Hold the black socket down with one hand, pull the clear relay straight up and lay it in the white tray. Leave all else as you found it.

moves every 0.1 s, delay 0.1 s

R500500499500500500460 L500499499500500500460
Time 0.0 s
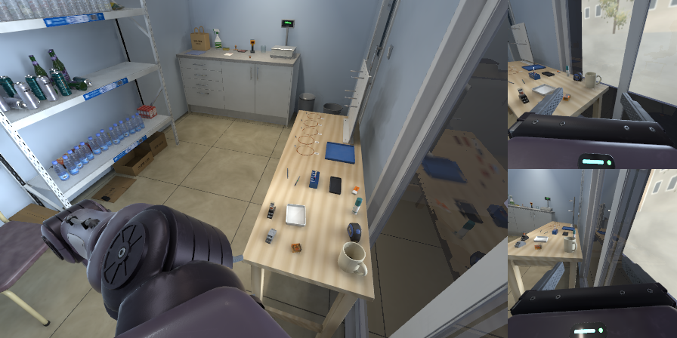C539 R572666256548507587586475455110e489613164 L496666334594507533532505406110e420587315

R499496498495498495460 L503500506499496501460
R497489496488494486460 L507501518498490502460
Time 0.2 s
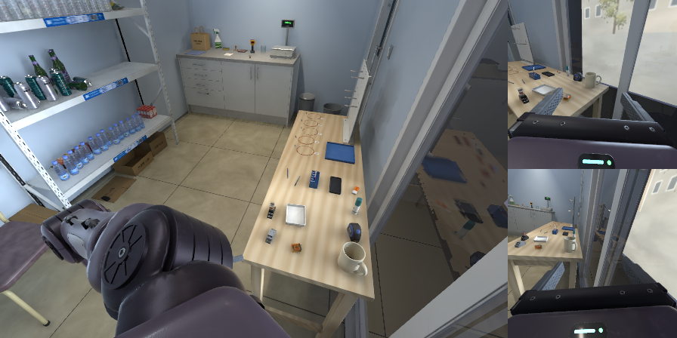C539 R572665256547508588585471457110e489613163 L497666335593508535535504406110e420587315

R494483494481489476500 L511500530497483502500
R492478493475484467460 L514499539496477503460
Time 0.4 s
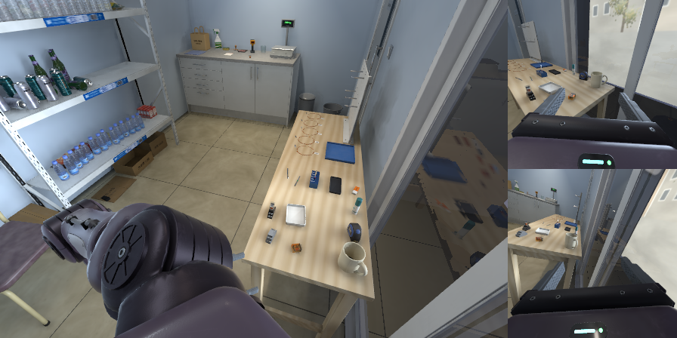C539 R571662255542513590581451469093e489611157 L499666341588510546546503411087e421587315

R490476494474481461473 L515497543496475505460
R491477495476480459500 L515496543496475506465
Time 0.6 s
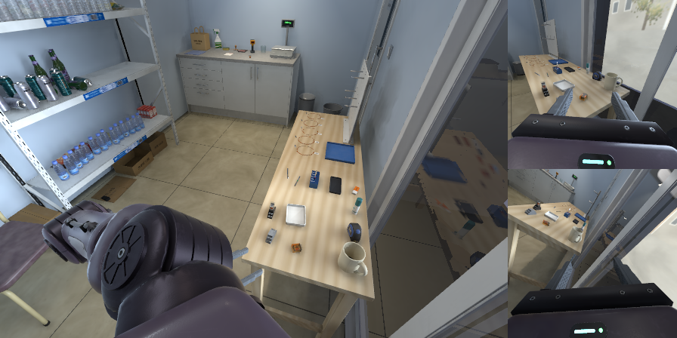C539 R569656254534520592566425492066e492609149 L502666351578514561562502421062e421588315

R491479498479479459500 L515493542496477506500
R491481500482478458500 L515491540496480505500
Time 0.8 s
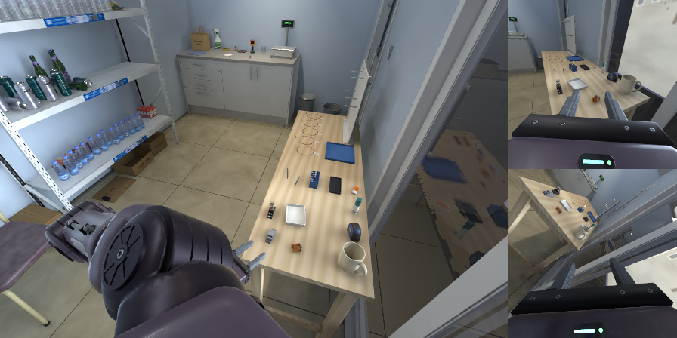C539 R567652253526526593539409514066e496607142 L505664361565519574575503433038e422589316

R492482502485478456500 L515489538496483505500
R492482504488479456500 L514487536497485505500
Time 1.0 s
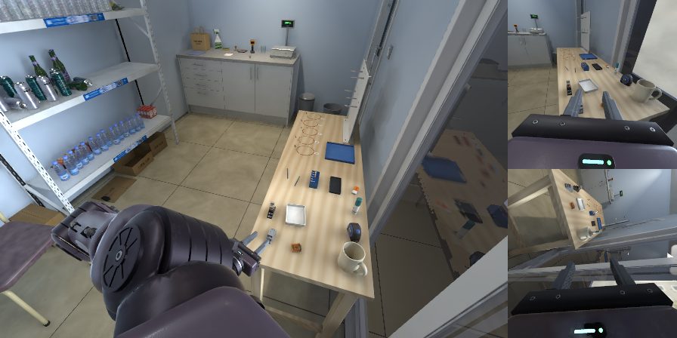C539 R565648254520529594503404529066e502606136 L508662369554524581583503444038e423590318

R492483506492480455500 L514485534497488504500
R493484507494480454500 L513483533496491504500
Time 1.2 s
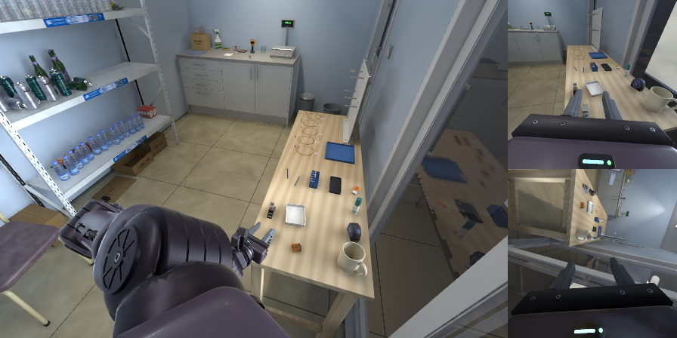C539 R563644255515530594466412533066e507605132 L511659377545527585588505452038e425590320

R493485509496482453500 L513481531495493503500
R494486512499484452500 L513480530495495502500
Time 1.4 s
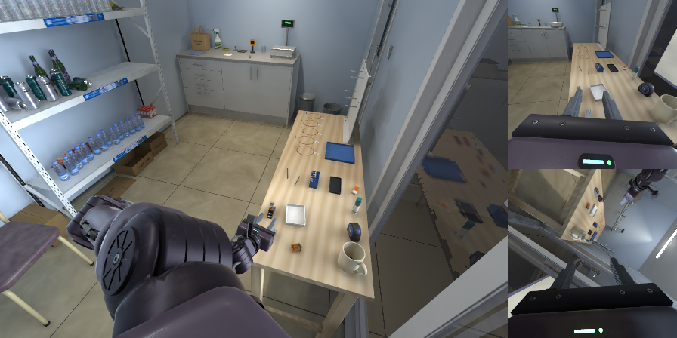C539 R561641257512528595433431528066e512605130 L514655385540531586590506457038e426588323

R494487514500486451500 L512478530495497501500
R495488516501488451500 L512477528494498501500
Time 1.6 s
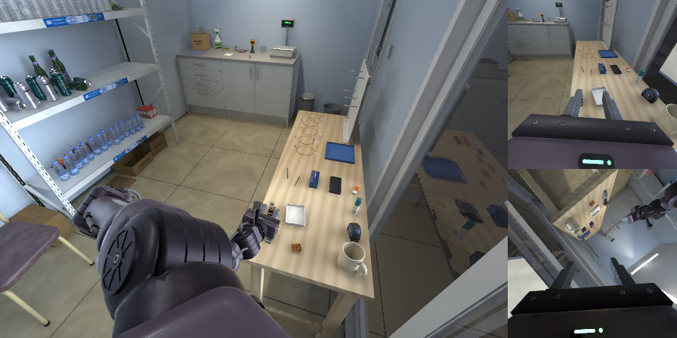C539 R560638261510523597410461519066e515606130 L516651392537535586591505459038e427584328

R496488518502489451500 L512476526493499501500e497482507
R496489520502491450500 L511474525493500501500e490497491
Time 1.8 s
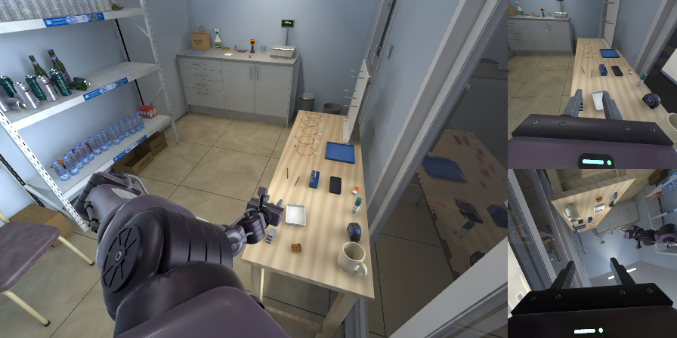C539 R559635265510518598401496511066e518608131 L519646398536540584591503459038e427580330

R496489522501494450500 L508473524493501501500e489510482
R497489524501496450500 L506471523492501501500e495513486
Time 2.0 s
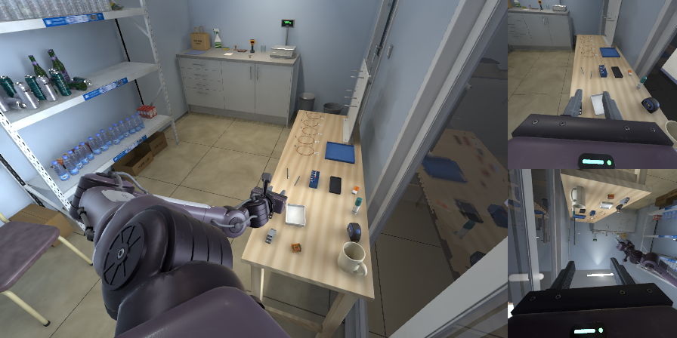C539 R558633270510513599406533506066e521611133 L521640403536544582591502459038e425581326

R498490527500497450500 L504471524491500501500
R499491530498498451500 L503471523491499502500
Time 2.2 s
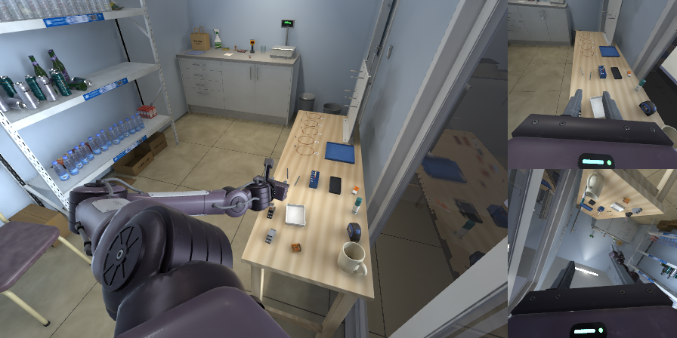C539 R558631277512508599425566504066e523614138 L523634409536550579591499459038e425584325

R500492532496498452500 L502471521490499503500
R501492534495499452500 L500470520489498504500
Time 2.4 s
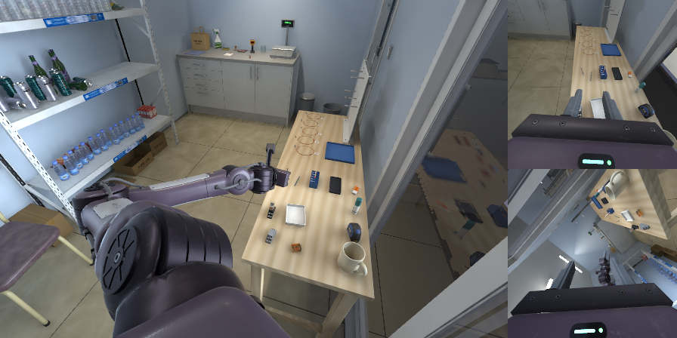C539 R558630284513506599454589501066e527618143 L523627414534556576592498460038e428585327

R501492536493498453500 L497469519489497505500
R501492539490498454500 L495468518489497506500
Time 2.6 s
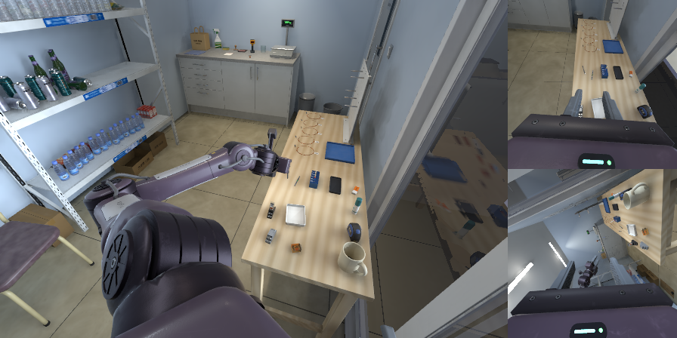C539 R558628292514506599488599496066e530622149 L522620419531563572593497462038e432585332

R501493538489497457500 L493470516489496506500
R501494536489496462500 L491473514490496505500e520464528
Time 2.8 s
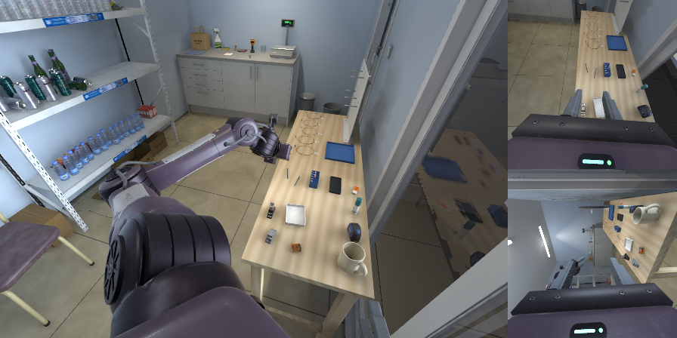C539 R558626301514509599521597488066e535626157 L521614423526569567594498465038e438579339

R501496529490496470500 L491478509492497505500e513463521
R500496520492497479500 L493483505494498504500
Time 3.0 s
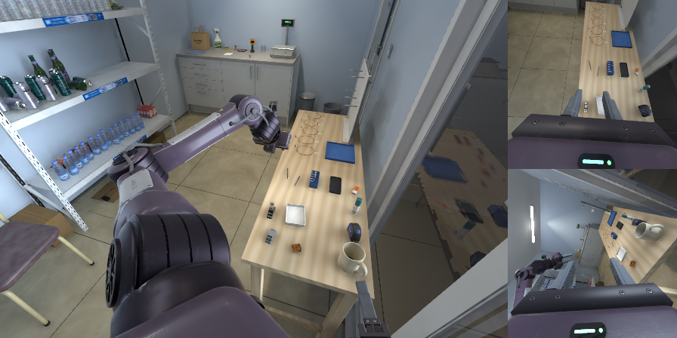C539 R558626308513513598544588482066e540627164 L519609425522574563595499467038e440572343

R500497510495498488500 L495489502497498502500
R500498502 L498494499499499501500
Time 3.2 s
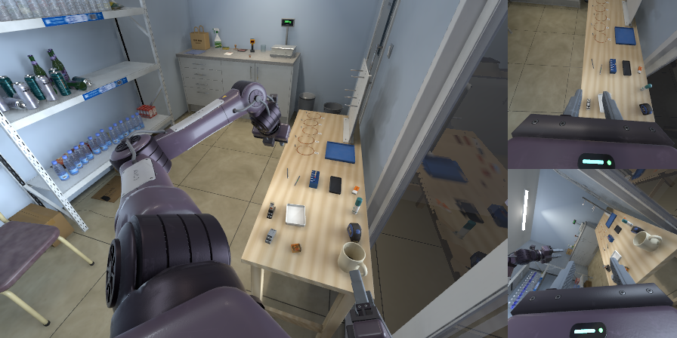C539 R559625311513516598553582479066e542628167 L518607426520576561595500469038e442568345

hold
R499499498500500500500
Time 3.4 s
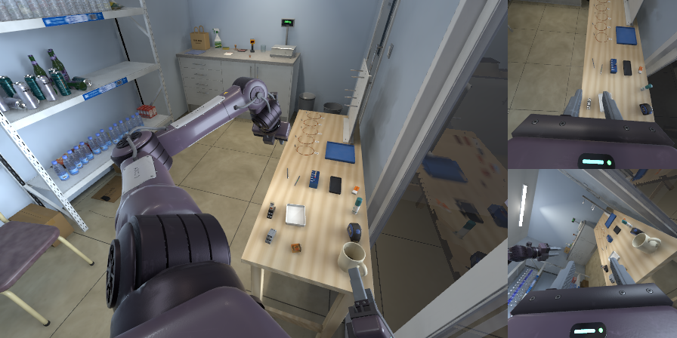C539 R559625311513516598553582479066e542628168 L518606426520577561595500469038e442567345

hold
hold
R500499499
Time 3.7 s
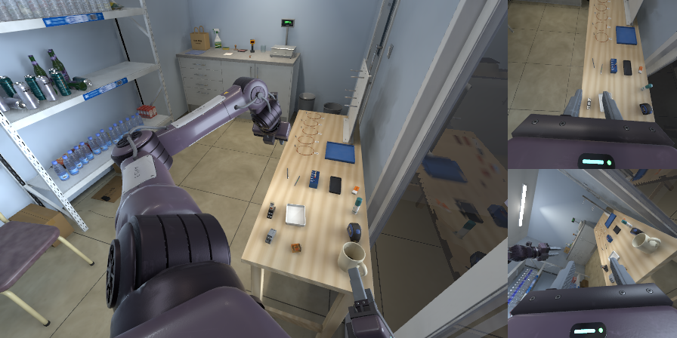C539 R559625312513516598554582479066e542628168 L518606427520577561595500469038e442567345

hold
R500499497 L499498497
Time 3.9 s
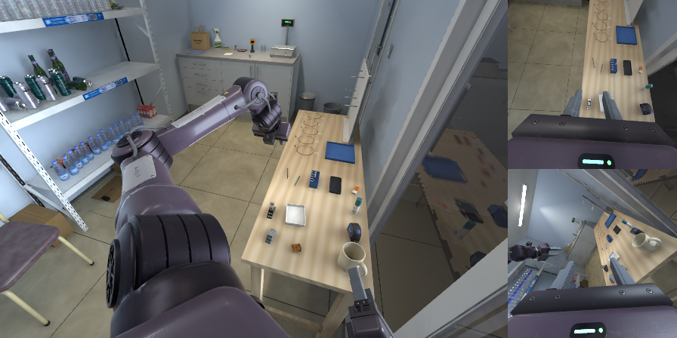C539 R559625312513516598554582479066e542628168 L518607427520577561595500469038e442567345

hold
L499498497
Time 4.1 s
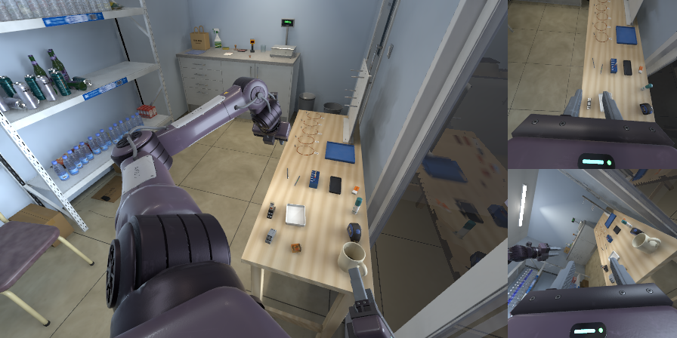C539 R559625311513516598554582479066e542628168 L518606426520577561595500469038e442567345

hold
R499499499
hold
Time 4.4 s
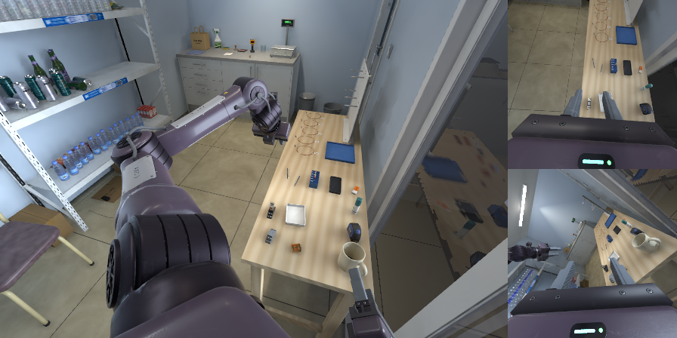C539 R559625311513516598553582479066e542628168 L518606426520577561595500469038e442567345

R500501498e497503503 L499501498
R500505498e497507502 L499505498e501505501
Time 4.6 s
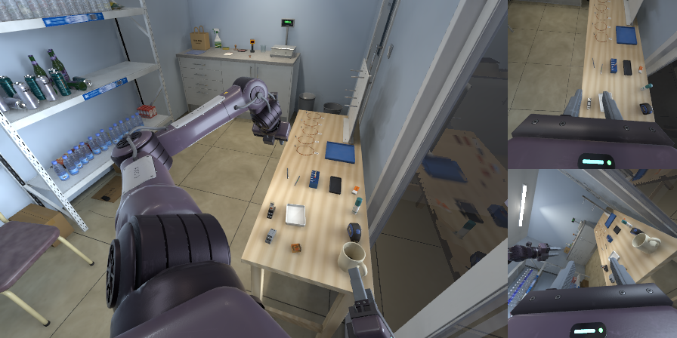C539 R559625311513516598554582479066e542628168 L518606426520577561595500469038e442567345

R499509498e499511502 L499509498e501509501
R500512499e500514502 L499512498e501512501
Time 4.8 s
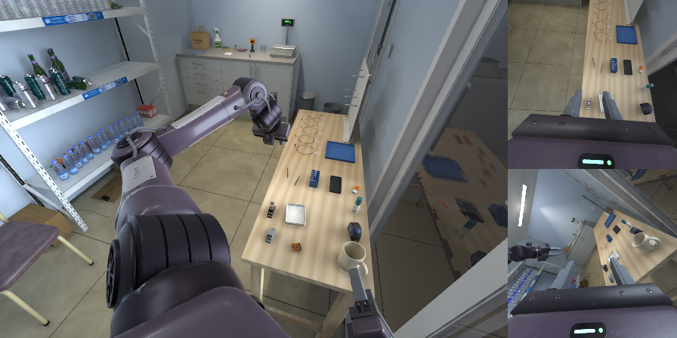C539 R559625311513516598554582479066e542628168 L518606426520577561595500469038e442568345

R500516499e501518502 L500515498e501516501
R500520499e501520502 L500519498e501519501
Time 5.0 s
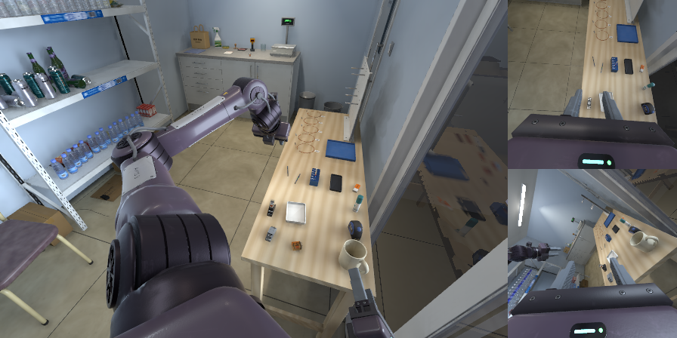C539 R559625311513516598553582479066e542628168 L518607426520577561595500469038e442568345

R500523498e500521501 L499522499e500520500
R500524498e500521501 L499523499e499520500
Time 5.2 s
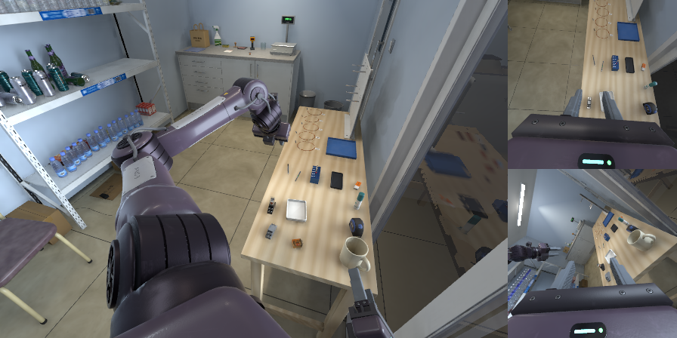C539 R559626311513516598553582479066e541628168 L518607426520577561595500469038e442568345

R499523498e500521501 L499522498e500520500
R499520499e500521502 L500519498e500519500
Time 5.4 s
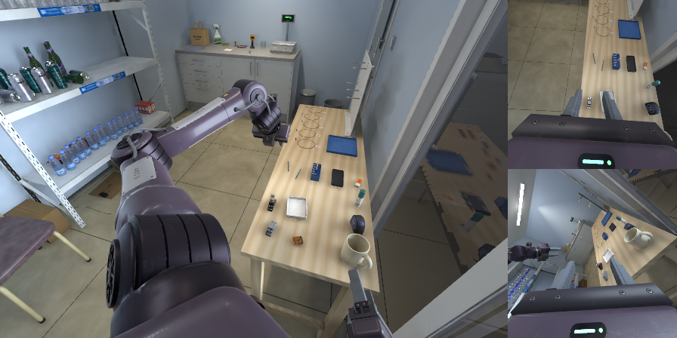C539 R559627311513516598554582479066e542628168 L518608426520577561595500469038e442568345

R499520499e500521502 L500520498e500519500
R500519498e501521502 L499519498e501519501
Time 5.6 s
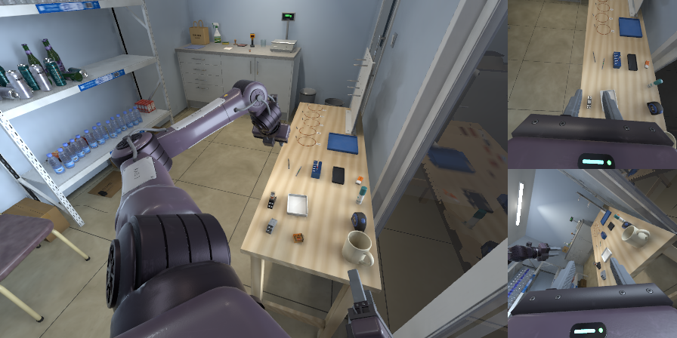C539 R559627311513516598553582479066e541628168 L518608426520577561595500469038e442568345

R500519498e501521502 L499519498e501519501
R500519499e500521502 L499518498e501519501
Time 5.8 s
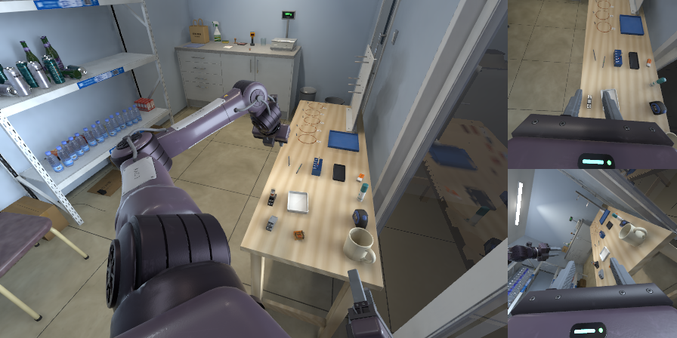C539 R559626311513516598554582479066e542628168 L518608426520577561595500469038e442568345

R499521499e500521502 L499520498e500519500
R499520498e500521502 L499519498e500519501
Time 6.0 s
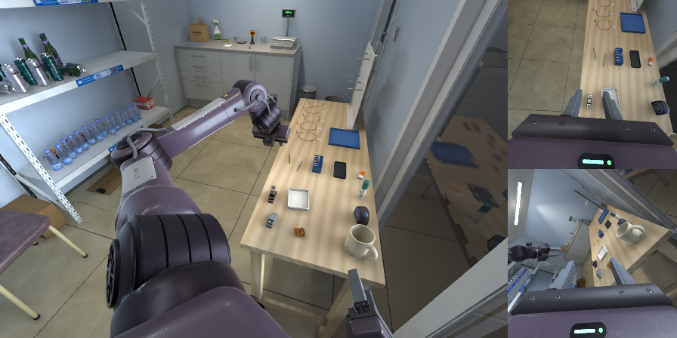C539 R559627311513516598553582479066e541628168 L518608426520577561595500469038e442568345

R500520498e500521501 L500520498e501520501
R500519499e501521502 L500518499e501519501
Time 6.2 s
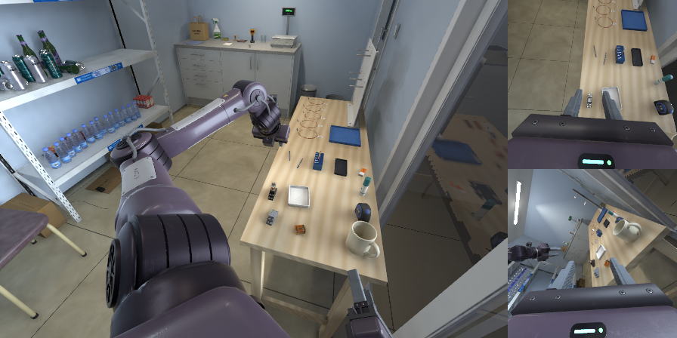C539 R559627311513516598554582479066e541628168 L518608426520577561595500469038e442568345

R500519499e501521502 L499518499e501518501
R499520499e500521502 L499519498e500519500
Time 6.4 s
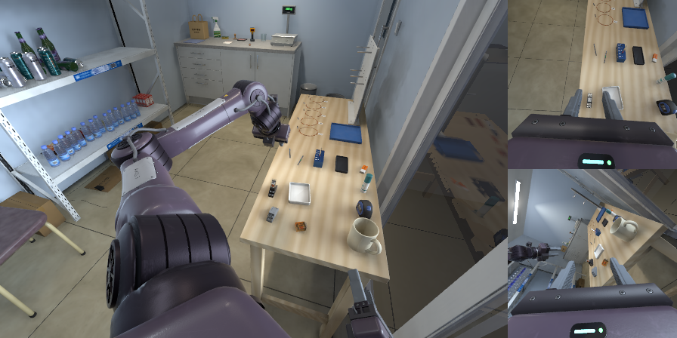C539 R559627311513516598554582479066e542628168 L518608426520577561595500469038e442568345

R499519498e500521501 L499519498e500519500
R499520498e500521501 L500520498e501519501
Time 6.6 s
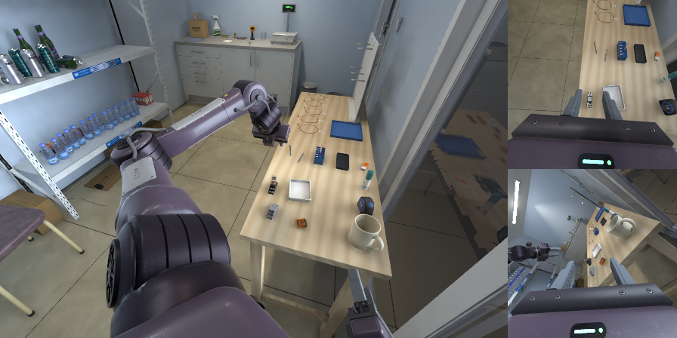C539 R559627311513516598554582479066e541628168 L518608426520577561595500469038e442568345

R500520498e500521502 L500519498e501519501
R500520499e500521502 L499519499e500520500
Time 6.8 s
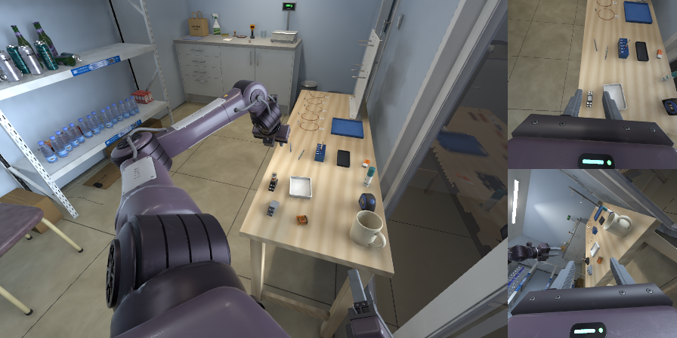C539 R559627311513516598554582479066e541628168 L518608426520577561595500469038e442568345

R500520499e501521502 L499520499e500520500
R499519499e501521502 L499519498e501519501
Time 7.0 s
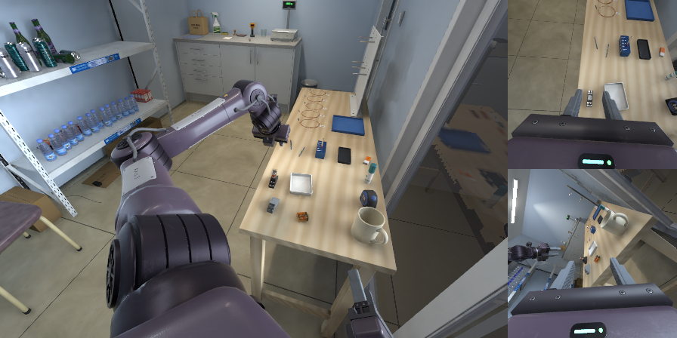C539 R559627311513516598553582479066e542628168 L518608426520577561595500469038e442568345

R499519499e500521502 L500518498e501519501
R500520499e500521502 L500519498e500519501
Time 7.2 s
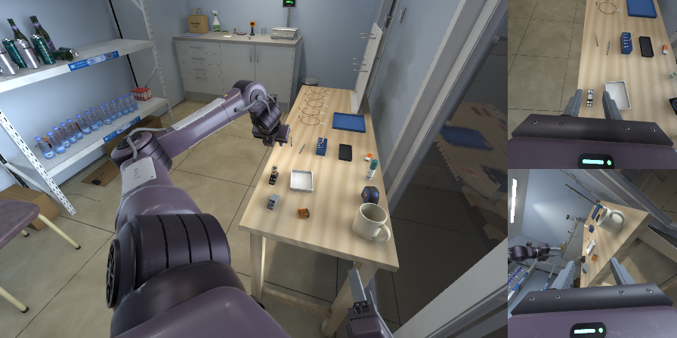C539 R559626311513516598554582479066e542628168 L518608426520577561595500469038e442568345

R500520498e500521501 L499520499e500519500
R500520498e501521501 L499519499e500519500
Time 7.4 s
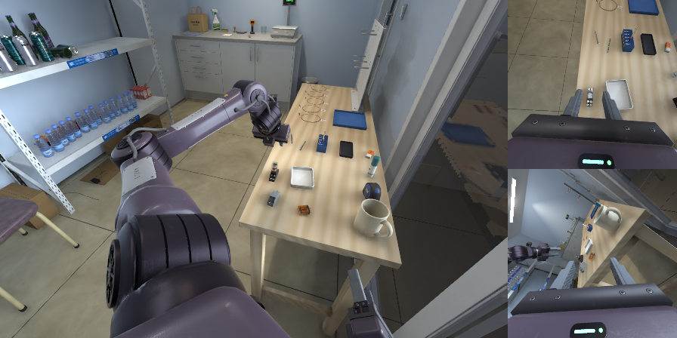C539 R559626311513516598554582479066e541628168 L518608426520577561595500469038e442568345

R500520499e501521502 L499519499e501519501
R499520499e500521502 L500519498e501520501
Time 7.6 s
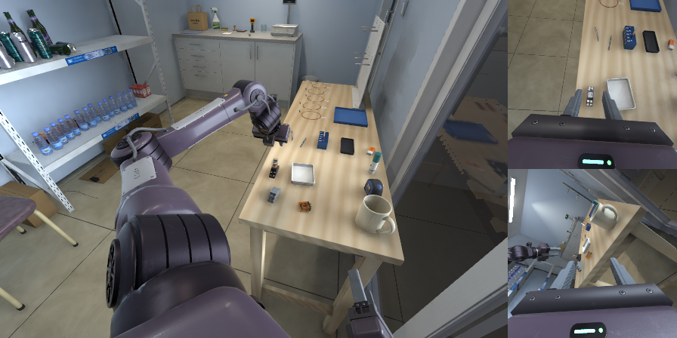C539 R559627311513516598554582479066e542628168 L518608426520577561595500469038e442568345

R499520499e500521502 L500520498e500520500
R499519499e500521502 L499519498e500519500
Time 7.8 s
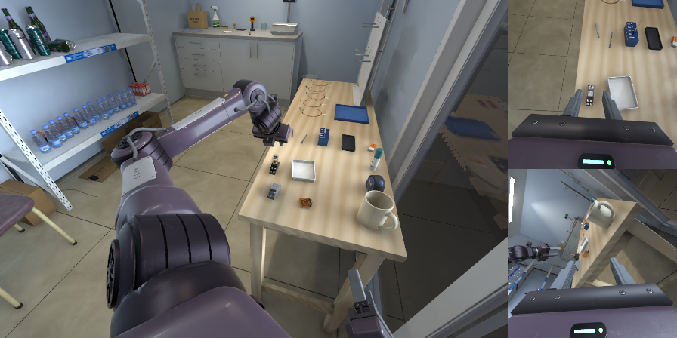C539 R559627311513516598553582479066e542628168 L518608426520577561595500469038e442568345

R500518499e500521502 L499517499e501518501
R500515499e501521502 L500514499e501518501
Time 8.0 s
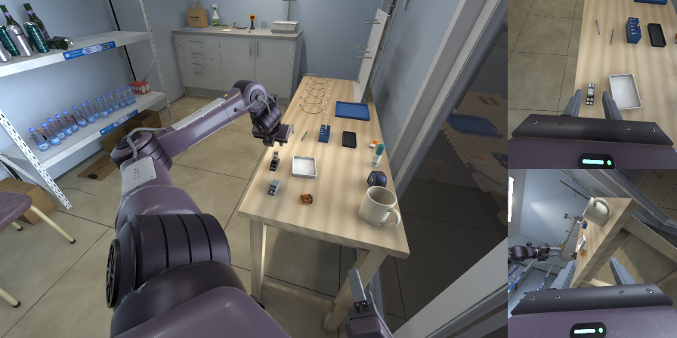C539 R559626312513516598554582479066e542628168 L518608426520577561595500469038e442568345

R500511498e501518502 L500511498e501515501
R500507498e501511501 L500507498e501509501
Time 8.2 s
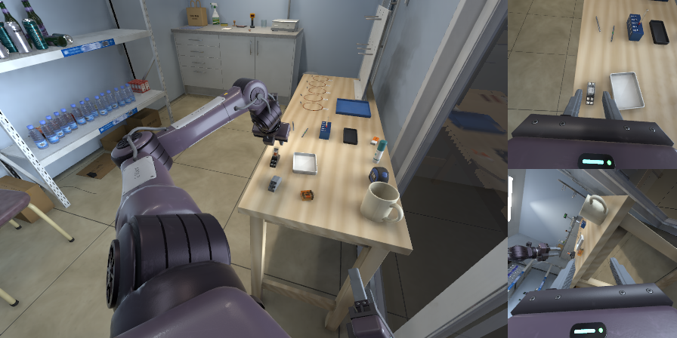C539 R559625311513516598554582479066e542628168 L518606426520577561595500469038e442568345

R499504499e500505501 L499503499
hold
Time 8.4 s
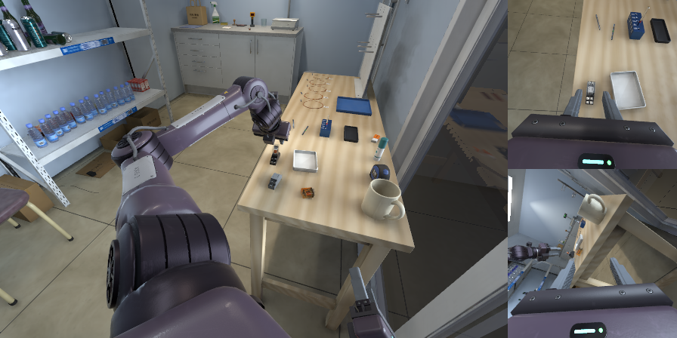C539 R559625311513516598554582479066e542628168 L518606426520577561595500469038e442568346

hold
hold
L501505502
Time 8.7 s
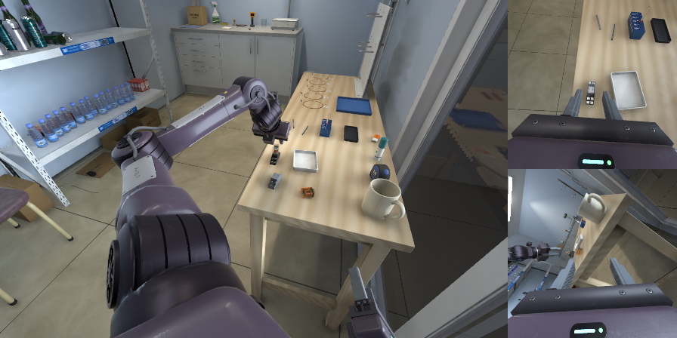C539 R559625312513516598554582479066e542628168 L518606426520577561595500469038e442568345

L502511506
L503517510
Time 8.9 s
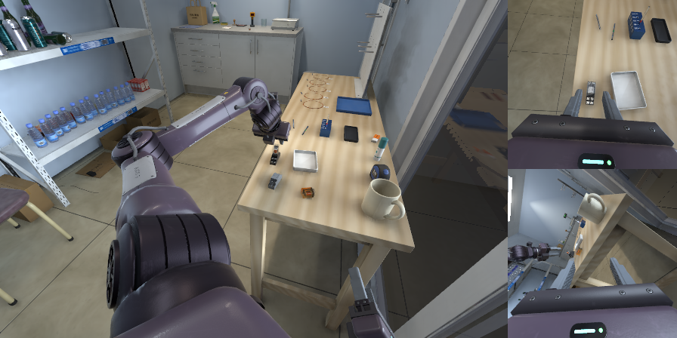C539 R559625312513516598554582479066e542628168 L518608428520577561595500469038e443567346

L503520512500501499500
L502520512
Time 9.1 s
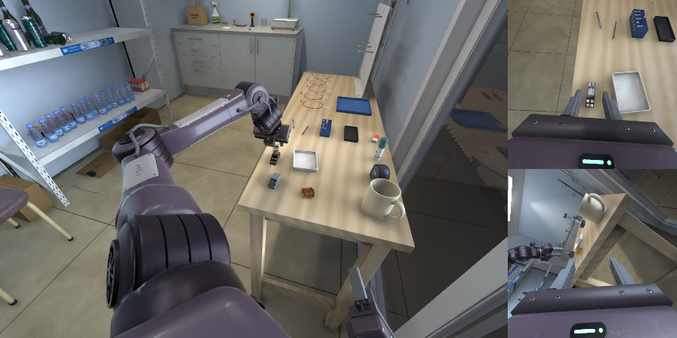C539 R559625312513516598553582479066e542628168 L519612430520577561595500469038e443565347

L502518509
L502513505
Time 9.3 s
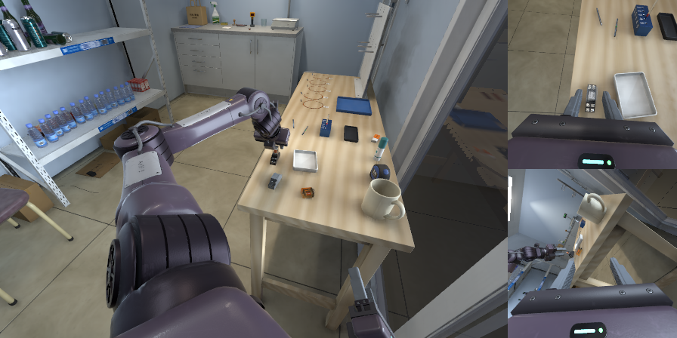C539 R559625312513516598554582479066e542628168 L520617433521577561595500468038e444563347

L501508502
L500504501
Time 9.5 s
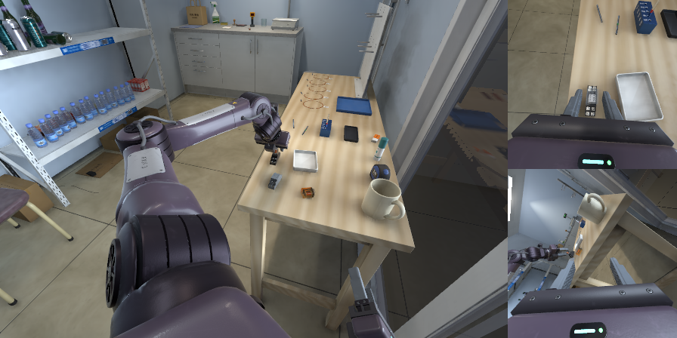C539 R559625311513516598553582479066e542628168 L520620434521577561595500468038e445561348

hold
hold
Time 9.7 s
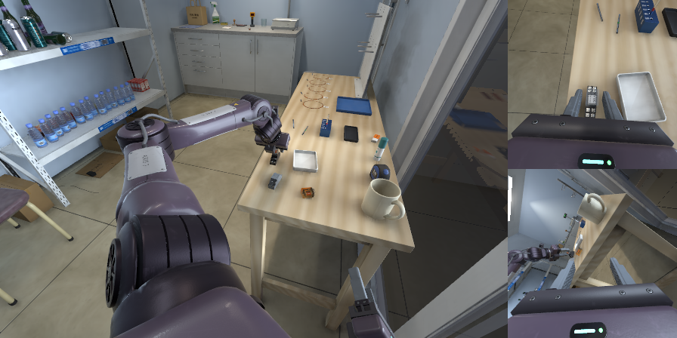C539 R559625312513516598554582479066e542628168 L520621435521577561595500468038e445561348

L499499498500500500462
hold
hold
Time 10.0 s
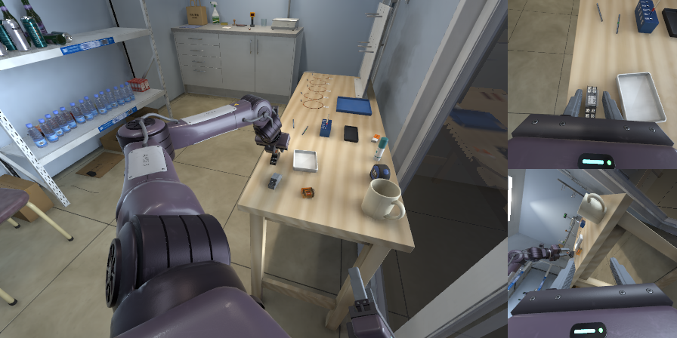C539 R559625312513516598554582479066e542628168 L520621435521577561595500468038e445561348

hold
hold
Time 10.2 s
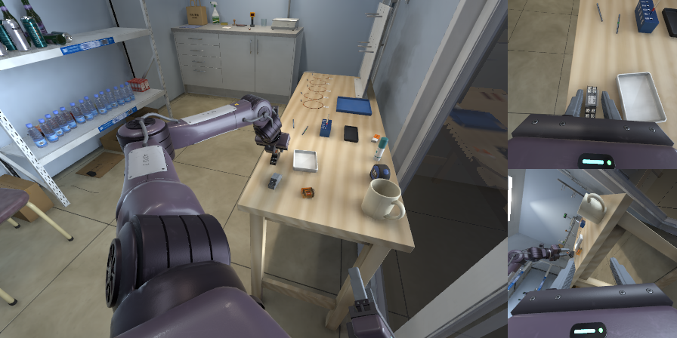C539 R559625312513516598553582479066e542628168 L520621435521577561595500468021e445561348

hold
hold
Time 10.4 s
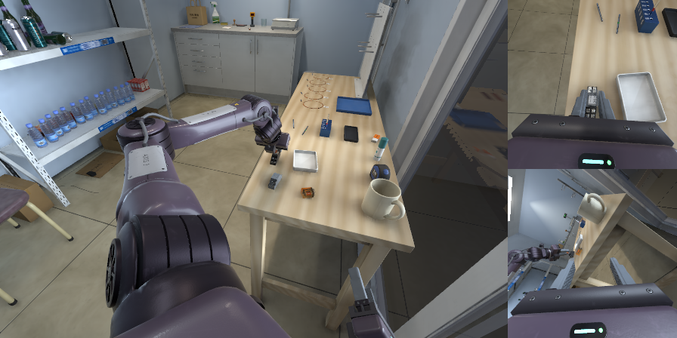C539 R559625312513516598554582479066e542628168 L520621435521577561595500468020e445561348

hold
L494499488
L488499478
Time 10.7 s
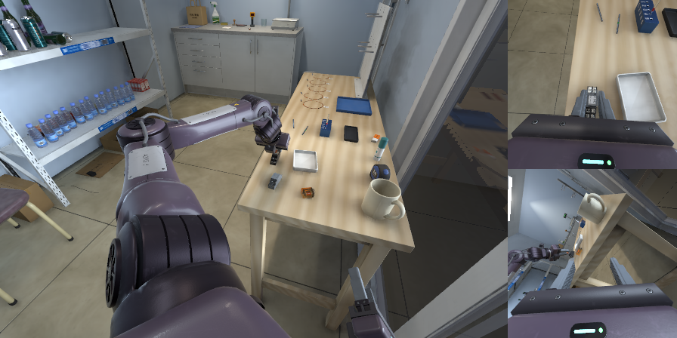C539 R559625311513516598553582479066e541628168 L520621433521577561595500468020e443565347

L482499468e479538479
R500499498 L478499462e479535475
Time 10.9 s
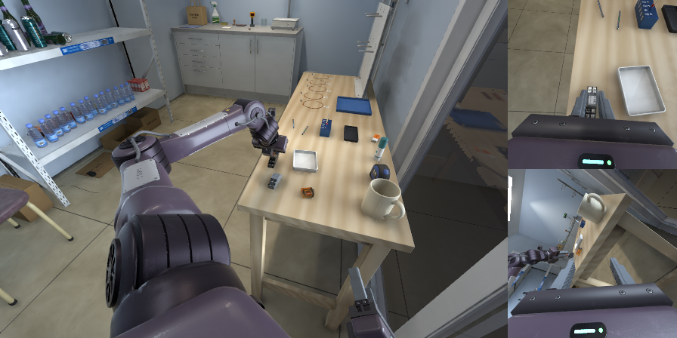C539 R559625311513516598554582479066e542628168 L516621426521577561595499468020e439574342

L477499459e478532472
R500499499 L479498458
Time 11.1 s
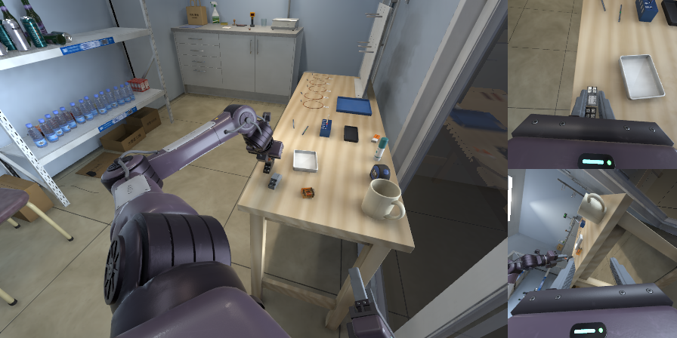C539 R559625311513516598554582479066e542628168 L511621418521577561595499468020e434581335

R500499503499499497500 L481499457
R500499507498499494500 L482499456
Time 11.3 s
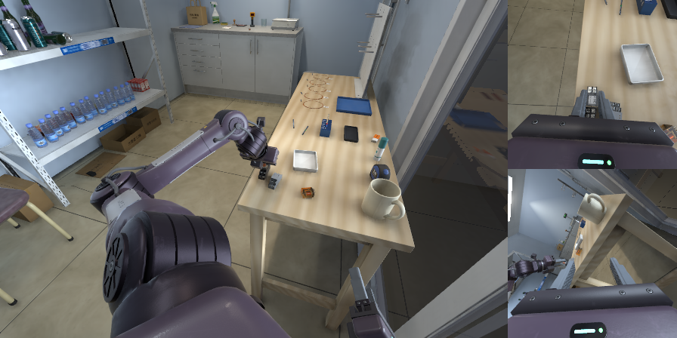C539 R559625312513517598555581479066e543628169 L507620409521576561595500468020e431586329

R501498510496498491500 L485499456e480504475
R501498512495497488500 L489499455500501500500e480498477
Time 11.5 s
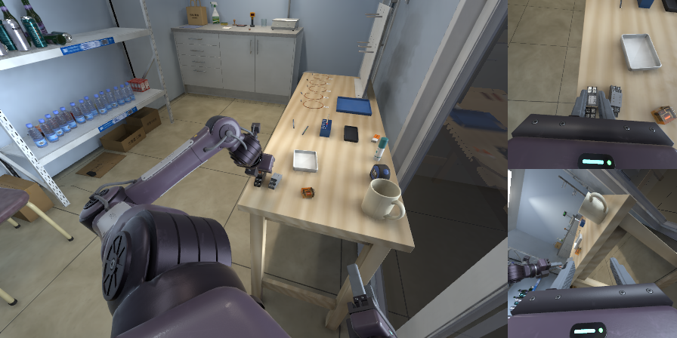C539 R559624315513519597561576477066e544628172 L504620399521576561595499468020e426588323

R500498514495496487500 L497500454500505500500e486503477
R501497515495496488500 L505500455500509500500
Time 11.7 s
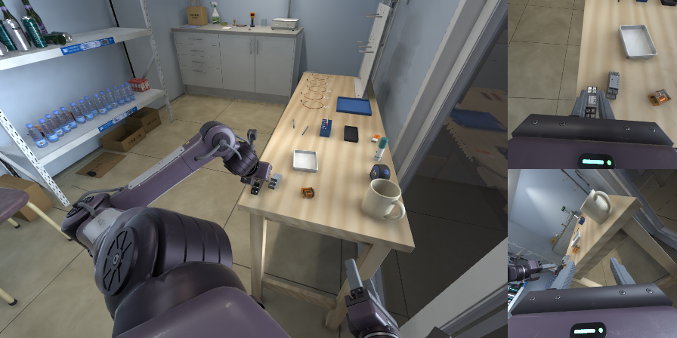C539 R559624318512521597569569477066e547628176 L503620389523576561594500465020e423589318

R501497515494496488500 L515499463500517500500
R501497515494496488500 L522499470500524500500
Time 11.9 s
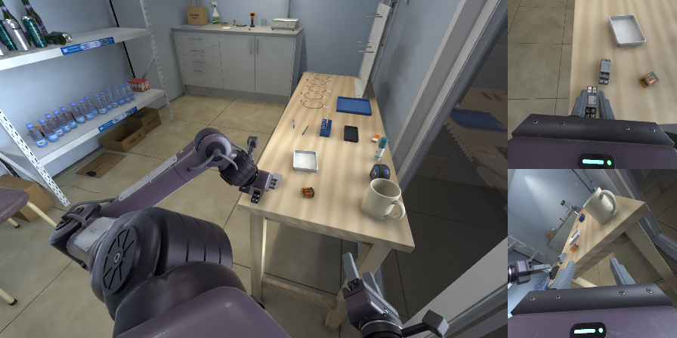C539 R560623322511524596575561476066e550627180 L506620381529576558589500455020e421591313

R501498515494496488500 L526499477500526500500
R500497515494495488500 L529499481500527500500
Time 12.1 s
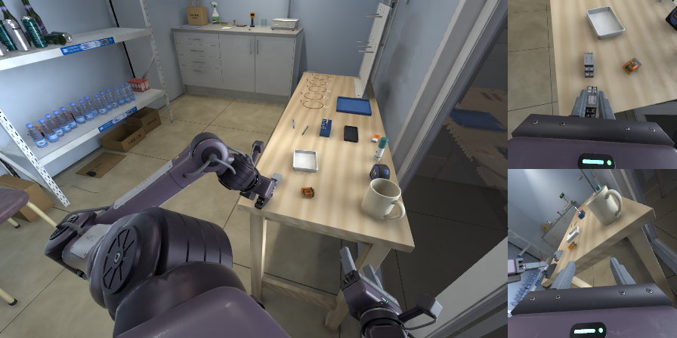C539 R560623325511527596581553476066e554626184 L512620376540576551579500438020e421592311

R501497515494495488500 L533499483500527500500
R502497516495494488500 L535498483500527500500
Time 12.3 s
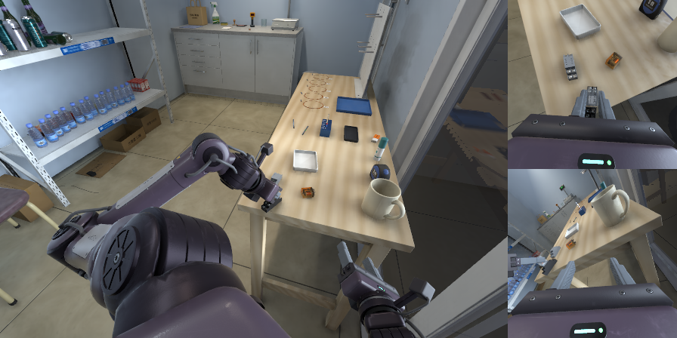C539 R560623329510531595587544477066e557625188 L519621373549577542564500423020e422592314

R502497516494494488500 L538498484500526500500
R501497516494494488500 L542499485500526499500
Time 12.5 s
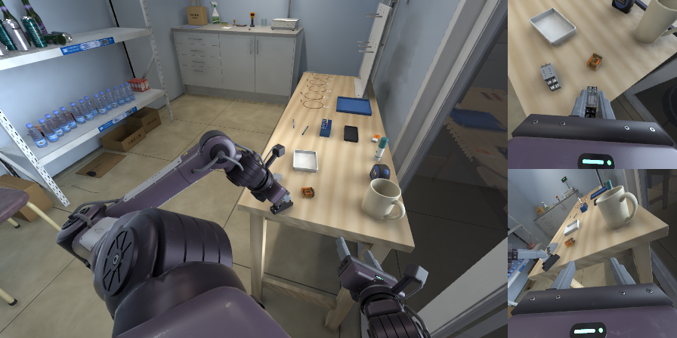C539 R561622333508534594592535479066e560623193 L527620370556577531548501412020e425590319

R501497516494494488500 L543499485500525499500
R501496516494493488500e510489523 L544498485500522500500
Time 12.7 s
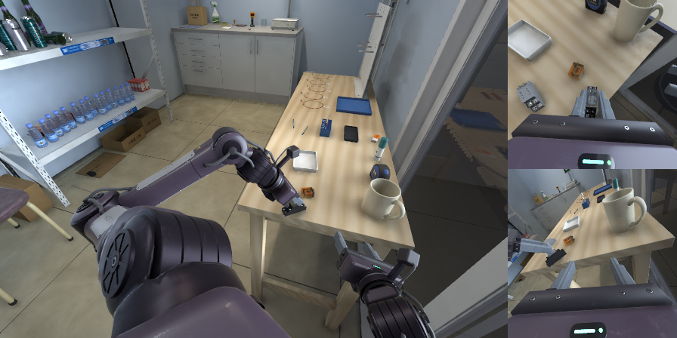C539 R561622337507537592595525482066e563621198 L537621367561577519530500405020e429587327

R502496516495493489500 L545498486500520500500
R502496516495493489500 L544498487500518499500e528469536
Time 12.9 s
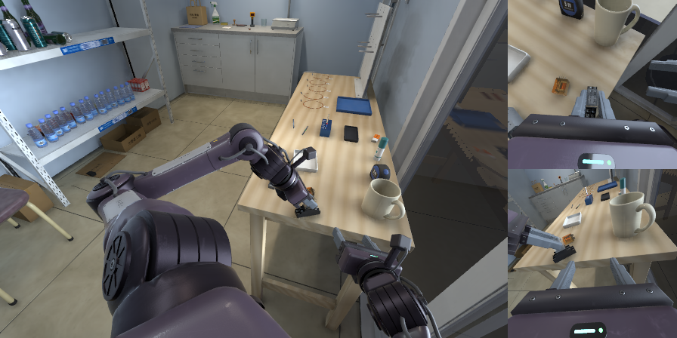C539 R561621340506541591598516487066e565618202 L547621364563577510515500401020e434581335

R501497514495493490500 L539498488500514499500e527466531
R501497512496494491500 L533498489500510499500
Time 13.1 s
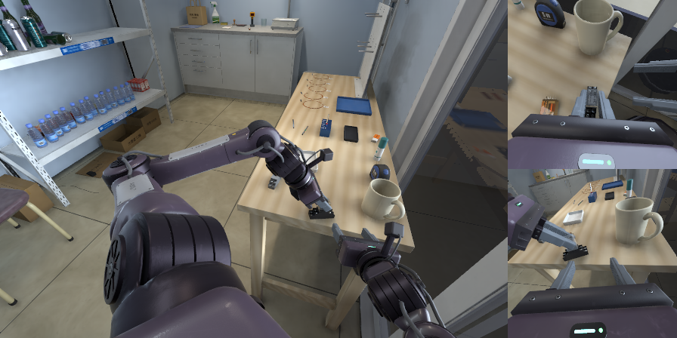C539 R561621344504544590599508492066e567616207 L556621361564577502503500400020e439573342

R501497509497496493500 L525498492500506499500
R500497506498497496500 L517498495500503500500
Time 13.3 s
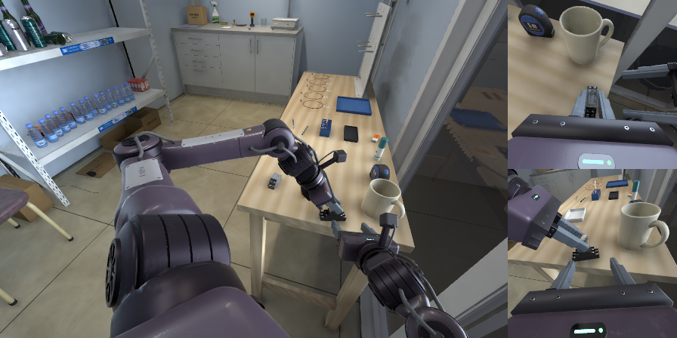C539 R562621346504546589600502495066e568613210 L562621360564577499498500400020e443565347

R499498502499498498500 L508498497500502500500
hold
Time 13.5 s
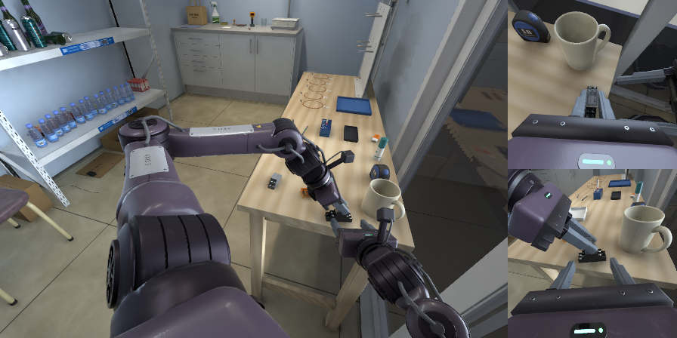C539 R562620347503546588600500496066e569612211 L564621359564577498496500400020e446560348

hold
hold
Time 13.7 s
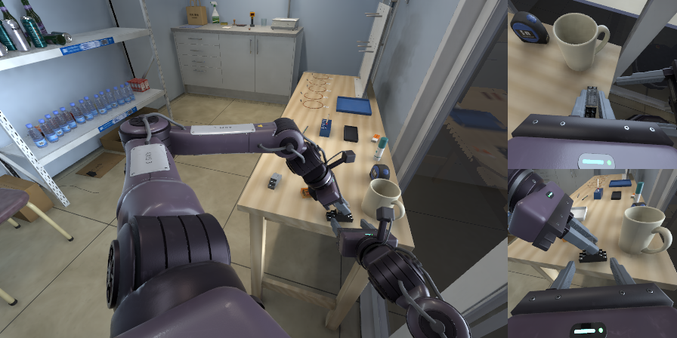C539 R562620347503547588600500497066e569612211 L564621359564577498496500400020e446560348

R500499499
R500501504
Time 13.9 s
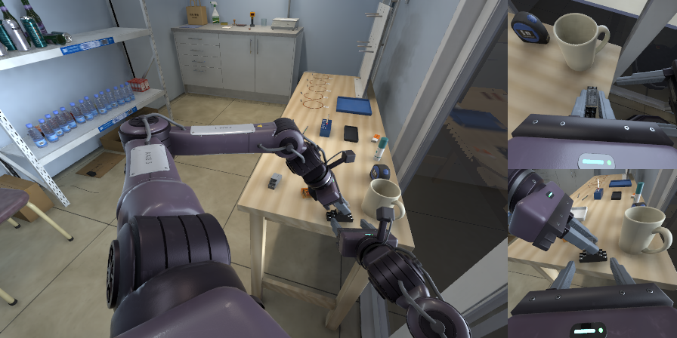C539 R562620347503547588600500497066e569612211 L564620359564577498496500400020e446560348

R500503513
R500506520
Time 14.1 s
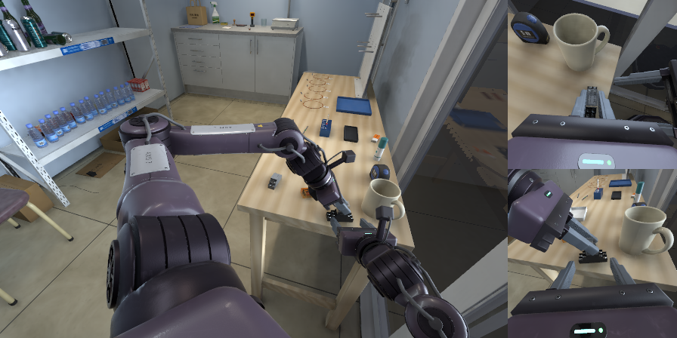C539 R562621350503546589600500497066e569611214 L564621360564577498496500400020e446560349

R501510524
R501510522
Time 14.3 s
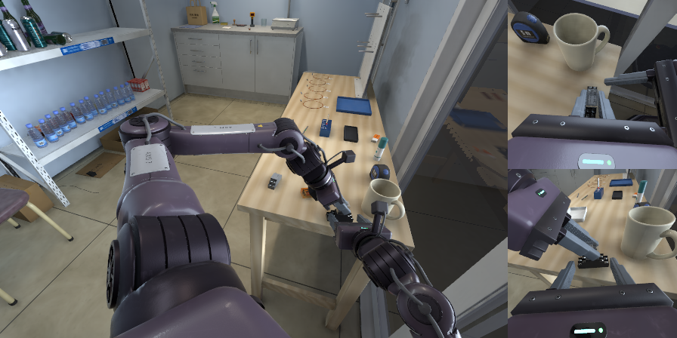C539 R562624356503547588600500497066e568609218 L564621360564577498496500400020e446560348

R501509514
R500506506
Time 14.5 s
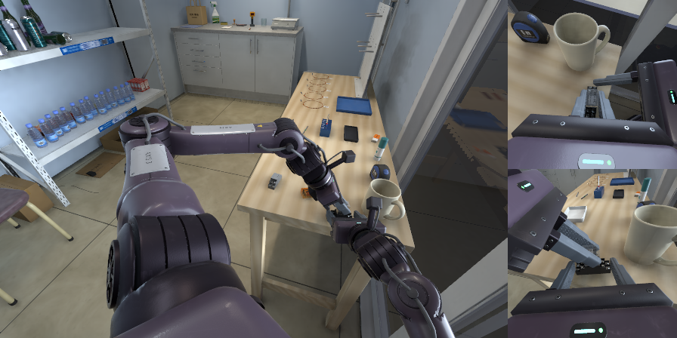C539 R562626360503547588600500497066e567608221 L564621359564577498496500400020e446560348

R499503501
L499498498
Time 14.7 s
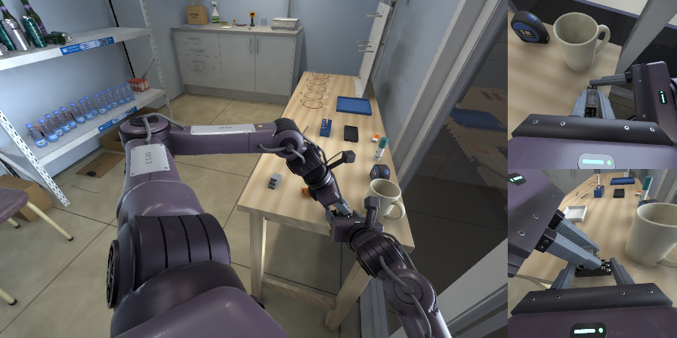C539 R562626360503546589600500497066e566607222 L564621359564577498496500400020e446560348

hold
R500501499499500500476
hold
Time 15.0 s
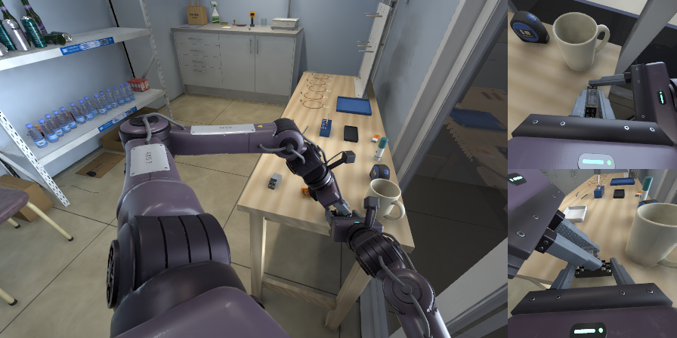C539 R562626361503546589600500497066e566607222 L564621359564577498496500400020e446560348

hold
hold
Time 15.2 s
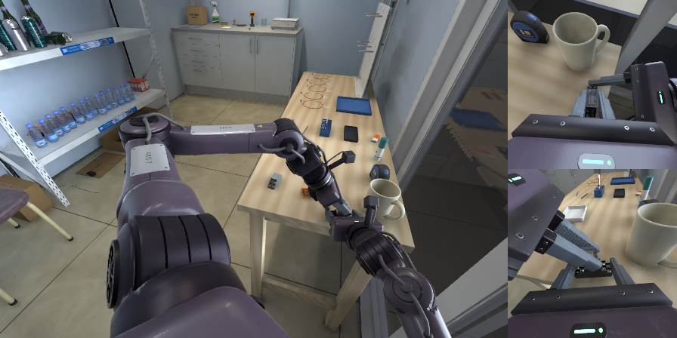C539 R562626361503547588600500497053e566607222 L564621359564577498496500400020e446560348

hold
hold
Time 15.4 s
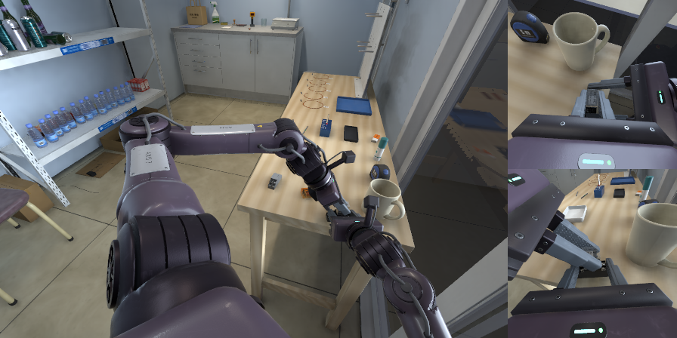C539 R562626361503547588600500497050e566607222 L564621359564577498496500400020e446560348

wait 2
R500503497500500500490
R501508496e496504499
R501513496
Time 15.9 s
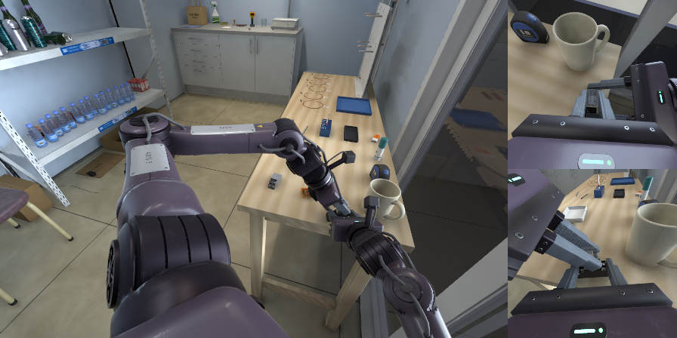C539 R562626361503546589600500497050e566608222 L564621359564577498496501400020e446560348

R502518495
R502520495
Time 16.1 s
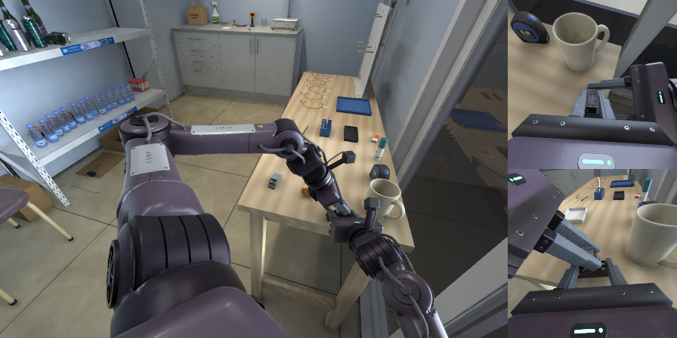C539 R562626361503544590600500497050e566608222 L564621360564577498496501400020e446559349

hold
hold
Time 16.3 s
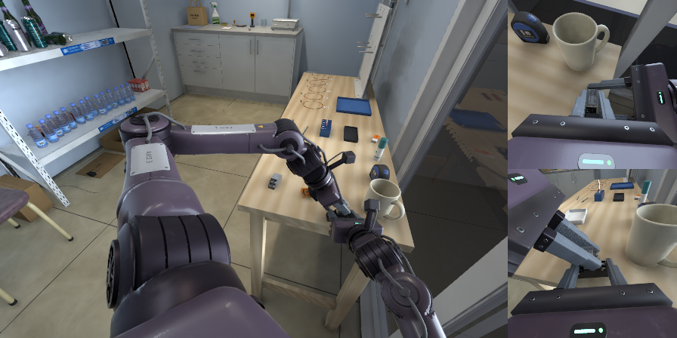C539 R562626361503543590600500497050e566608222 L564621360564577498496501400020e446559349

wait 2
L500496499
L500493499
L500490500
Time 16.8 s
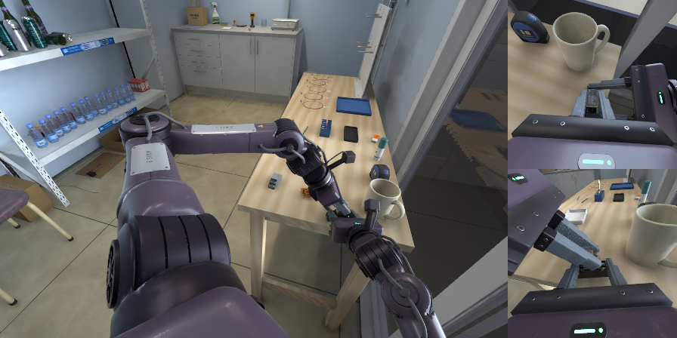C539 R562626361503543590600500497050e566609222 L564621360564577498496500400020e446559349

L501486500
L500480499500500499500
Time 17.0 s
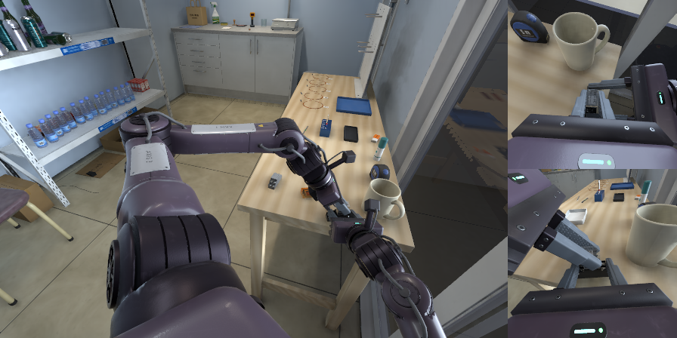C539 R562626361503543590600500497050e566609221 L564621360563577498496500400020e446558349

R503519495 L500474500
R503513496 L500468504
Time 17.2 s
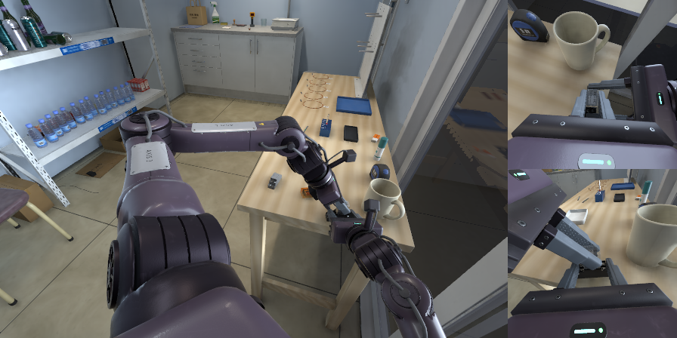C539 R562626361502542591600500497050e566608221 L564619359563578498497500400020e446559348

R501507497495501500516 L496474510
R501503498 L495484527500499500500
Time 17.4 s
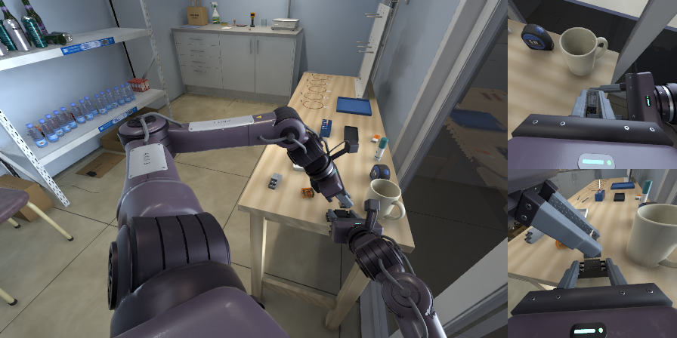C539 R563626361503544590600500497050e566608222 L564611361565576498496500400020e446560349

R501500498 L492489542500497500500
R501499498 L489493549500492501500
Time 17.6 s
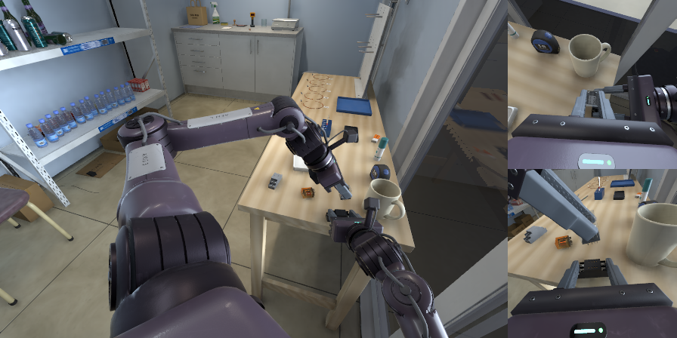C539 R562626361503545589600500497051e566608222 L563608368565576498498500400020e446559349

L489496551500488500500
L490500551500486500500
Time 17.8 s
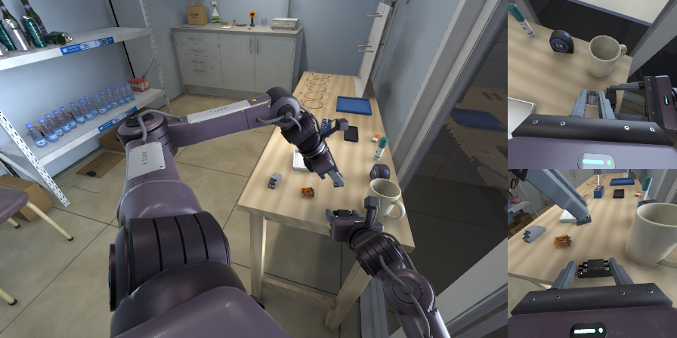C539 R562626360503546589600500496066e566608222 L560607380564577503505500400020e447558349

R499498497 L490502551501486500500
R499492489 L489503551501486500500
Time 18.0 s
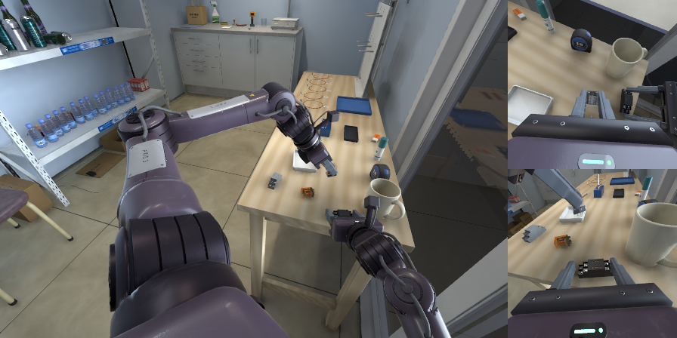C539 R562626360503547588600500496066e566608222 L558607391564576509515499401020e448554349

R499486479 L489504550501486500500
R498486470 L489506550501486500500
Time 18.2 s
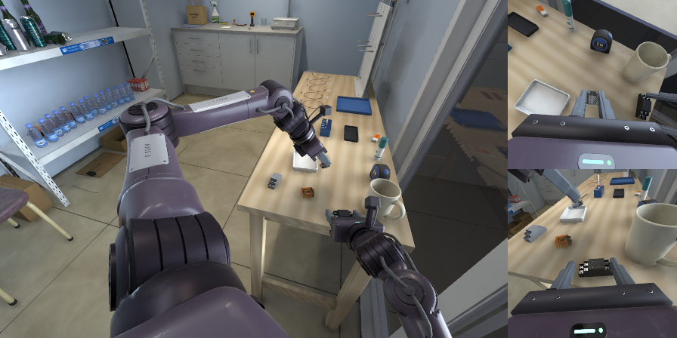C539 R562624357503547588600500496066e568609218 L556608403563576516525499403020e450550350

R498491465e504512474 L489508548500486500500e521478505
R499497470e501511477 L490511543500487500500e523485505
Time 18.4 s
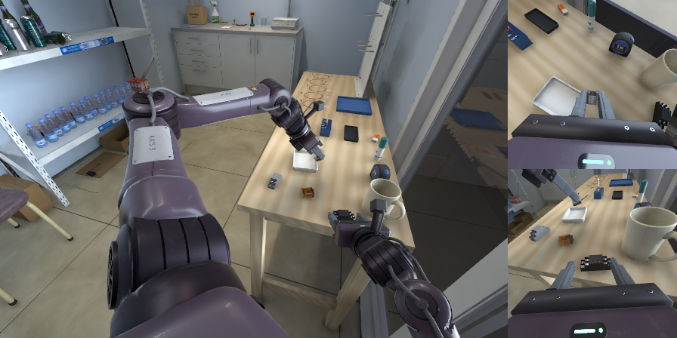C539 R562622350503547588600500496066e569612212 L553610414560577522535500406020e454545351

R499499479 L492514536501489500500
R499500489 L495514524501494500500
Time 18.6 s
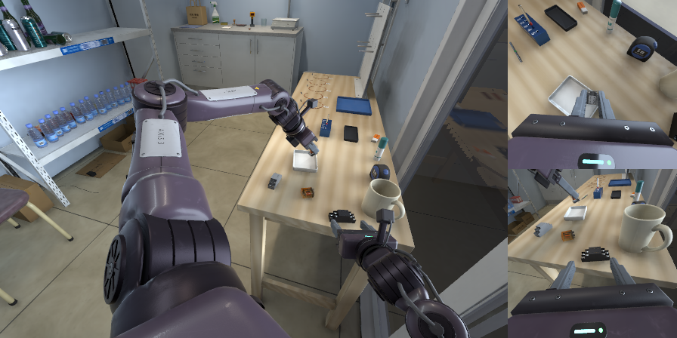C539 R562621345503547588600500496066e569614208 L551613424558577527543499410020e458543352

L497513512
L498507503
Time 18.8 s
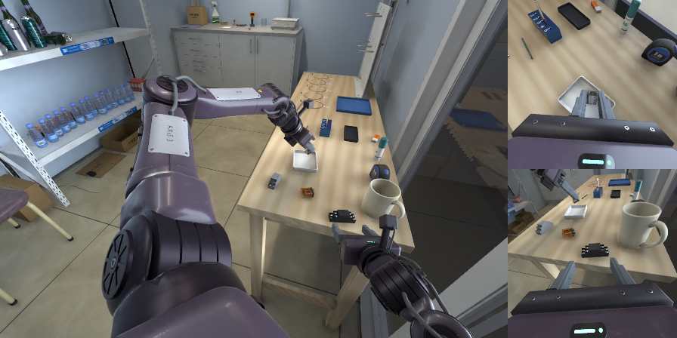C539 R562621343503547588600500496066e569614207 L550616428557577530546500411020e461542353

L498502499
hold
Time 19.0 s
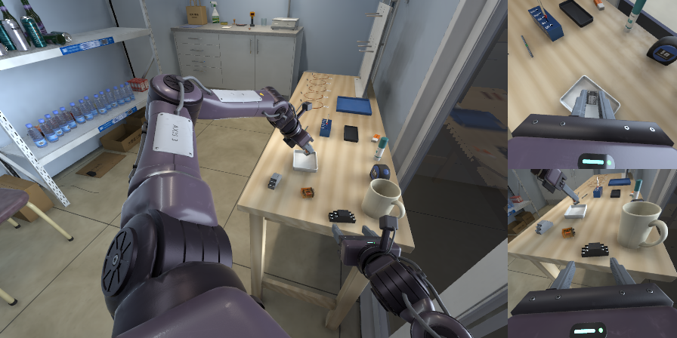C539 R561622343503547588600500496066e569614207 L550618429557577530546500411020e461542353

hold
L499503498
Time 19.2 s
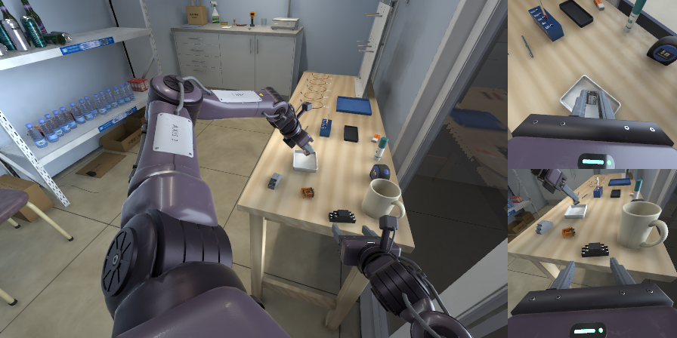C539 R562621343503547588600500496066e569614207 L550618429557577530546500411020e461542353

L499508498500499500500
L499511498
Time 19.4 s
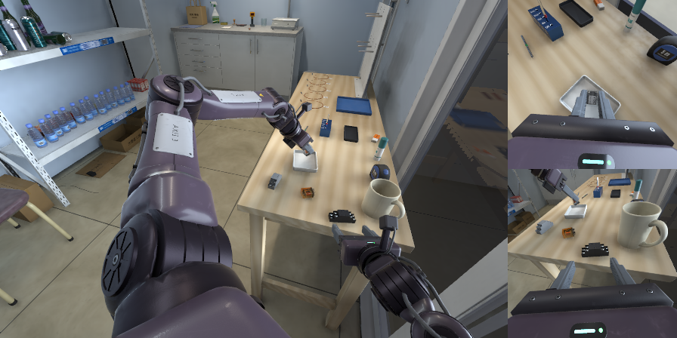C539 R562621343503547588600500496066e569614207 L550619429557577530547500412020e462543353

L499512497
L498510498
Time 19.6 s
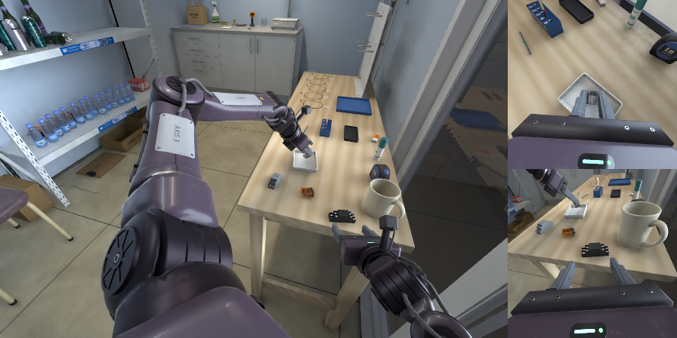C539 R561621343503547588600500496066e569614207 L550622429557577530547500412020e462543353

L499506498
L499503498
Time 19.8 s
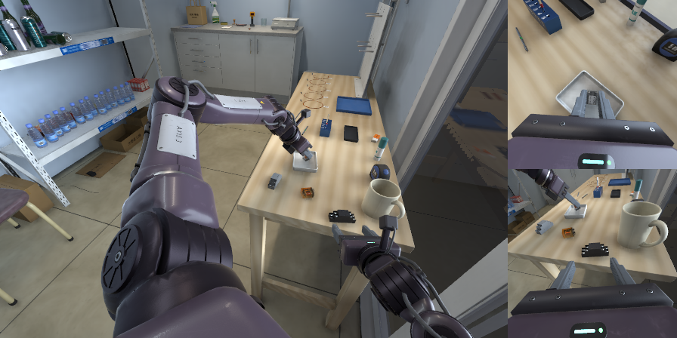C539 R561621343503547588600500496066e569614207 L550624429557577530547500412020e463544353

hold
L499499499
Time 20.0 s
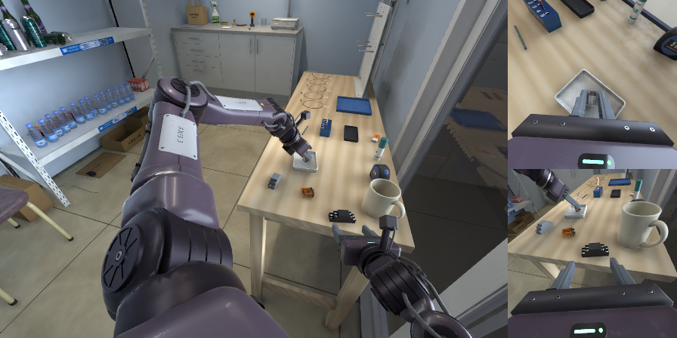C539 R561621343503547588600500496066e569614207 L550625429557577530547500412020e463544353

hold
L499499498
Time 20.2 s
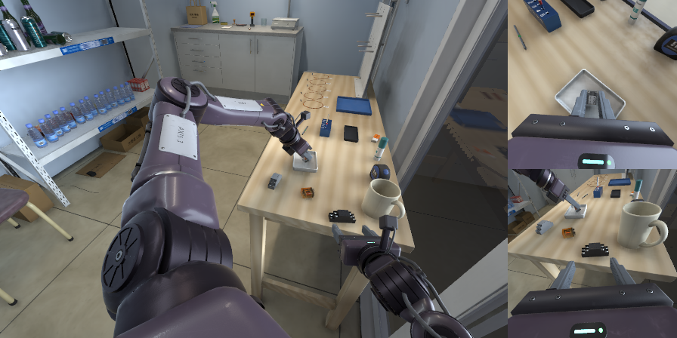C539 R561621343503547588600500496066e569614207 L550625429557577530547500412020e463544353

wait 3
L499499498500500500526
hold
hold
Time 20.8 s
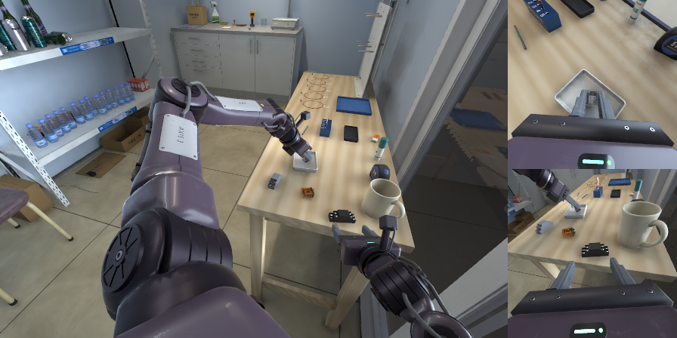C539 R562621343503547588600500496066e569614207 L550625429557576530547500412020e463544353

hold
hold
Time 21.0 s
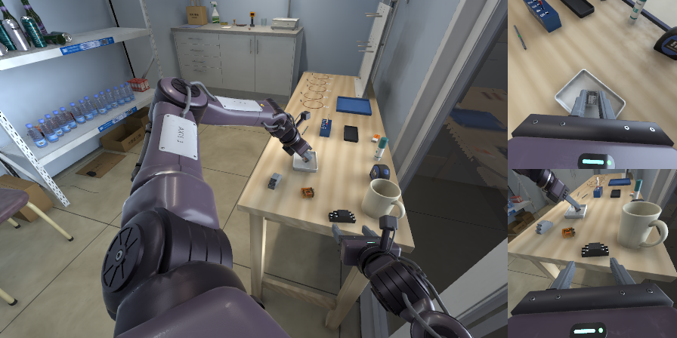C539 R562622343503547588600500496066e569614207 L550625429557577530547500412036e463544353

hold
L499495499
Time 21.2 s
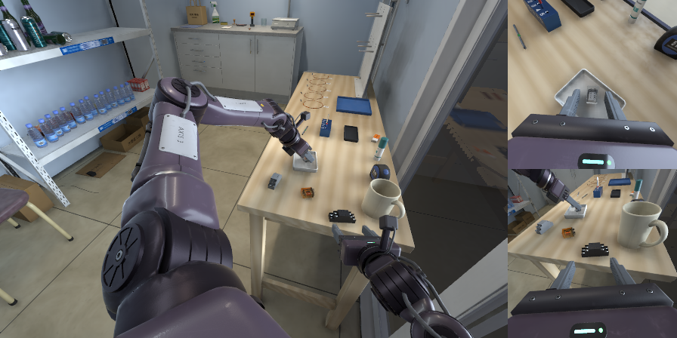C539 R562621343503547588600500496066e569614207 L550625429557577530547500412046e463544353

L498490498
L498485498
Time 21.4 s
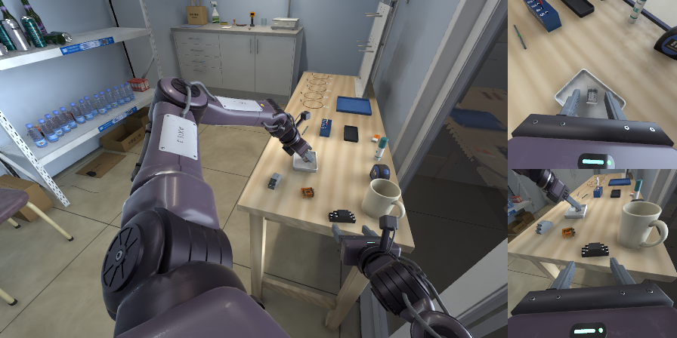C539 R561621343503547588600500496066e569614207 L550624429557577530547500412046e462543353

L500479499
L501475489500502500496
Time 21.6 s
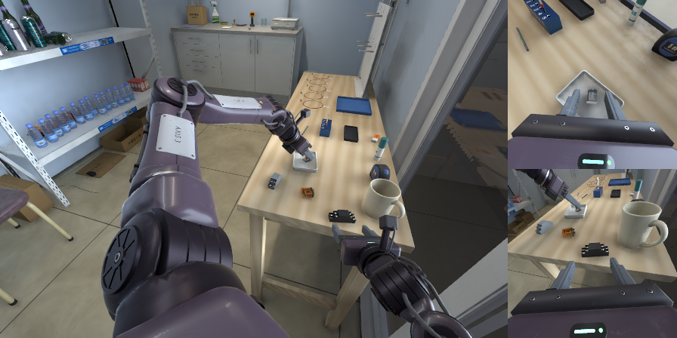C539 R561621343503547588600500496066e569614207 L550621429557577530547500412046e461543353

L502473469500507500500
L502476454500510500500
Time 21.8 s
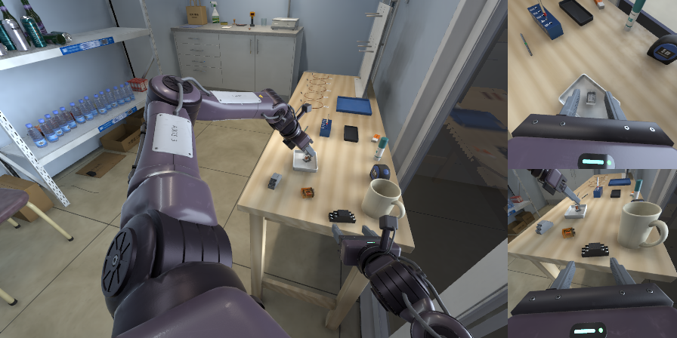C539 R561622343503547588600500496066e569614207 L550616425558577529545500411046e456543352

L503482447500511500500
L503488444500512500500
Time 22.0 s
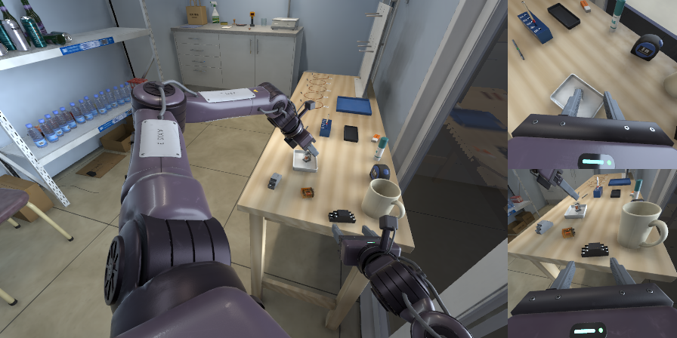C539 R562621343503547588600500496066e569614207 L551611415560576524538500407042e450550350

L504492443500512500500e485538494
L503494443500512501500e490531493
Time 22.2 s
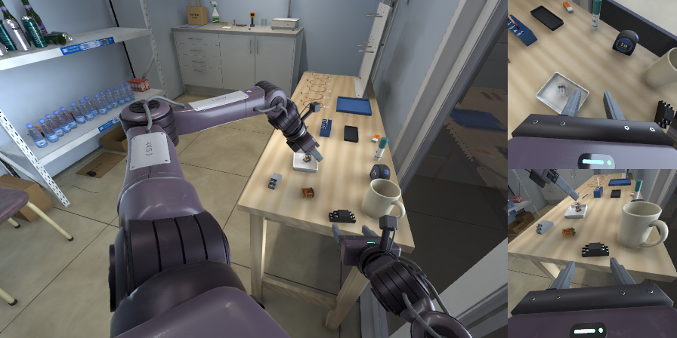C539 R562622343503547588600500496066e569614207 L553609403562576519529500404042e446560348

L502497442499512501500e492525493
L503498442499512500500e493521493
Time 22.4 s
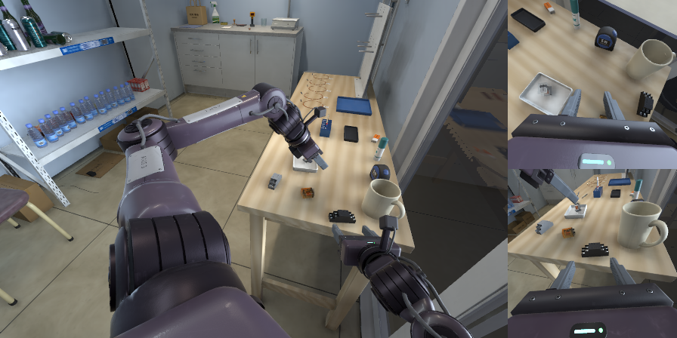C539 R562622343503547588600500496066e569614207 L554608391563576514521501402042e444567347

L502501443500511500500
L502505447500511500500
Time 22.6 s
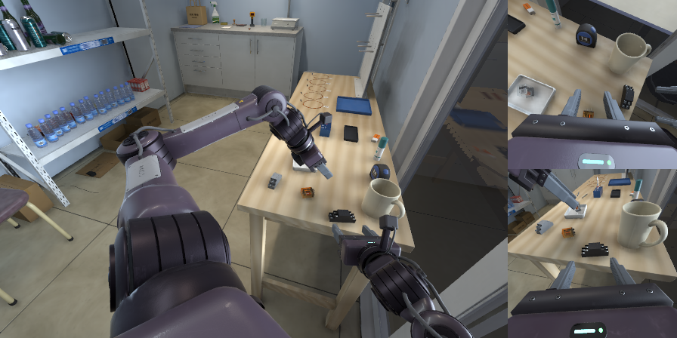C539 R562621343503547588600500496066e569614207 L554608379564576508512500401042e443571345

L502509453499510500500
L502511464499508500500
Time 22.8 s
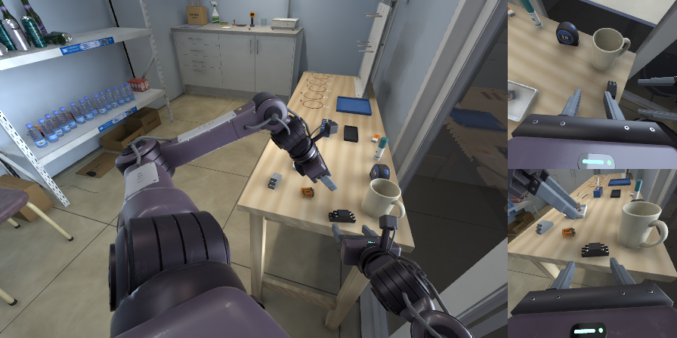C539 R562621343503547588600500496066e569614208 L555609368564576503504501400042e442574344

L501513478500506500500
L500511488
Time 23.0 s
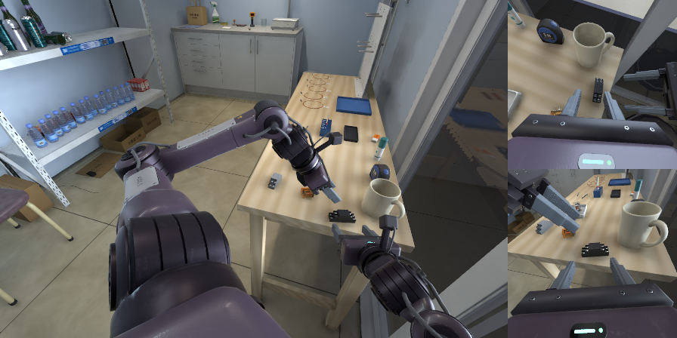C539 R562621343503547588600500496066e569614208 L556612361564576500499500400042e442576343

L499505495
hold
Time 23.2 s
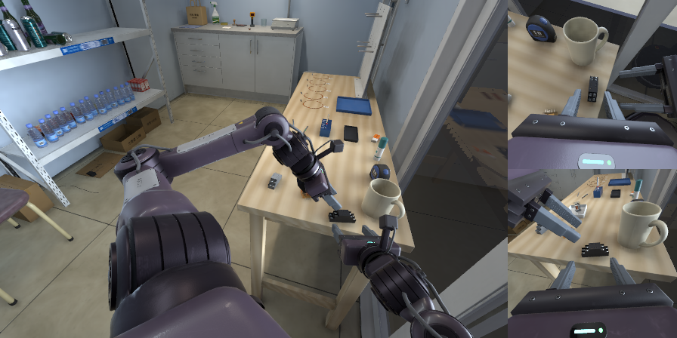C539 R562621343503547588600500496066e569614207 L556614360564576499497500400042e441576342

hold
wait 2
L500499500500501500500
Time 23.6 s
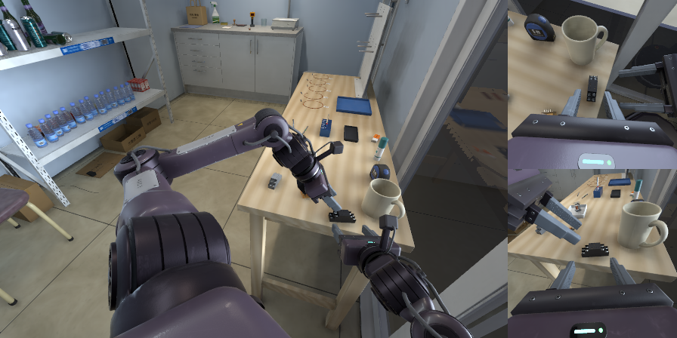C539 R562621343503547588600500496066e569614207 L556614360564576499497500400042e441576342

hold
hold
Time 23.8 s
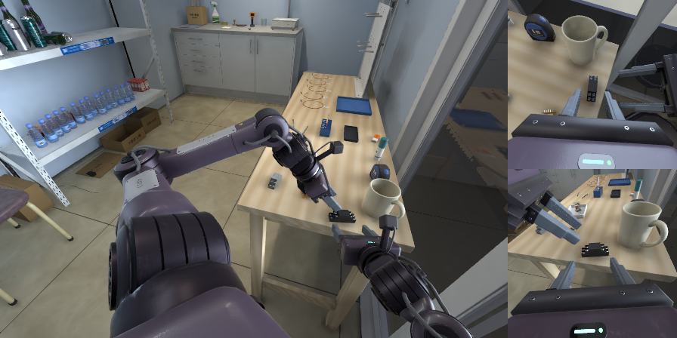C539 R562621343503547588600500496066e569614207 L556614360564576498497500400042e441576343

hold
L503504498
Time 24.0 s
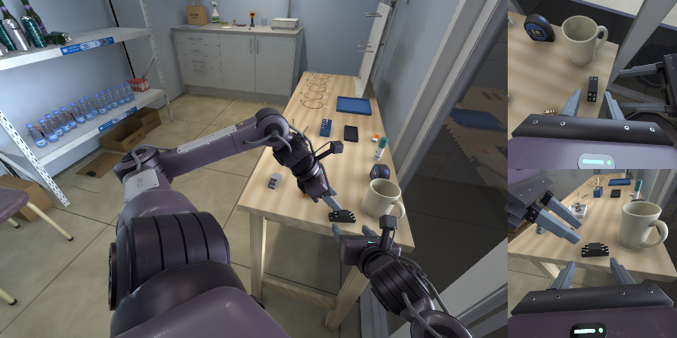C539 R562621343503547588600500496066e569614207 L556614360564576498496500400042e441576343

L508510497
L513516497500501500500
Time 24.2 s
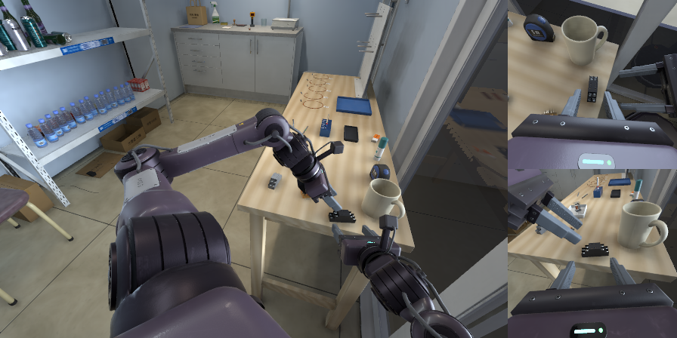C539 R562621343503547588600500496066e569614207 L557616360564576498496500400042e442574344

L516520497
L515520497500501500500e511465513
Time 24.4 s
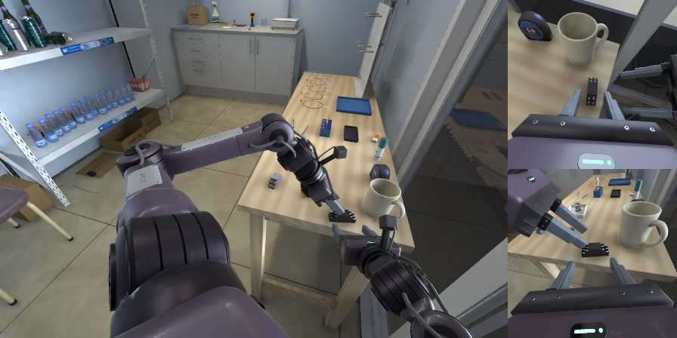C539 R562621343503547588600500496066e569614207 L561620359564577497496500400042e444570346

L511517498e514447514
L506513499e518441510
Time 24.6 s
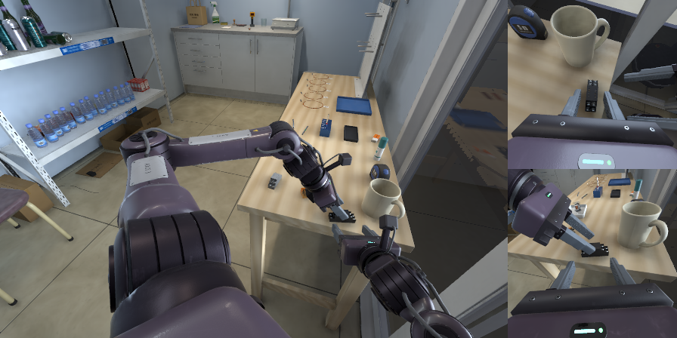C539 R562621343503547588600500496066e569614207 L564624359564577497495500400042e447559349

L503509499e519446506
L501504498e515468503
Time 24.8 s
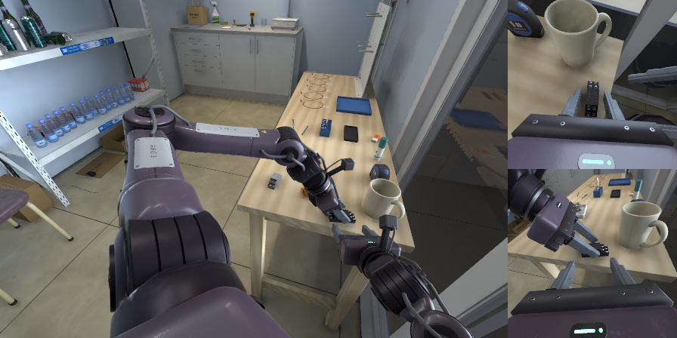C539 R561621343503547588600500496066e569614207 L565627359564577497495500400042e451547350

hold
hold
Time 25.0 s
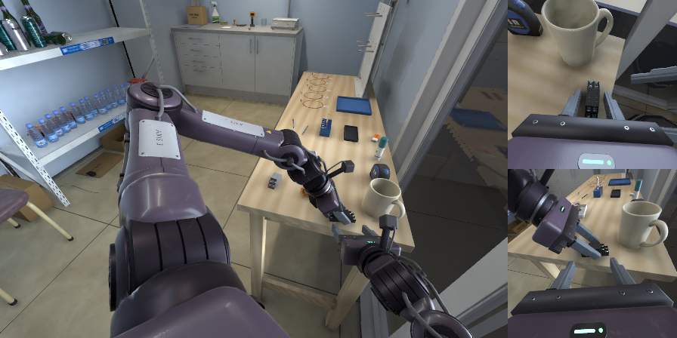C539 R561622343503547588600500496066e569614207 L565629359564577497495500400042e452545351

L498499499500500500460
L498499499500500500460
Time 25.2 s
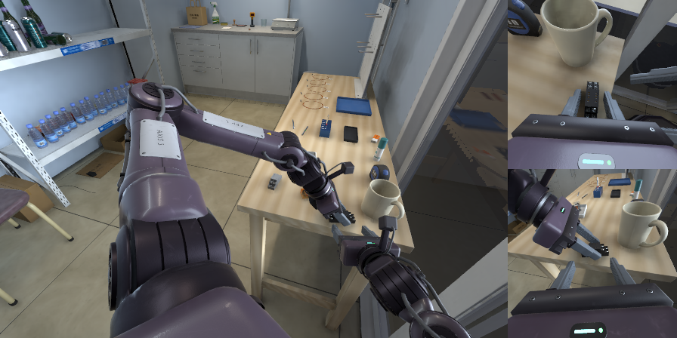C539 R561622343503547588600500496066e569614207 L566629359564577497495500400042e452545351

L499499499500500500460
hold
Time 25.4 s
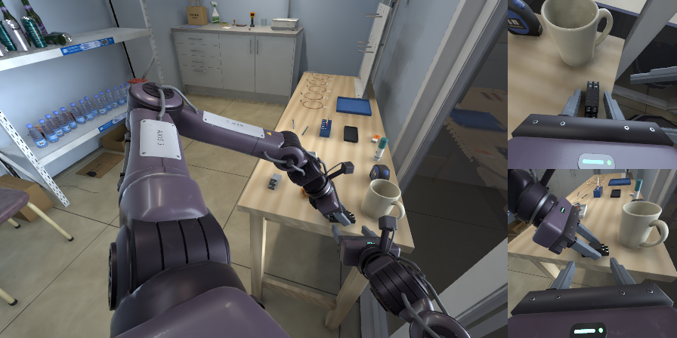C539 R562622343503547588600500496066e569614207 L565629359564577496495500400042e452545351

hold
L498499498500500500473
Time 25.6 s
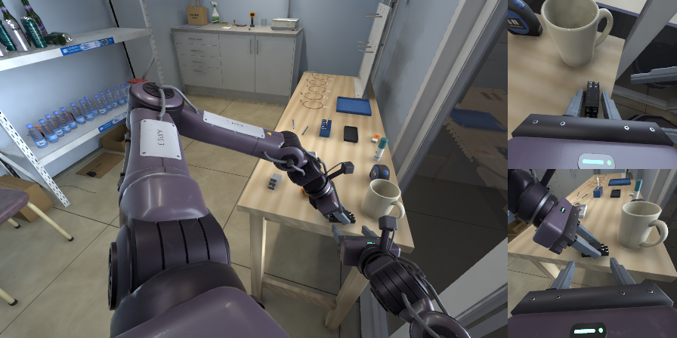C539 R562622343503547588600500496066e569614207 L566629359564577496495500400023e452545351

hold
hold
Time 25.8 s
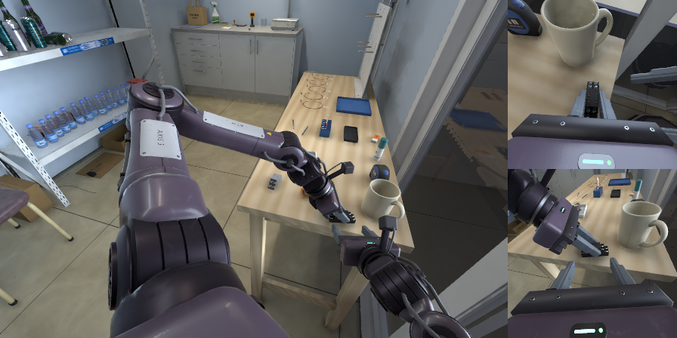C539 R562622343503547588600500496066e569614207 L565629359564577496495500400023e452545351

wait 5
L491498501500499500500e493498497
L484498502500497500500e491492495
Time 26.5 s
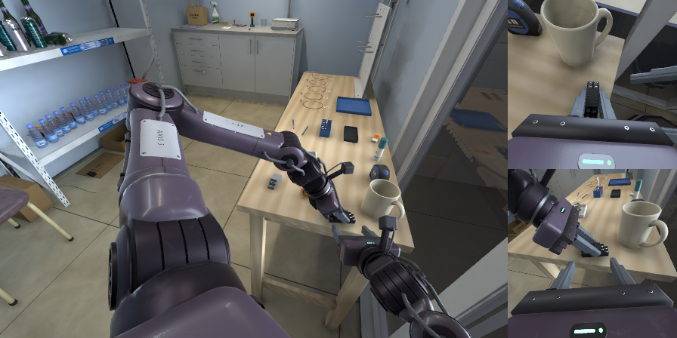C539 R561622343503547588600500496066e569614207 L565629359564577496495500400023e451544350

L479498503500495500500e493480493
L469499506501492500500
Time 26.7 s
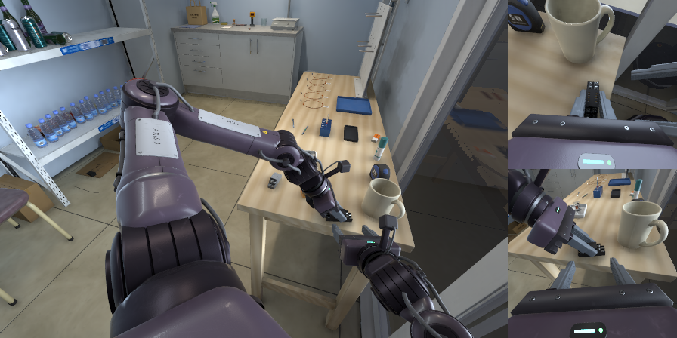C539 R561621343503547588600500496066e569614207 L561629360564577498498499400023e449539348

L460499509501488500500
L455498510500485500500
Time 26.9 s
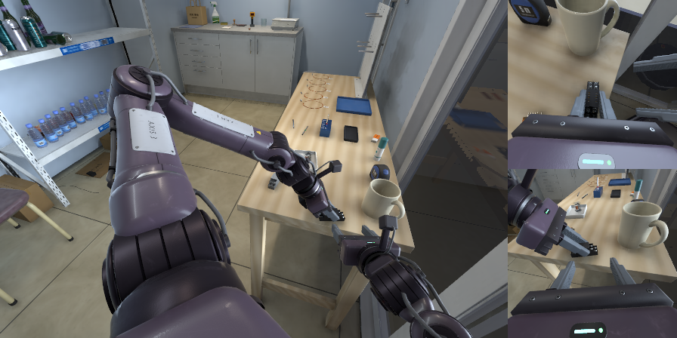C539 R561622343503547588600500496066e569614207 L554629362564577504505500400023e448529344

L454499511500482500500
L454499512500479500500
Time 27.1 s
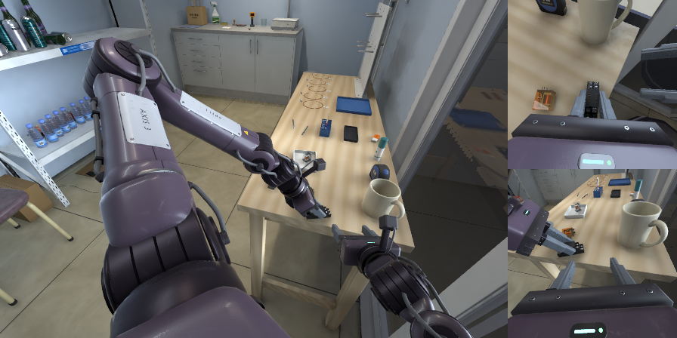C539 R562621343503547588600500496066e569614207 L544628364563577511518500402023e446521340

L455499512500477500500
L456500512500475500500
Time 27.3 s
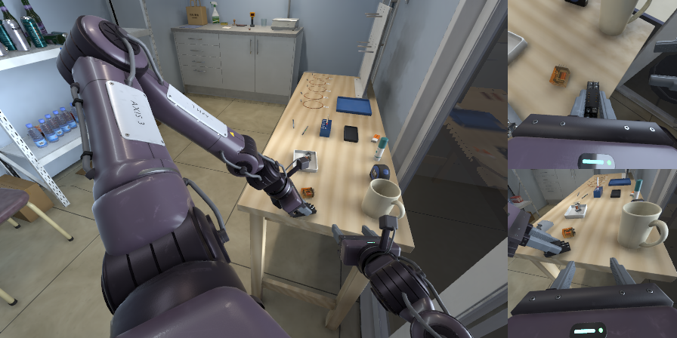C539 R562622343503547588600500496066e569614207 L534628367560577521534500406023e444516335

L458500512500474500500
L462499513500473501500
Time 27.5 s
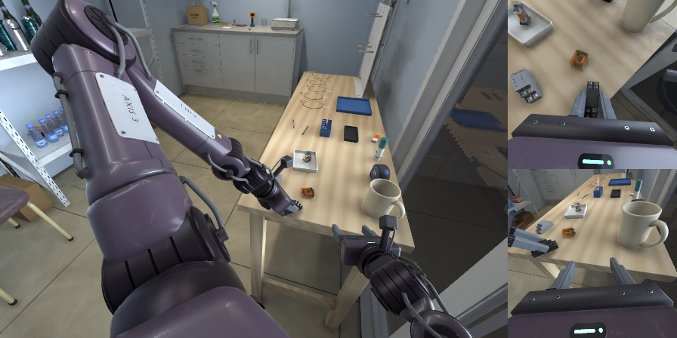C539 R562621343503547588600500496066e569614208 L524628370555577533552499414023e443513332

L465499514501473501500
L468499515501473500500
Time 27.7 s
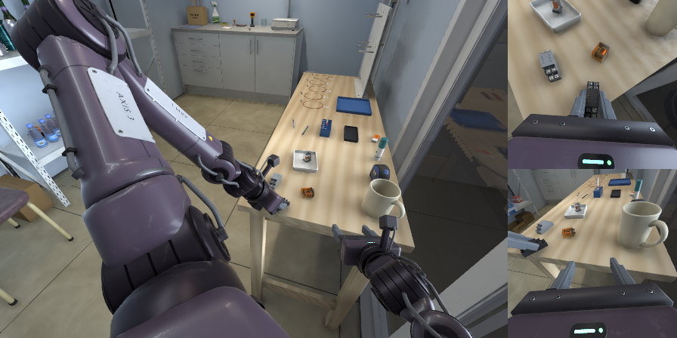C539 R562621343503547588600500496066e569614208 L516628373547577543568500427023e442511330

L472500517500473500500
L475500523500473501500
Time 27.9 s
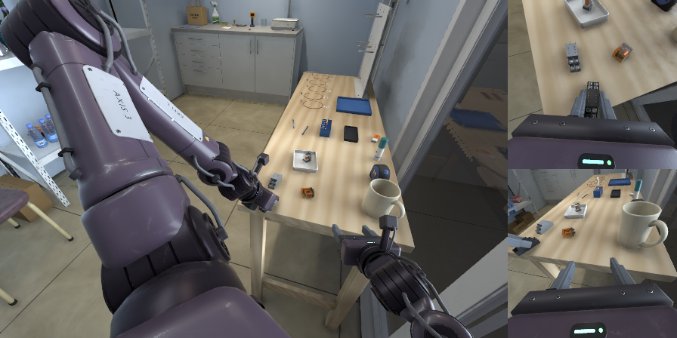C539 R562622343503547588600500496066e569614208 L509628377537577552582500442023e442511330

L480499530500476501500
L489499538500485500500
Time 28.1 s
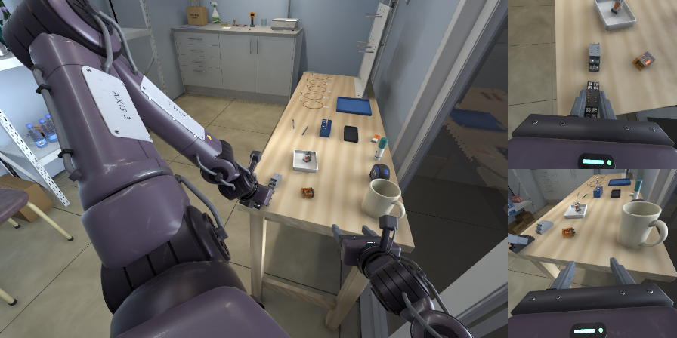C539 R562621344503547588600500496066e569614208 L504628382526577559591500460023e442513332

L498499543500494500500
L506499544
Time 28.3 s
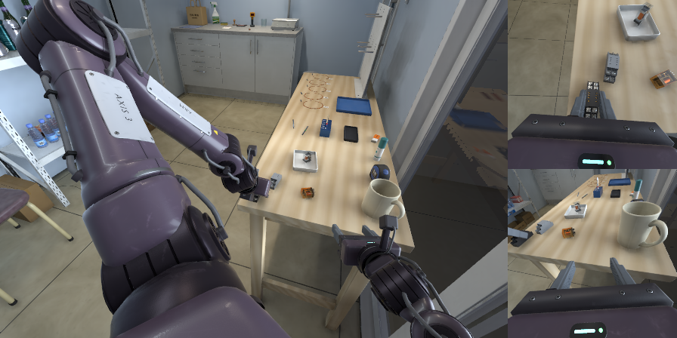C539 R562622344503547588600500496066e569614208 L502628392521577561595500468023e442516334

L511499543
L515499542
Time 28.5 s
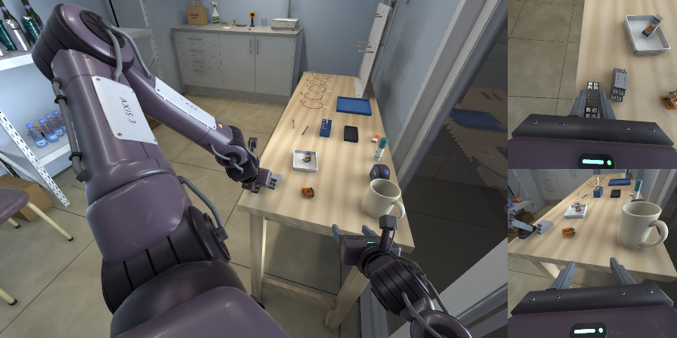C539 R562621344503547588600500496066e569614208 L504628402520577560595500468023e443520337

L518499541501500500500
L520499540
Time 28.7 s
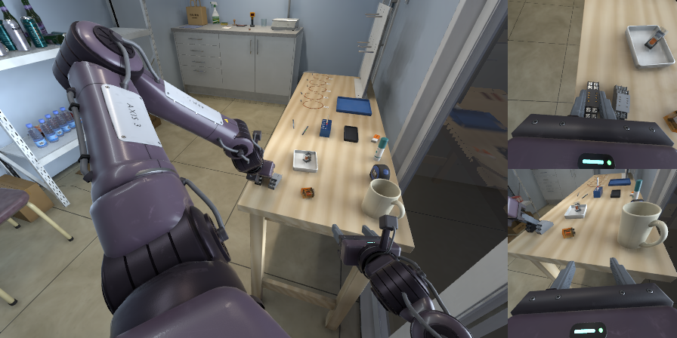C539 R562621343503547588600500496066e569614208 L508628411520577560595500468023e444526341

L520499539
L519499536
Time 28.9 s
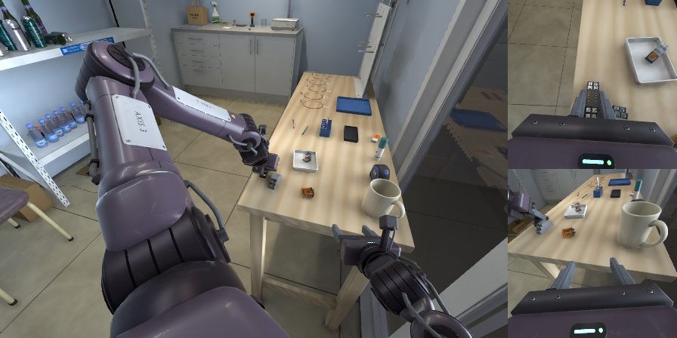C539 R562621343503547588600500496066e569614207 L512628420520577561595500468023e445534345

L517499530
L513499522
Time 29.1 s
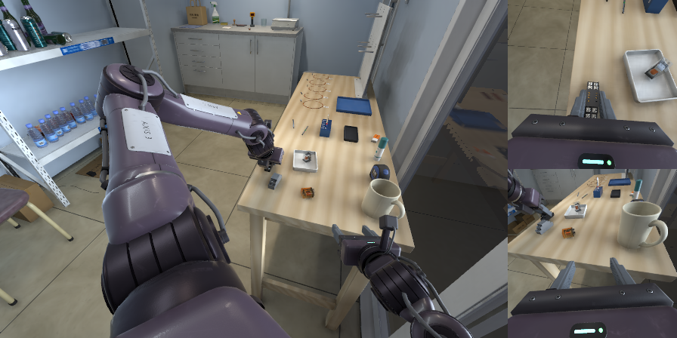C539 R562622343503547588600500496066e569614207 L516628428520577561595500468023e447543348

L508499514
L503499506
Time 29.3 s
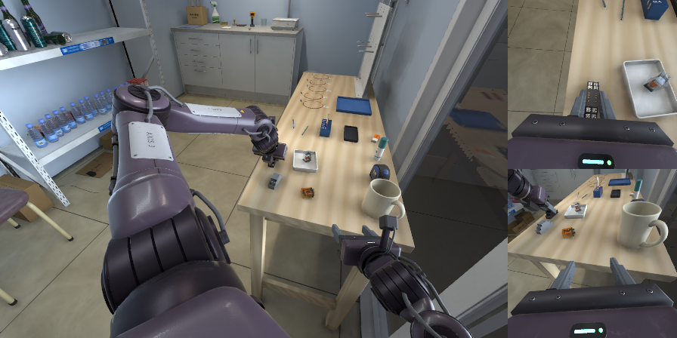C539 R562622343503547588600500496066e569614207 L519628433520577561595500468023e447550349

L501499501
hold
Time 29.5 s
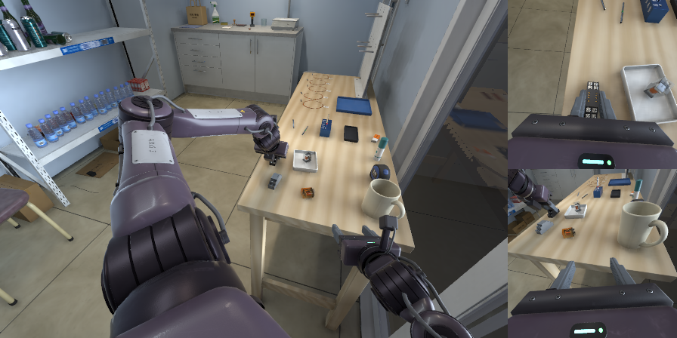C539 R562621343503547588600500496066e569614207 L520628434520577561595500468023e447551349

hold
L499499498500500500523
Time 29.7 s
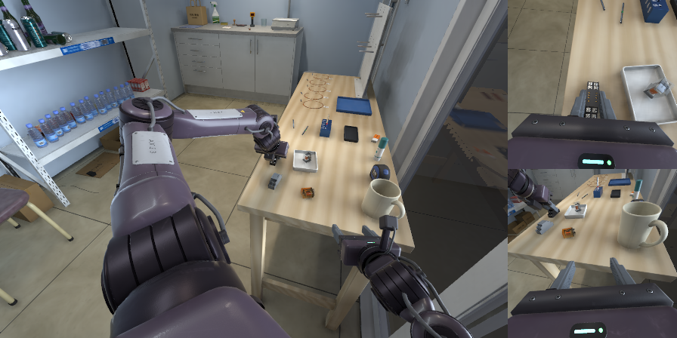C539 R562622343503547588600500496066e569614207 L520628434520577561595500468023e447551349

hold
hold
hold
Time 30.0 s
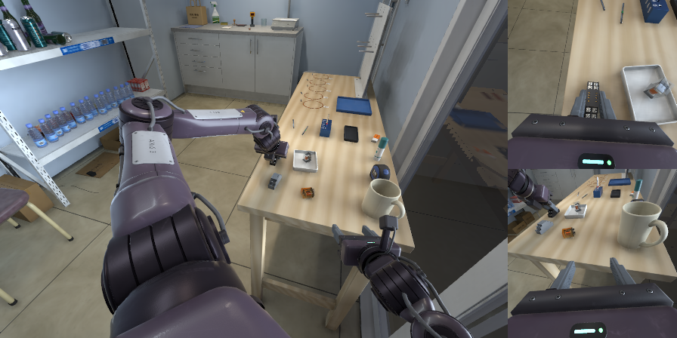C539 R562622343503547588600500496066e569614207 L520628434520577561595500468023e447551349

hold
hold
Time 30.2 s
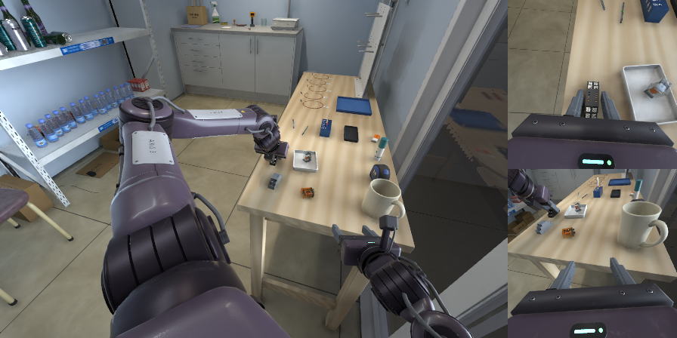C539 R562622343503547588600500496066e569614207 L520629434520577561595500468045e447551349

hold
hold
L499497498
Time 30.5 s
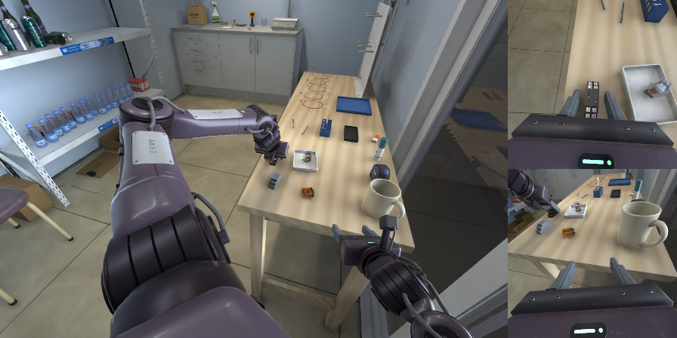C539 R562621343503547588600500496066e569614207 L520629434520577561595500468046e447551349

L498490497
L497481495
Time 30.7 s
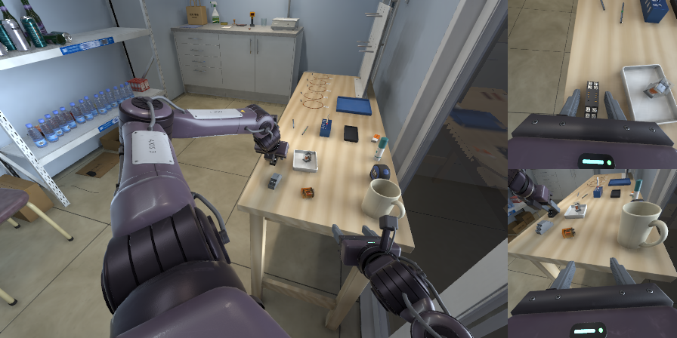C539 R562622343503547588600500496066e569614207 L520627433520577561595500468046e447549349

L497472491
L496466487
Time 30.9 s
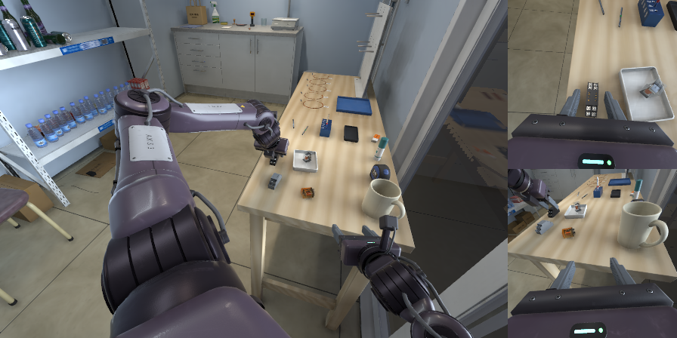C539 R562621343503547588600500496066e569614207 L519622432520577561595500468046e447544348

L495464485
L494466485
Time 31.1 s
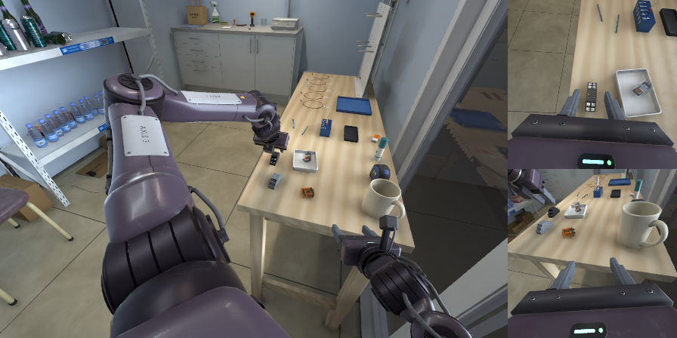C539 R562621343503547588600500496066e569614207 L518614429520577561595500468046e445536346

L494470486
L495474487
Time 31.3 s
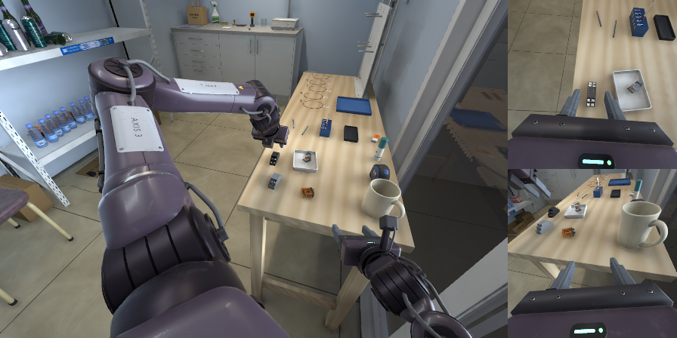C539 R562622343503547588600500496066e569614207 L517607426520577561595500468046e444531343

L496480489
L497486492
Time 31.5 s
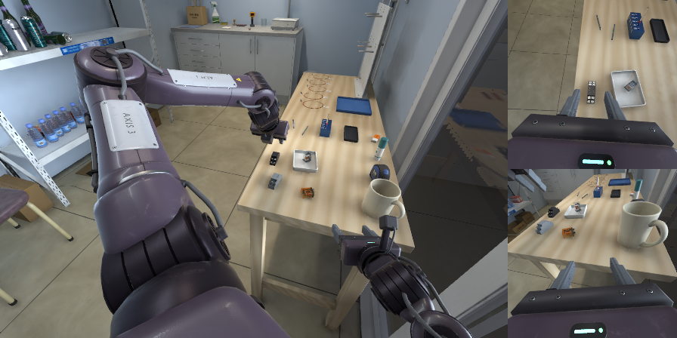C539 R562622343503547588600500496066e569614207 L516603424520577561595500468046e443528341

L498493496
hold
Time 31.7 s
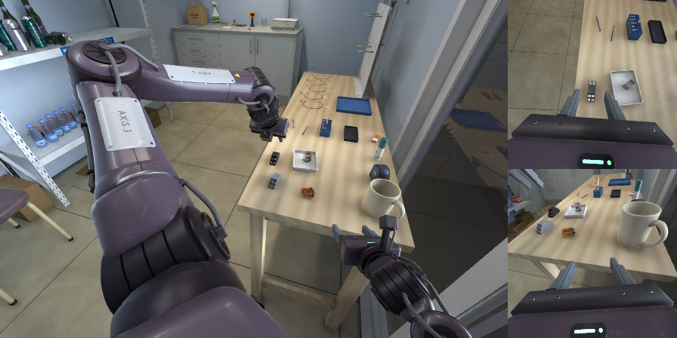C539 R562621343503547588600500496066e569614207 L516601423520577561595500468046e442527340

hold
hold
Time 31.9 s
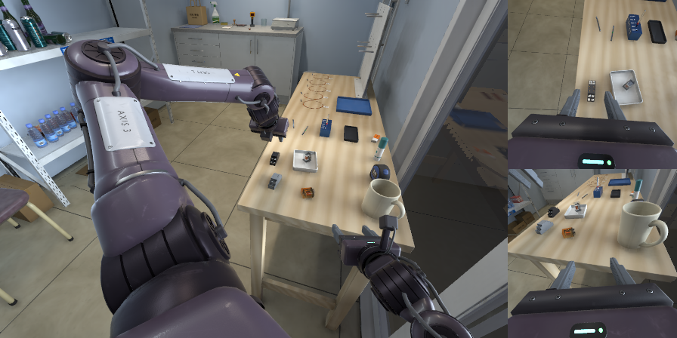C539 R562622343503547588600500496066e569614207 L516601423520577561595500468046e442527340

hold
hold
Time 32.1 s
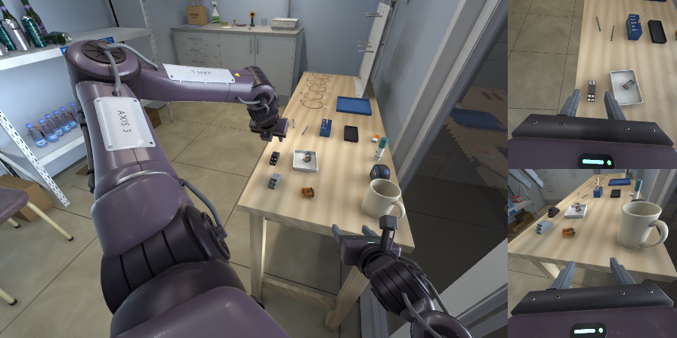C539 R562621343503547588600500496066e569614207 L516601423520577561595500468046e442527340

hold
hold
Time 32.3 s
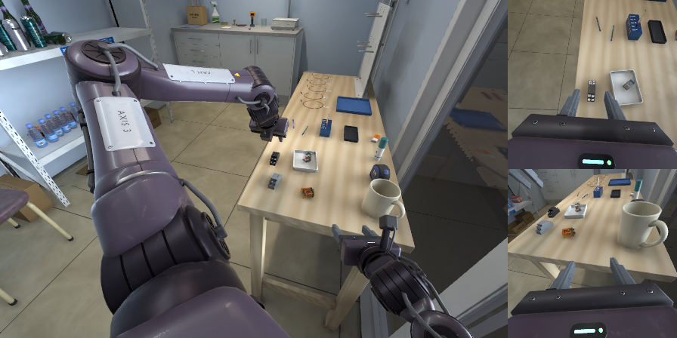C539 R562621343503547588600500496066e569614207 L516601423520577561595500468046e442527340

hold
hold
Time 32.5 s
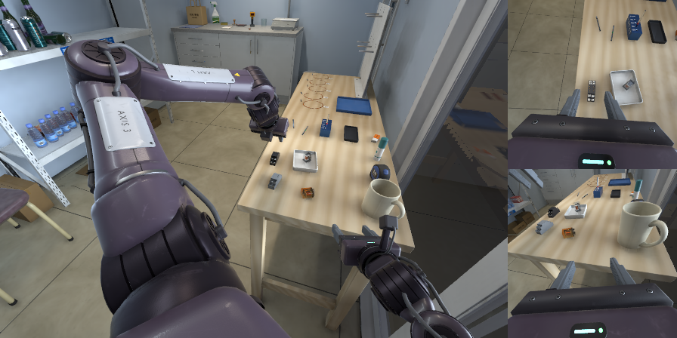C539 R562621343503547588600500496066e569614207 L516601423520577561595500468046e442527340

done
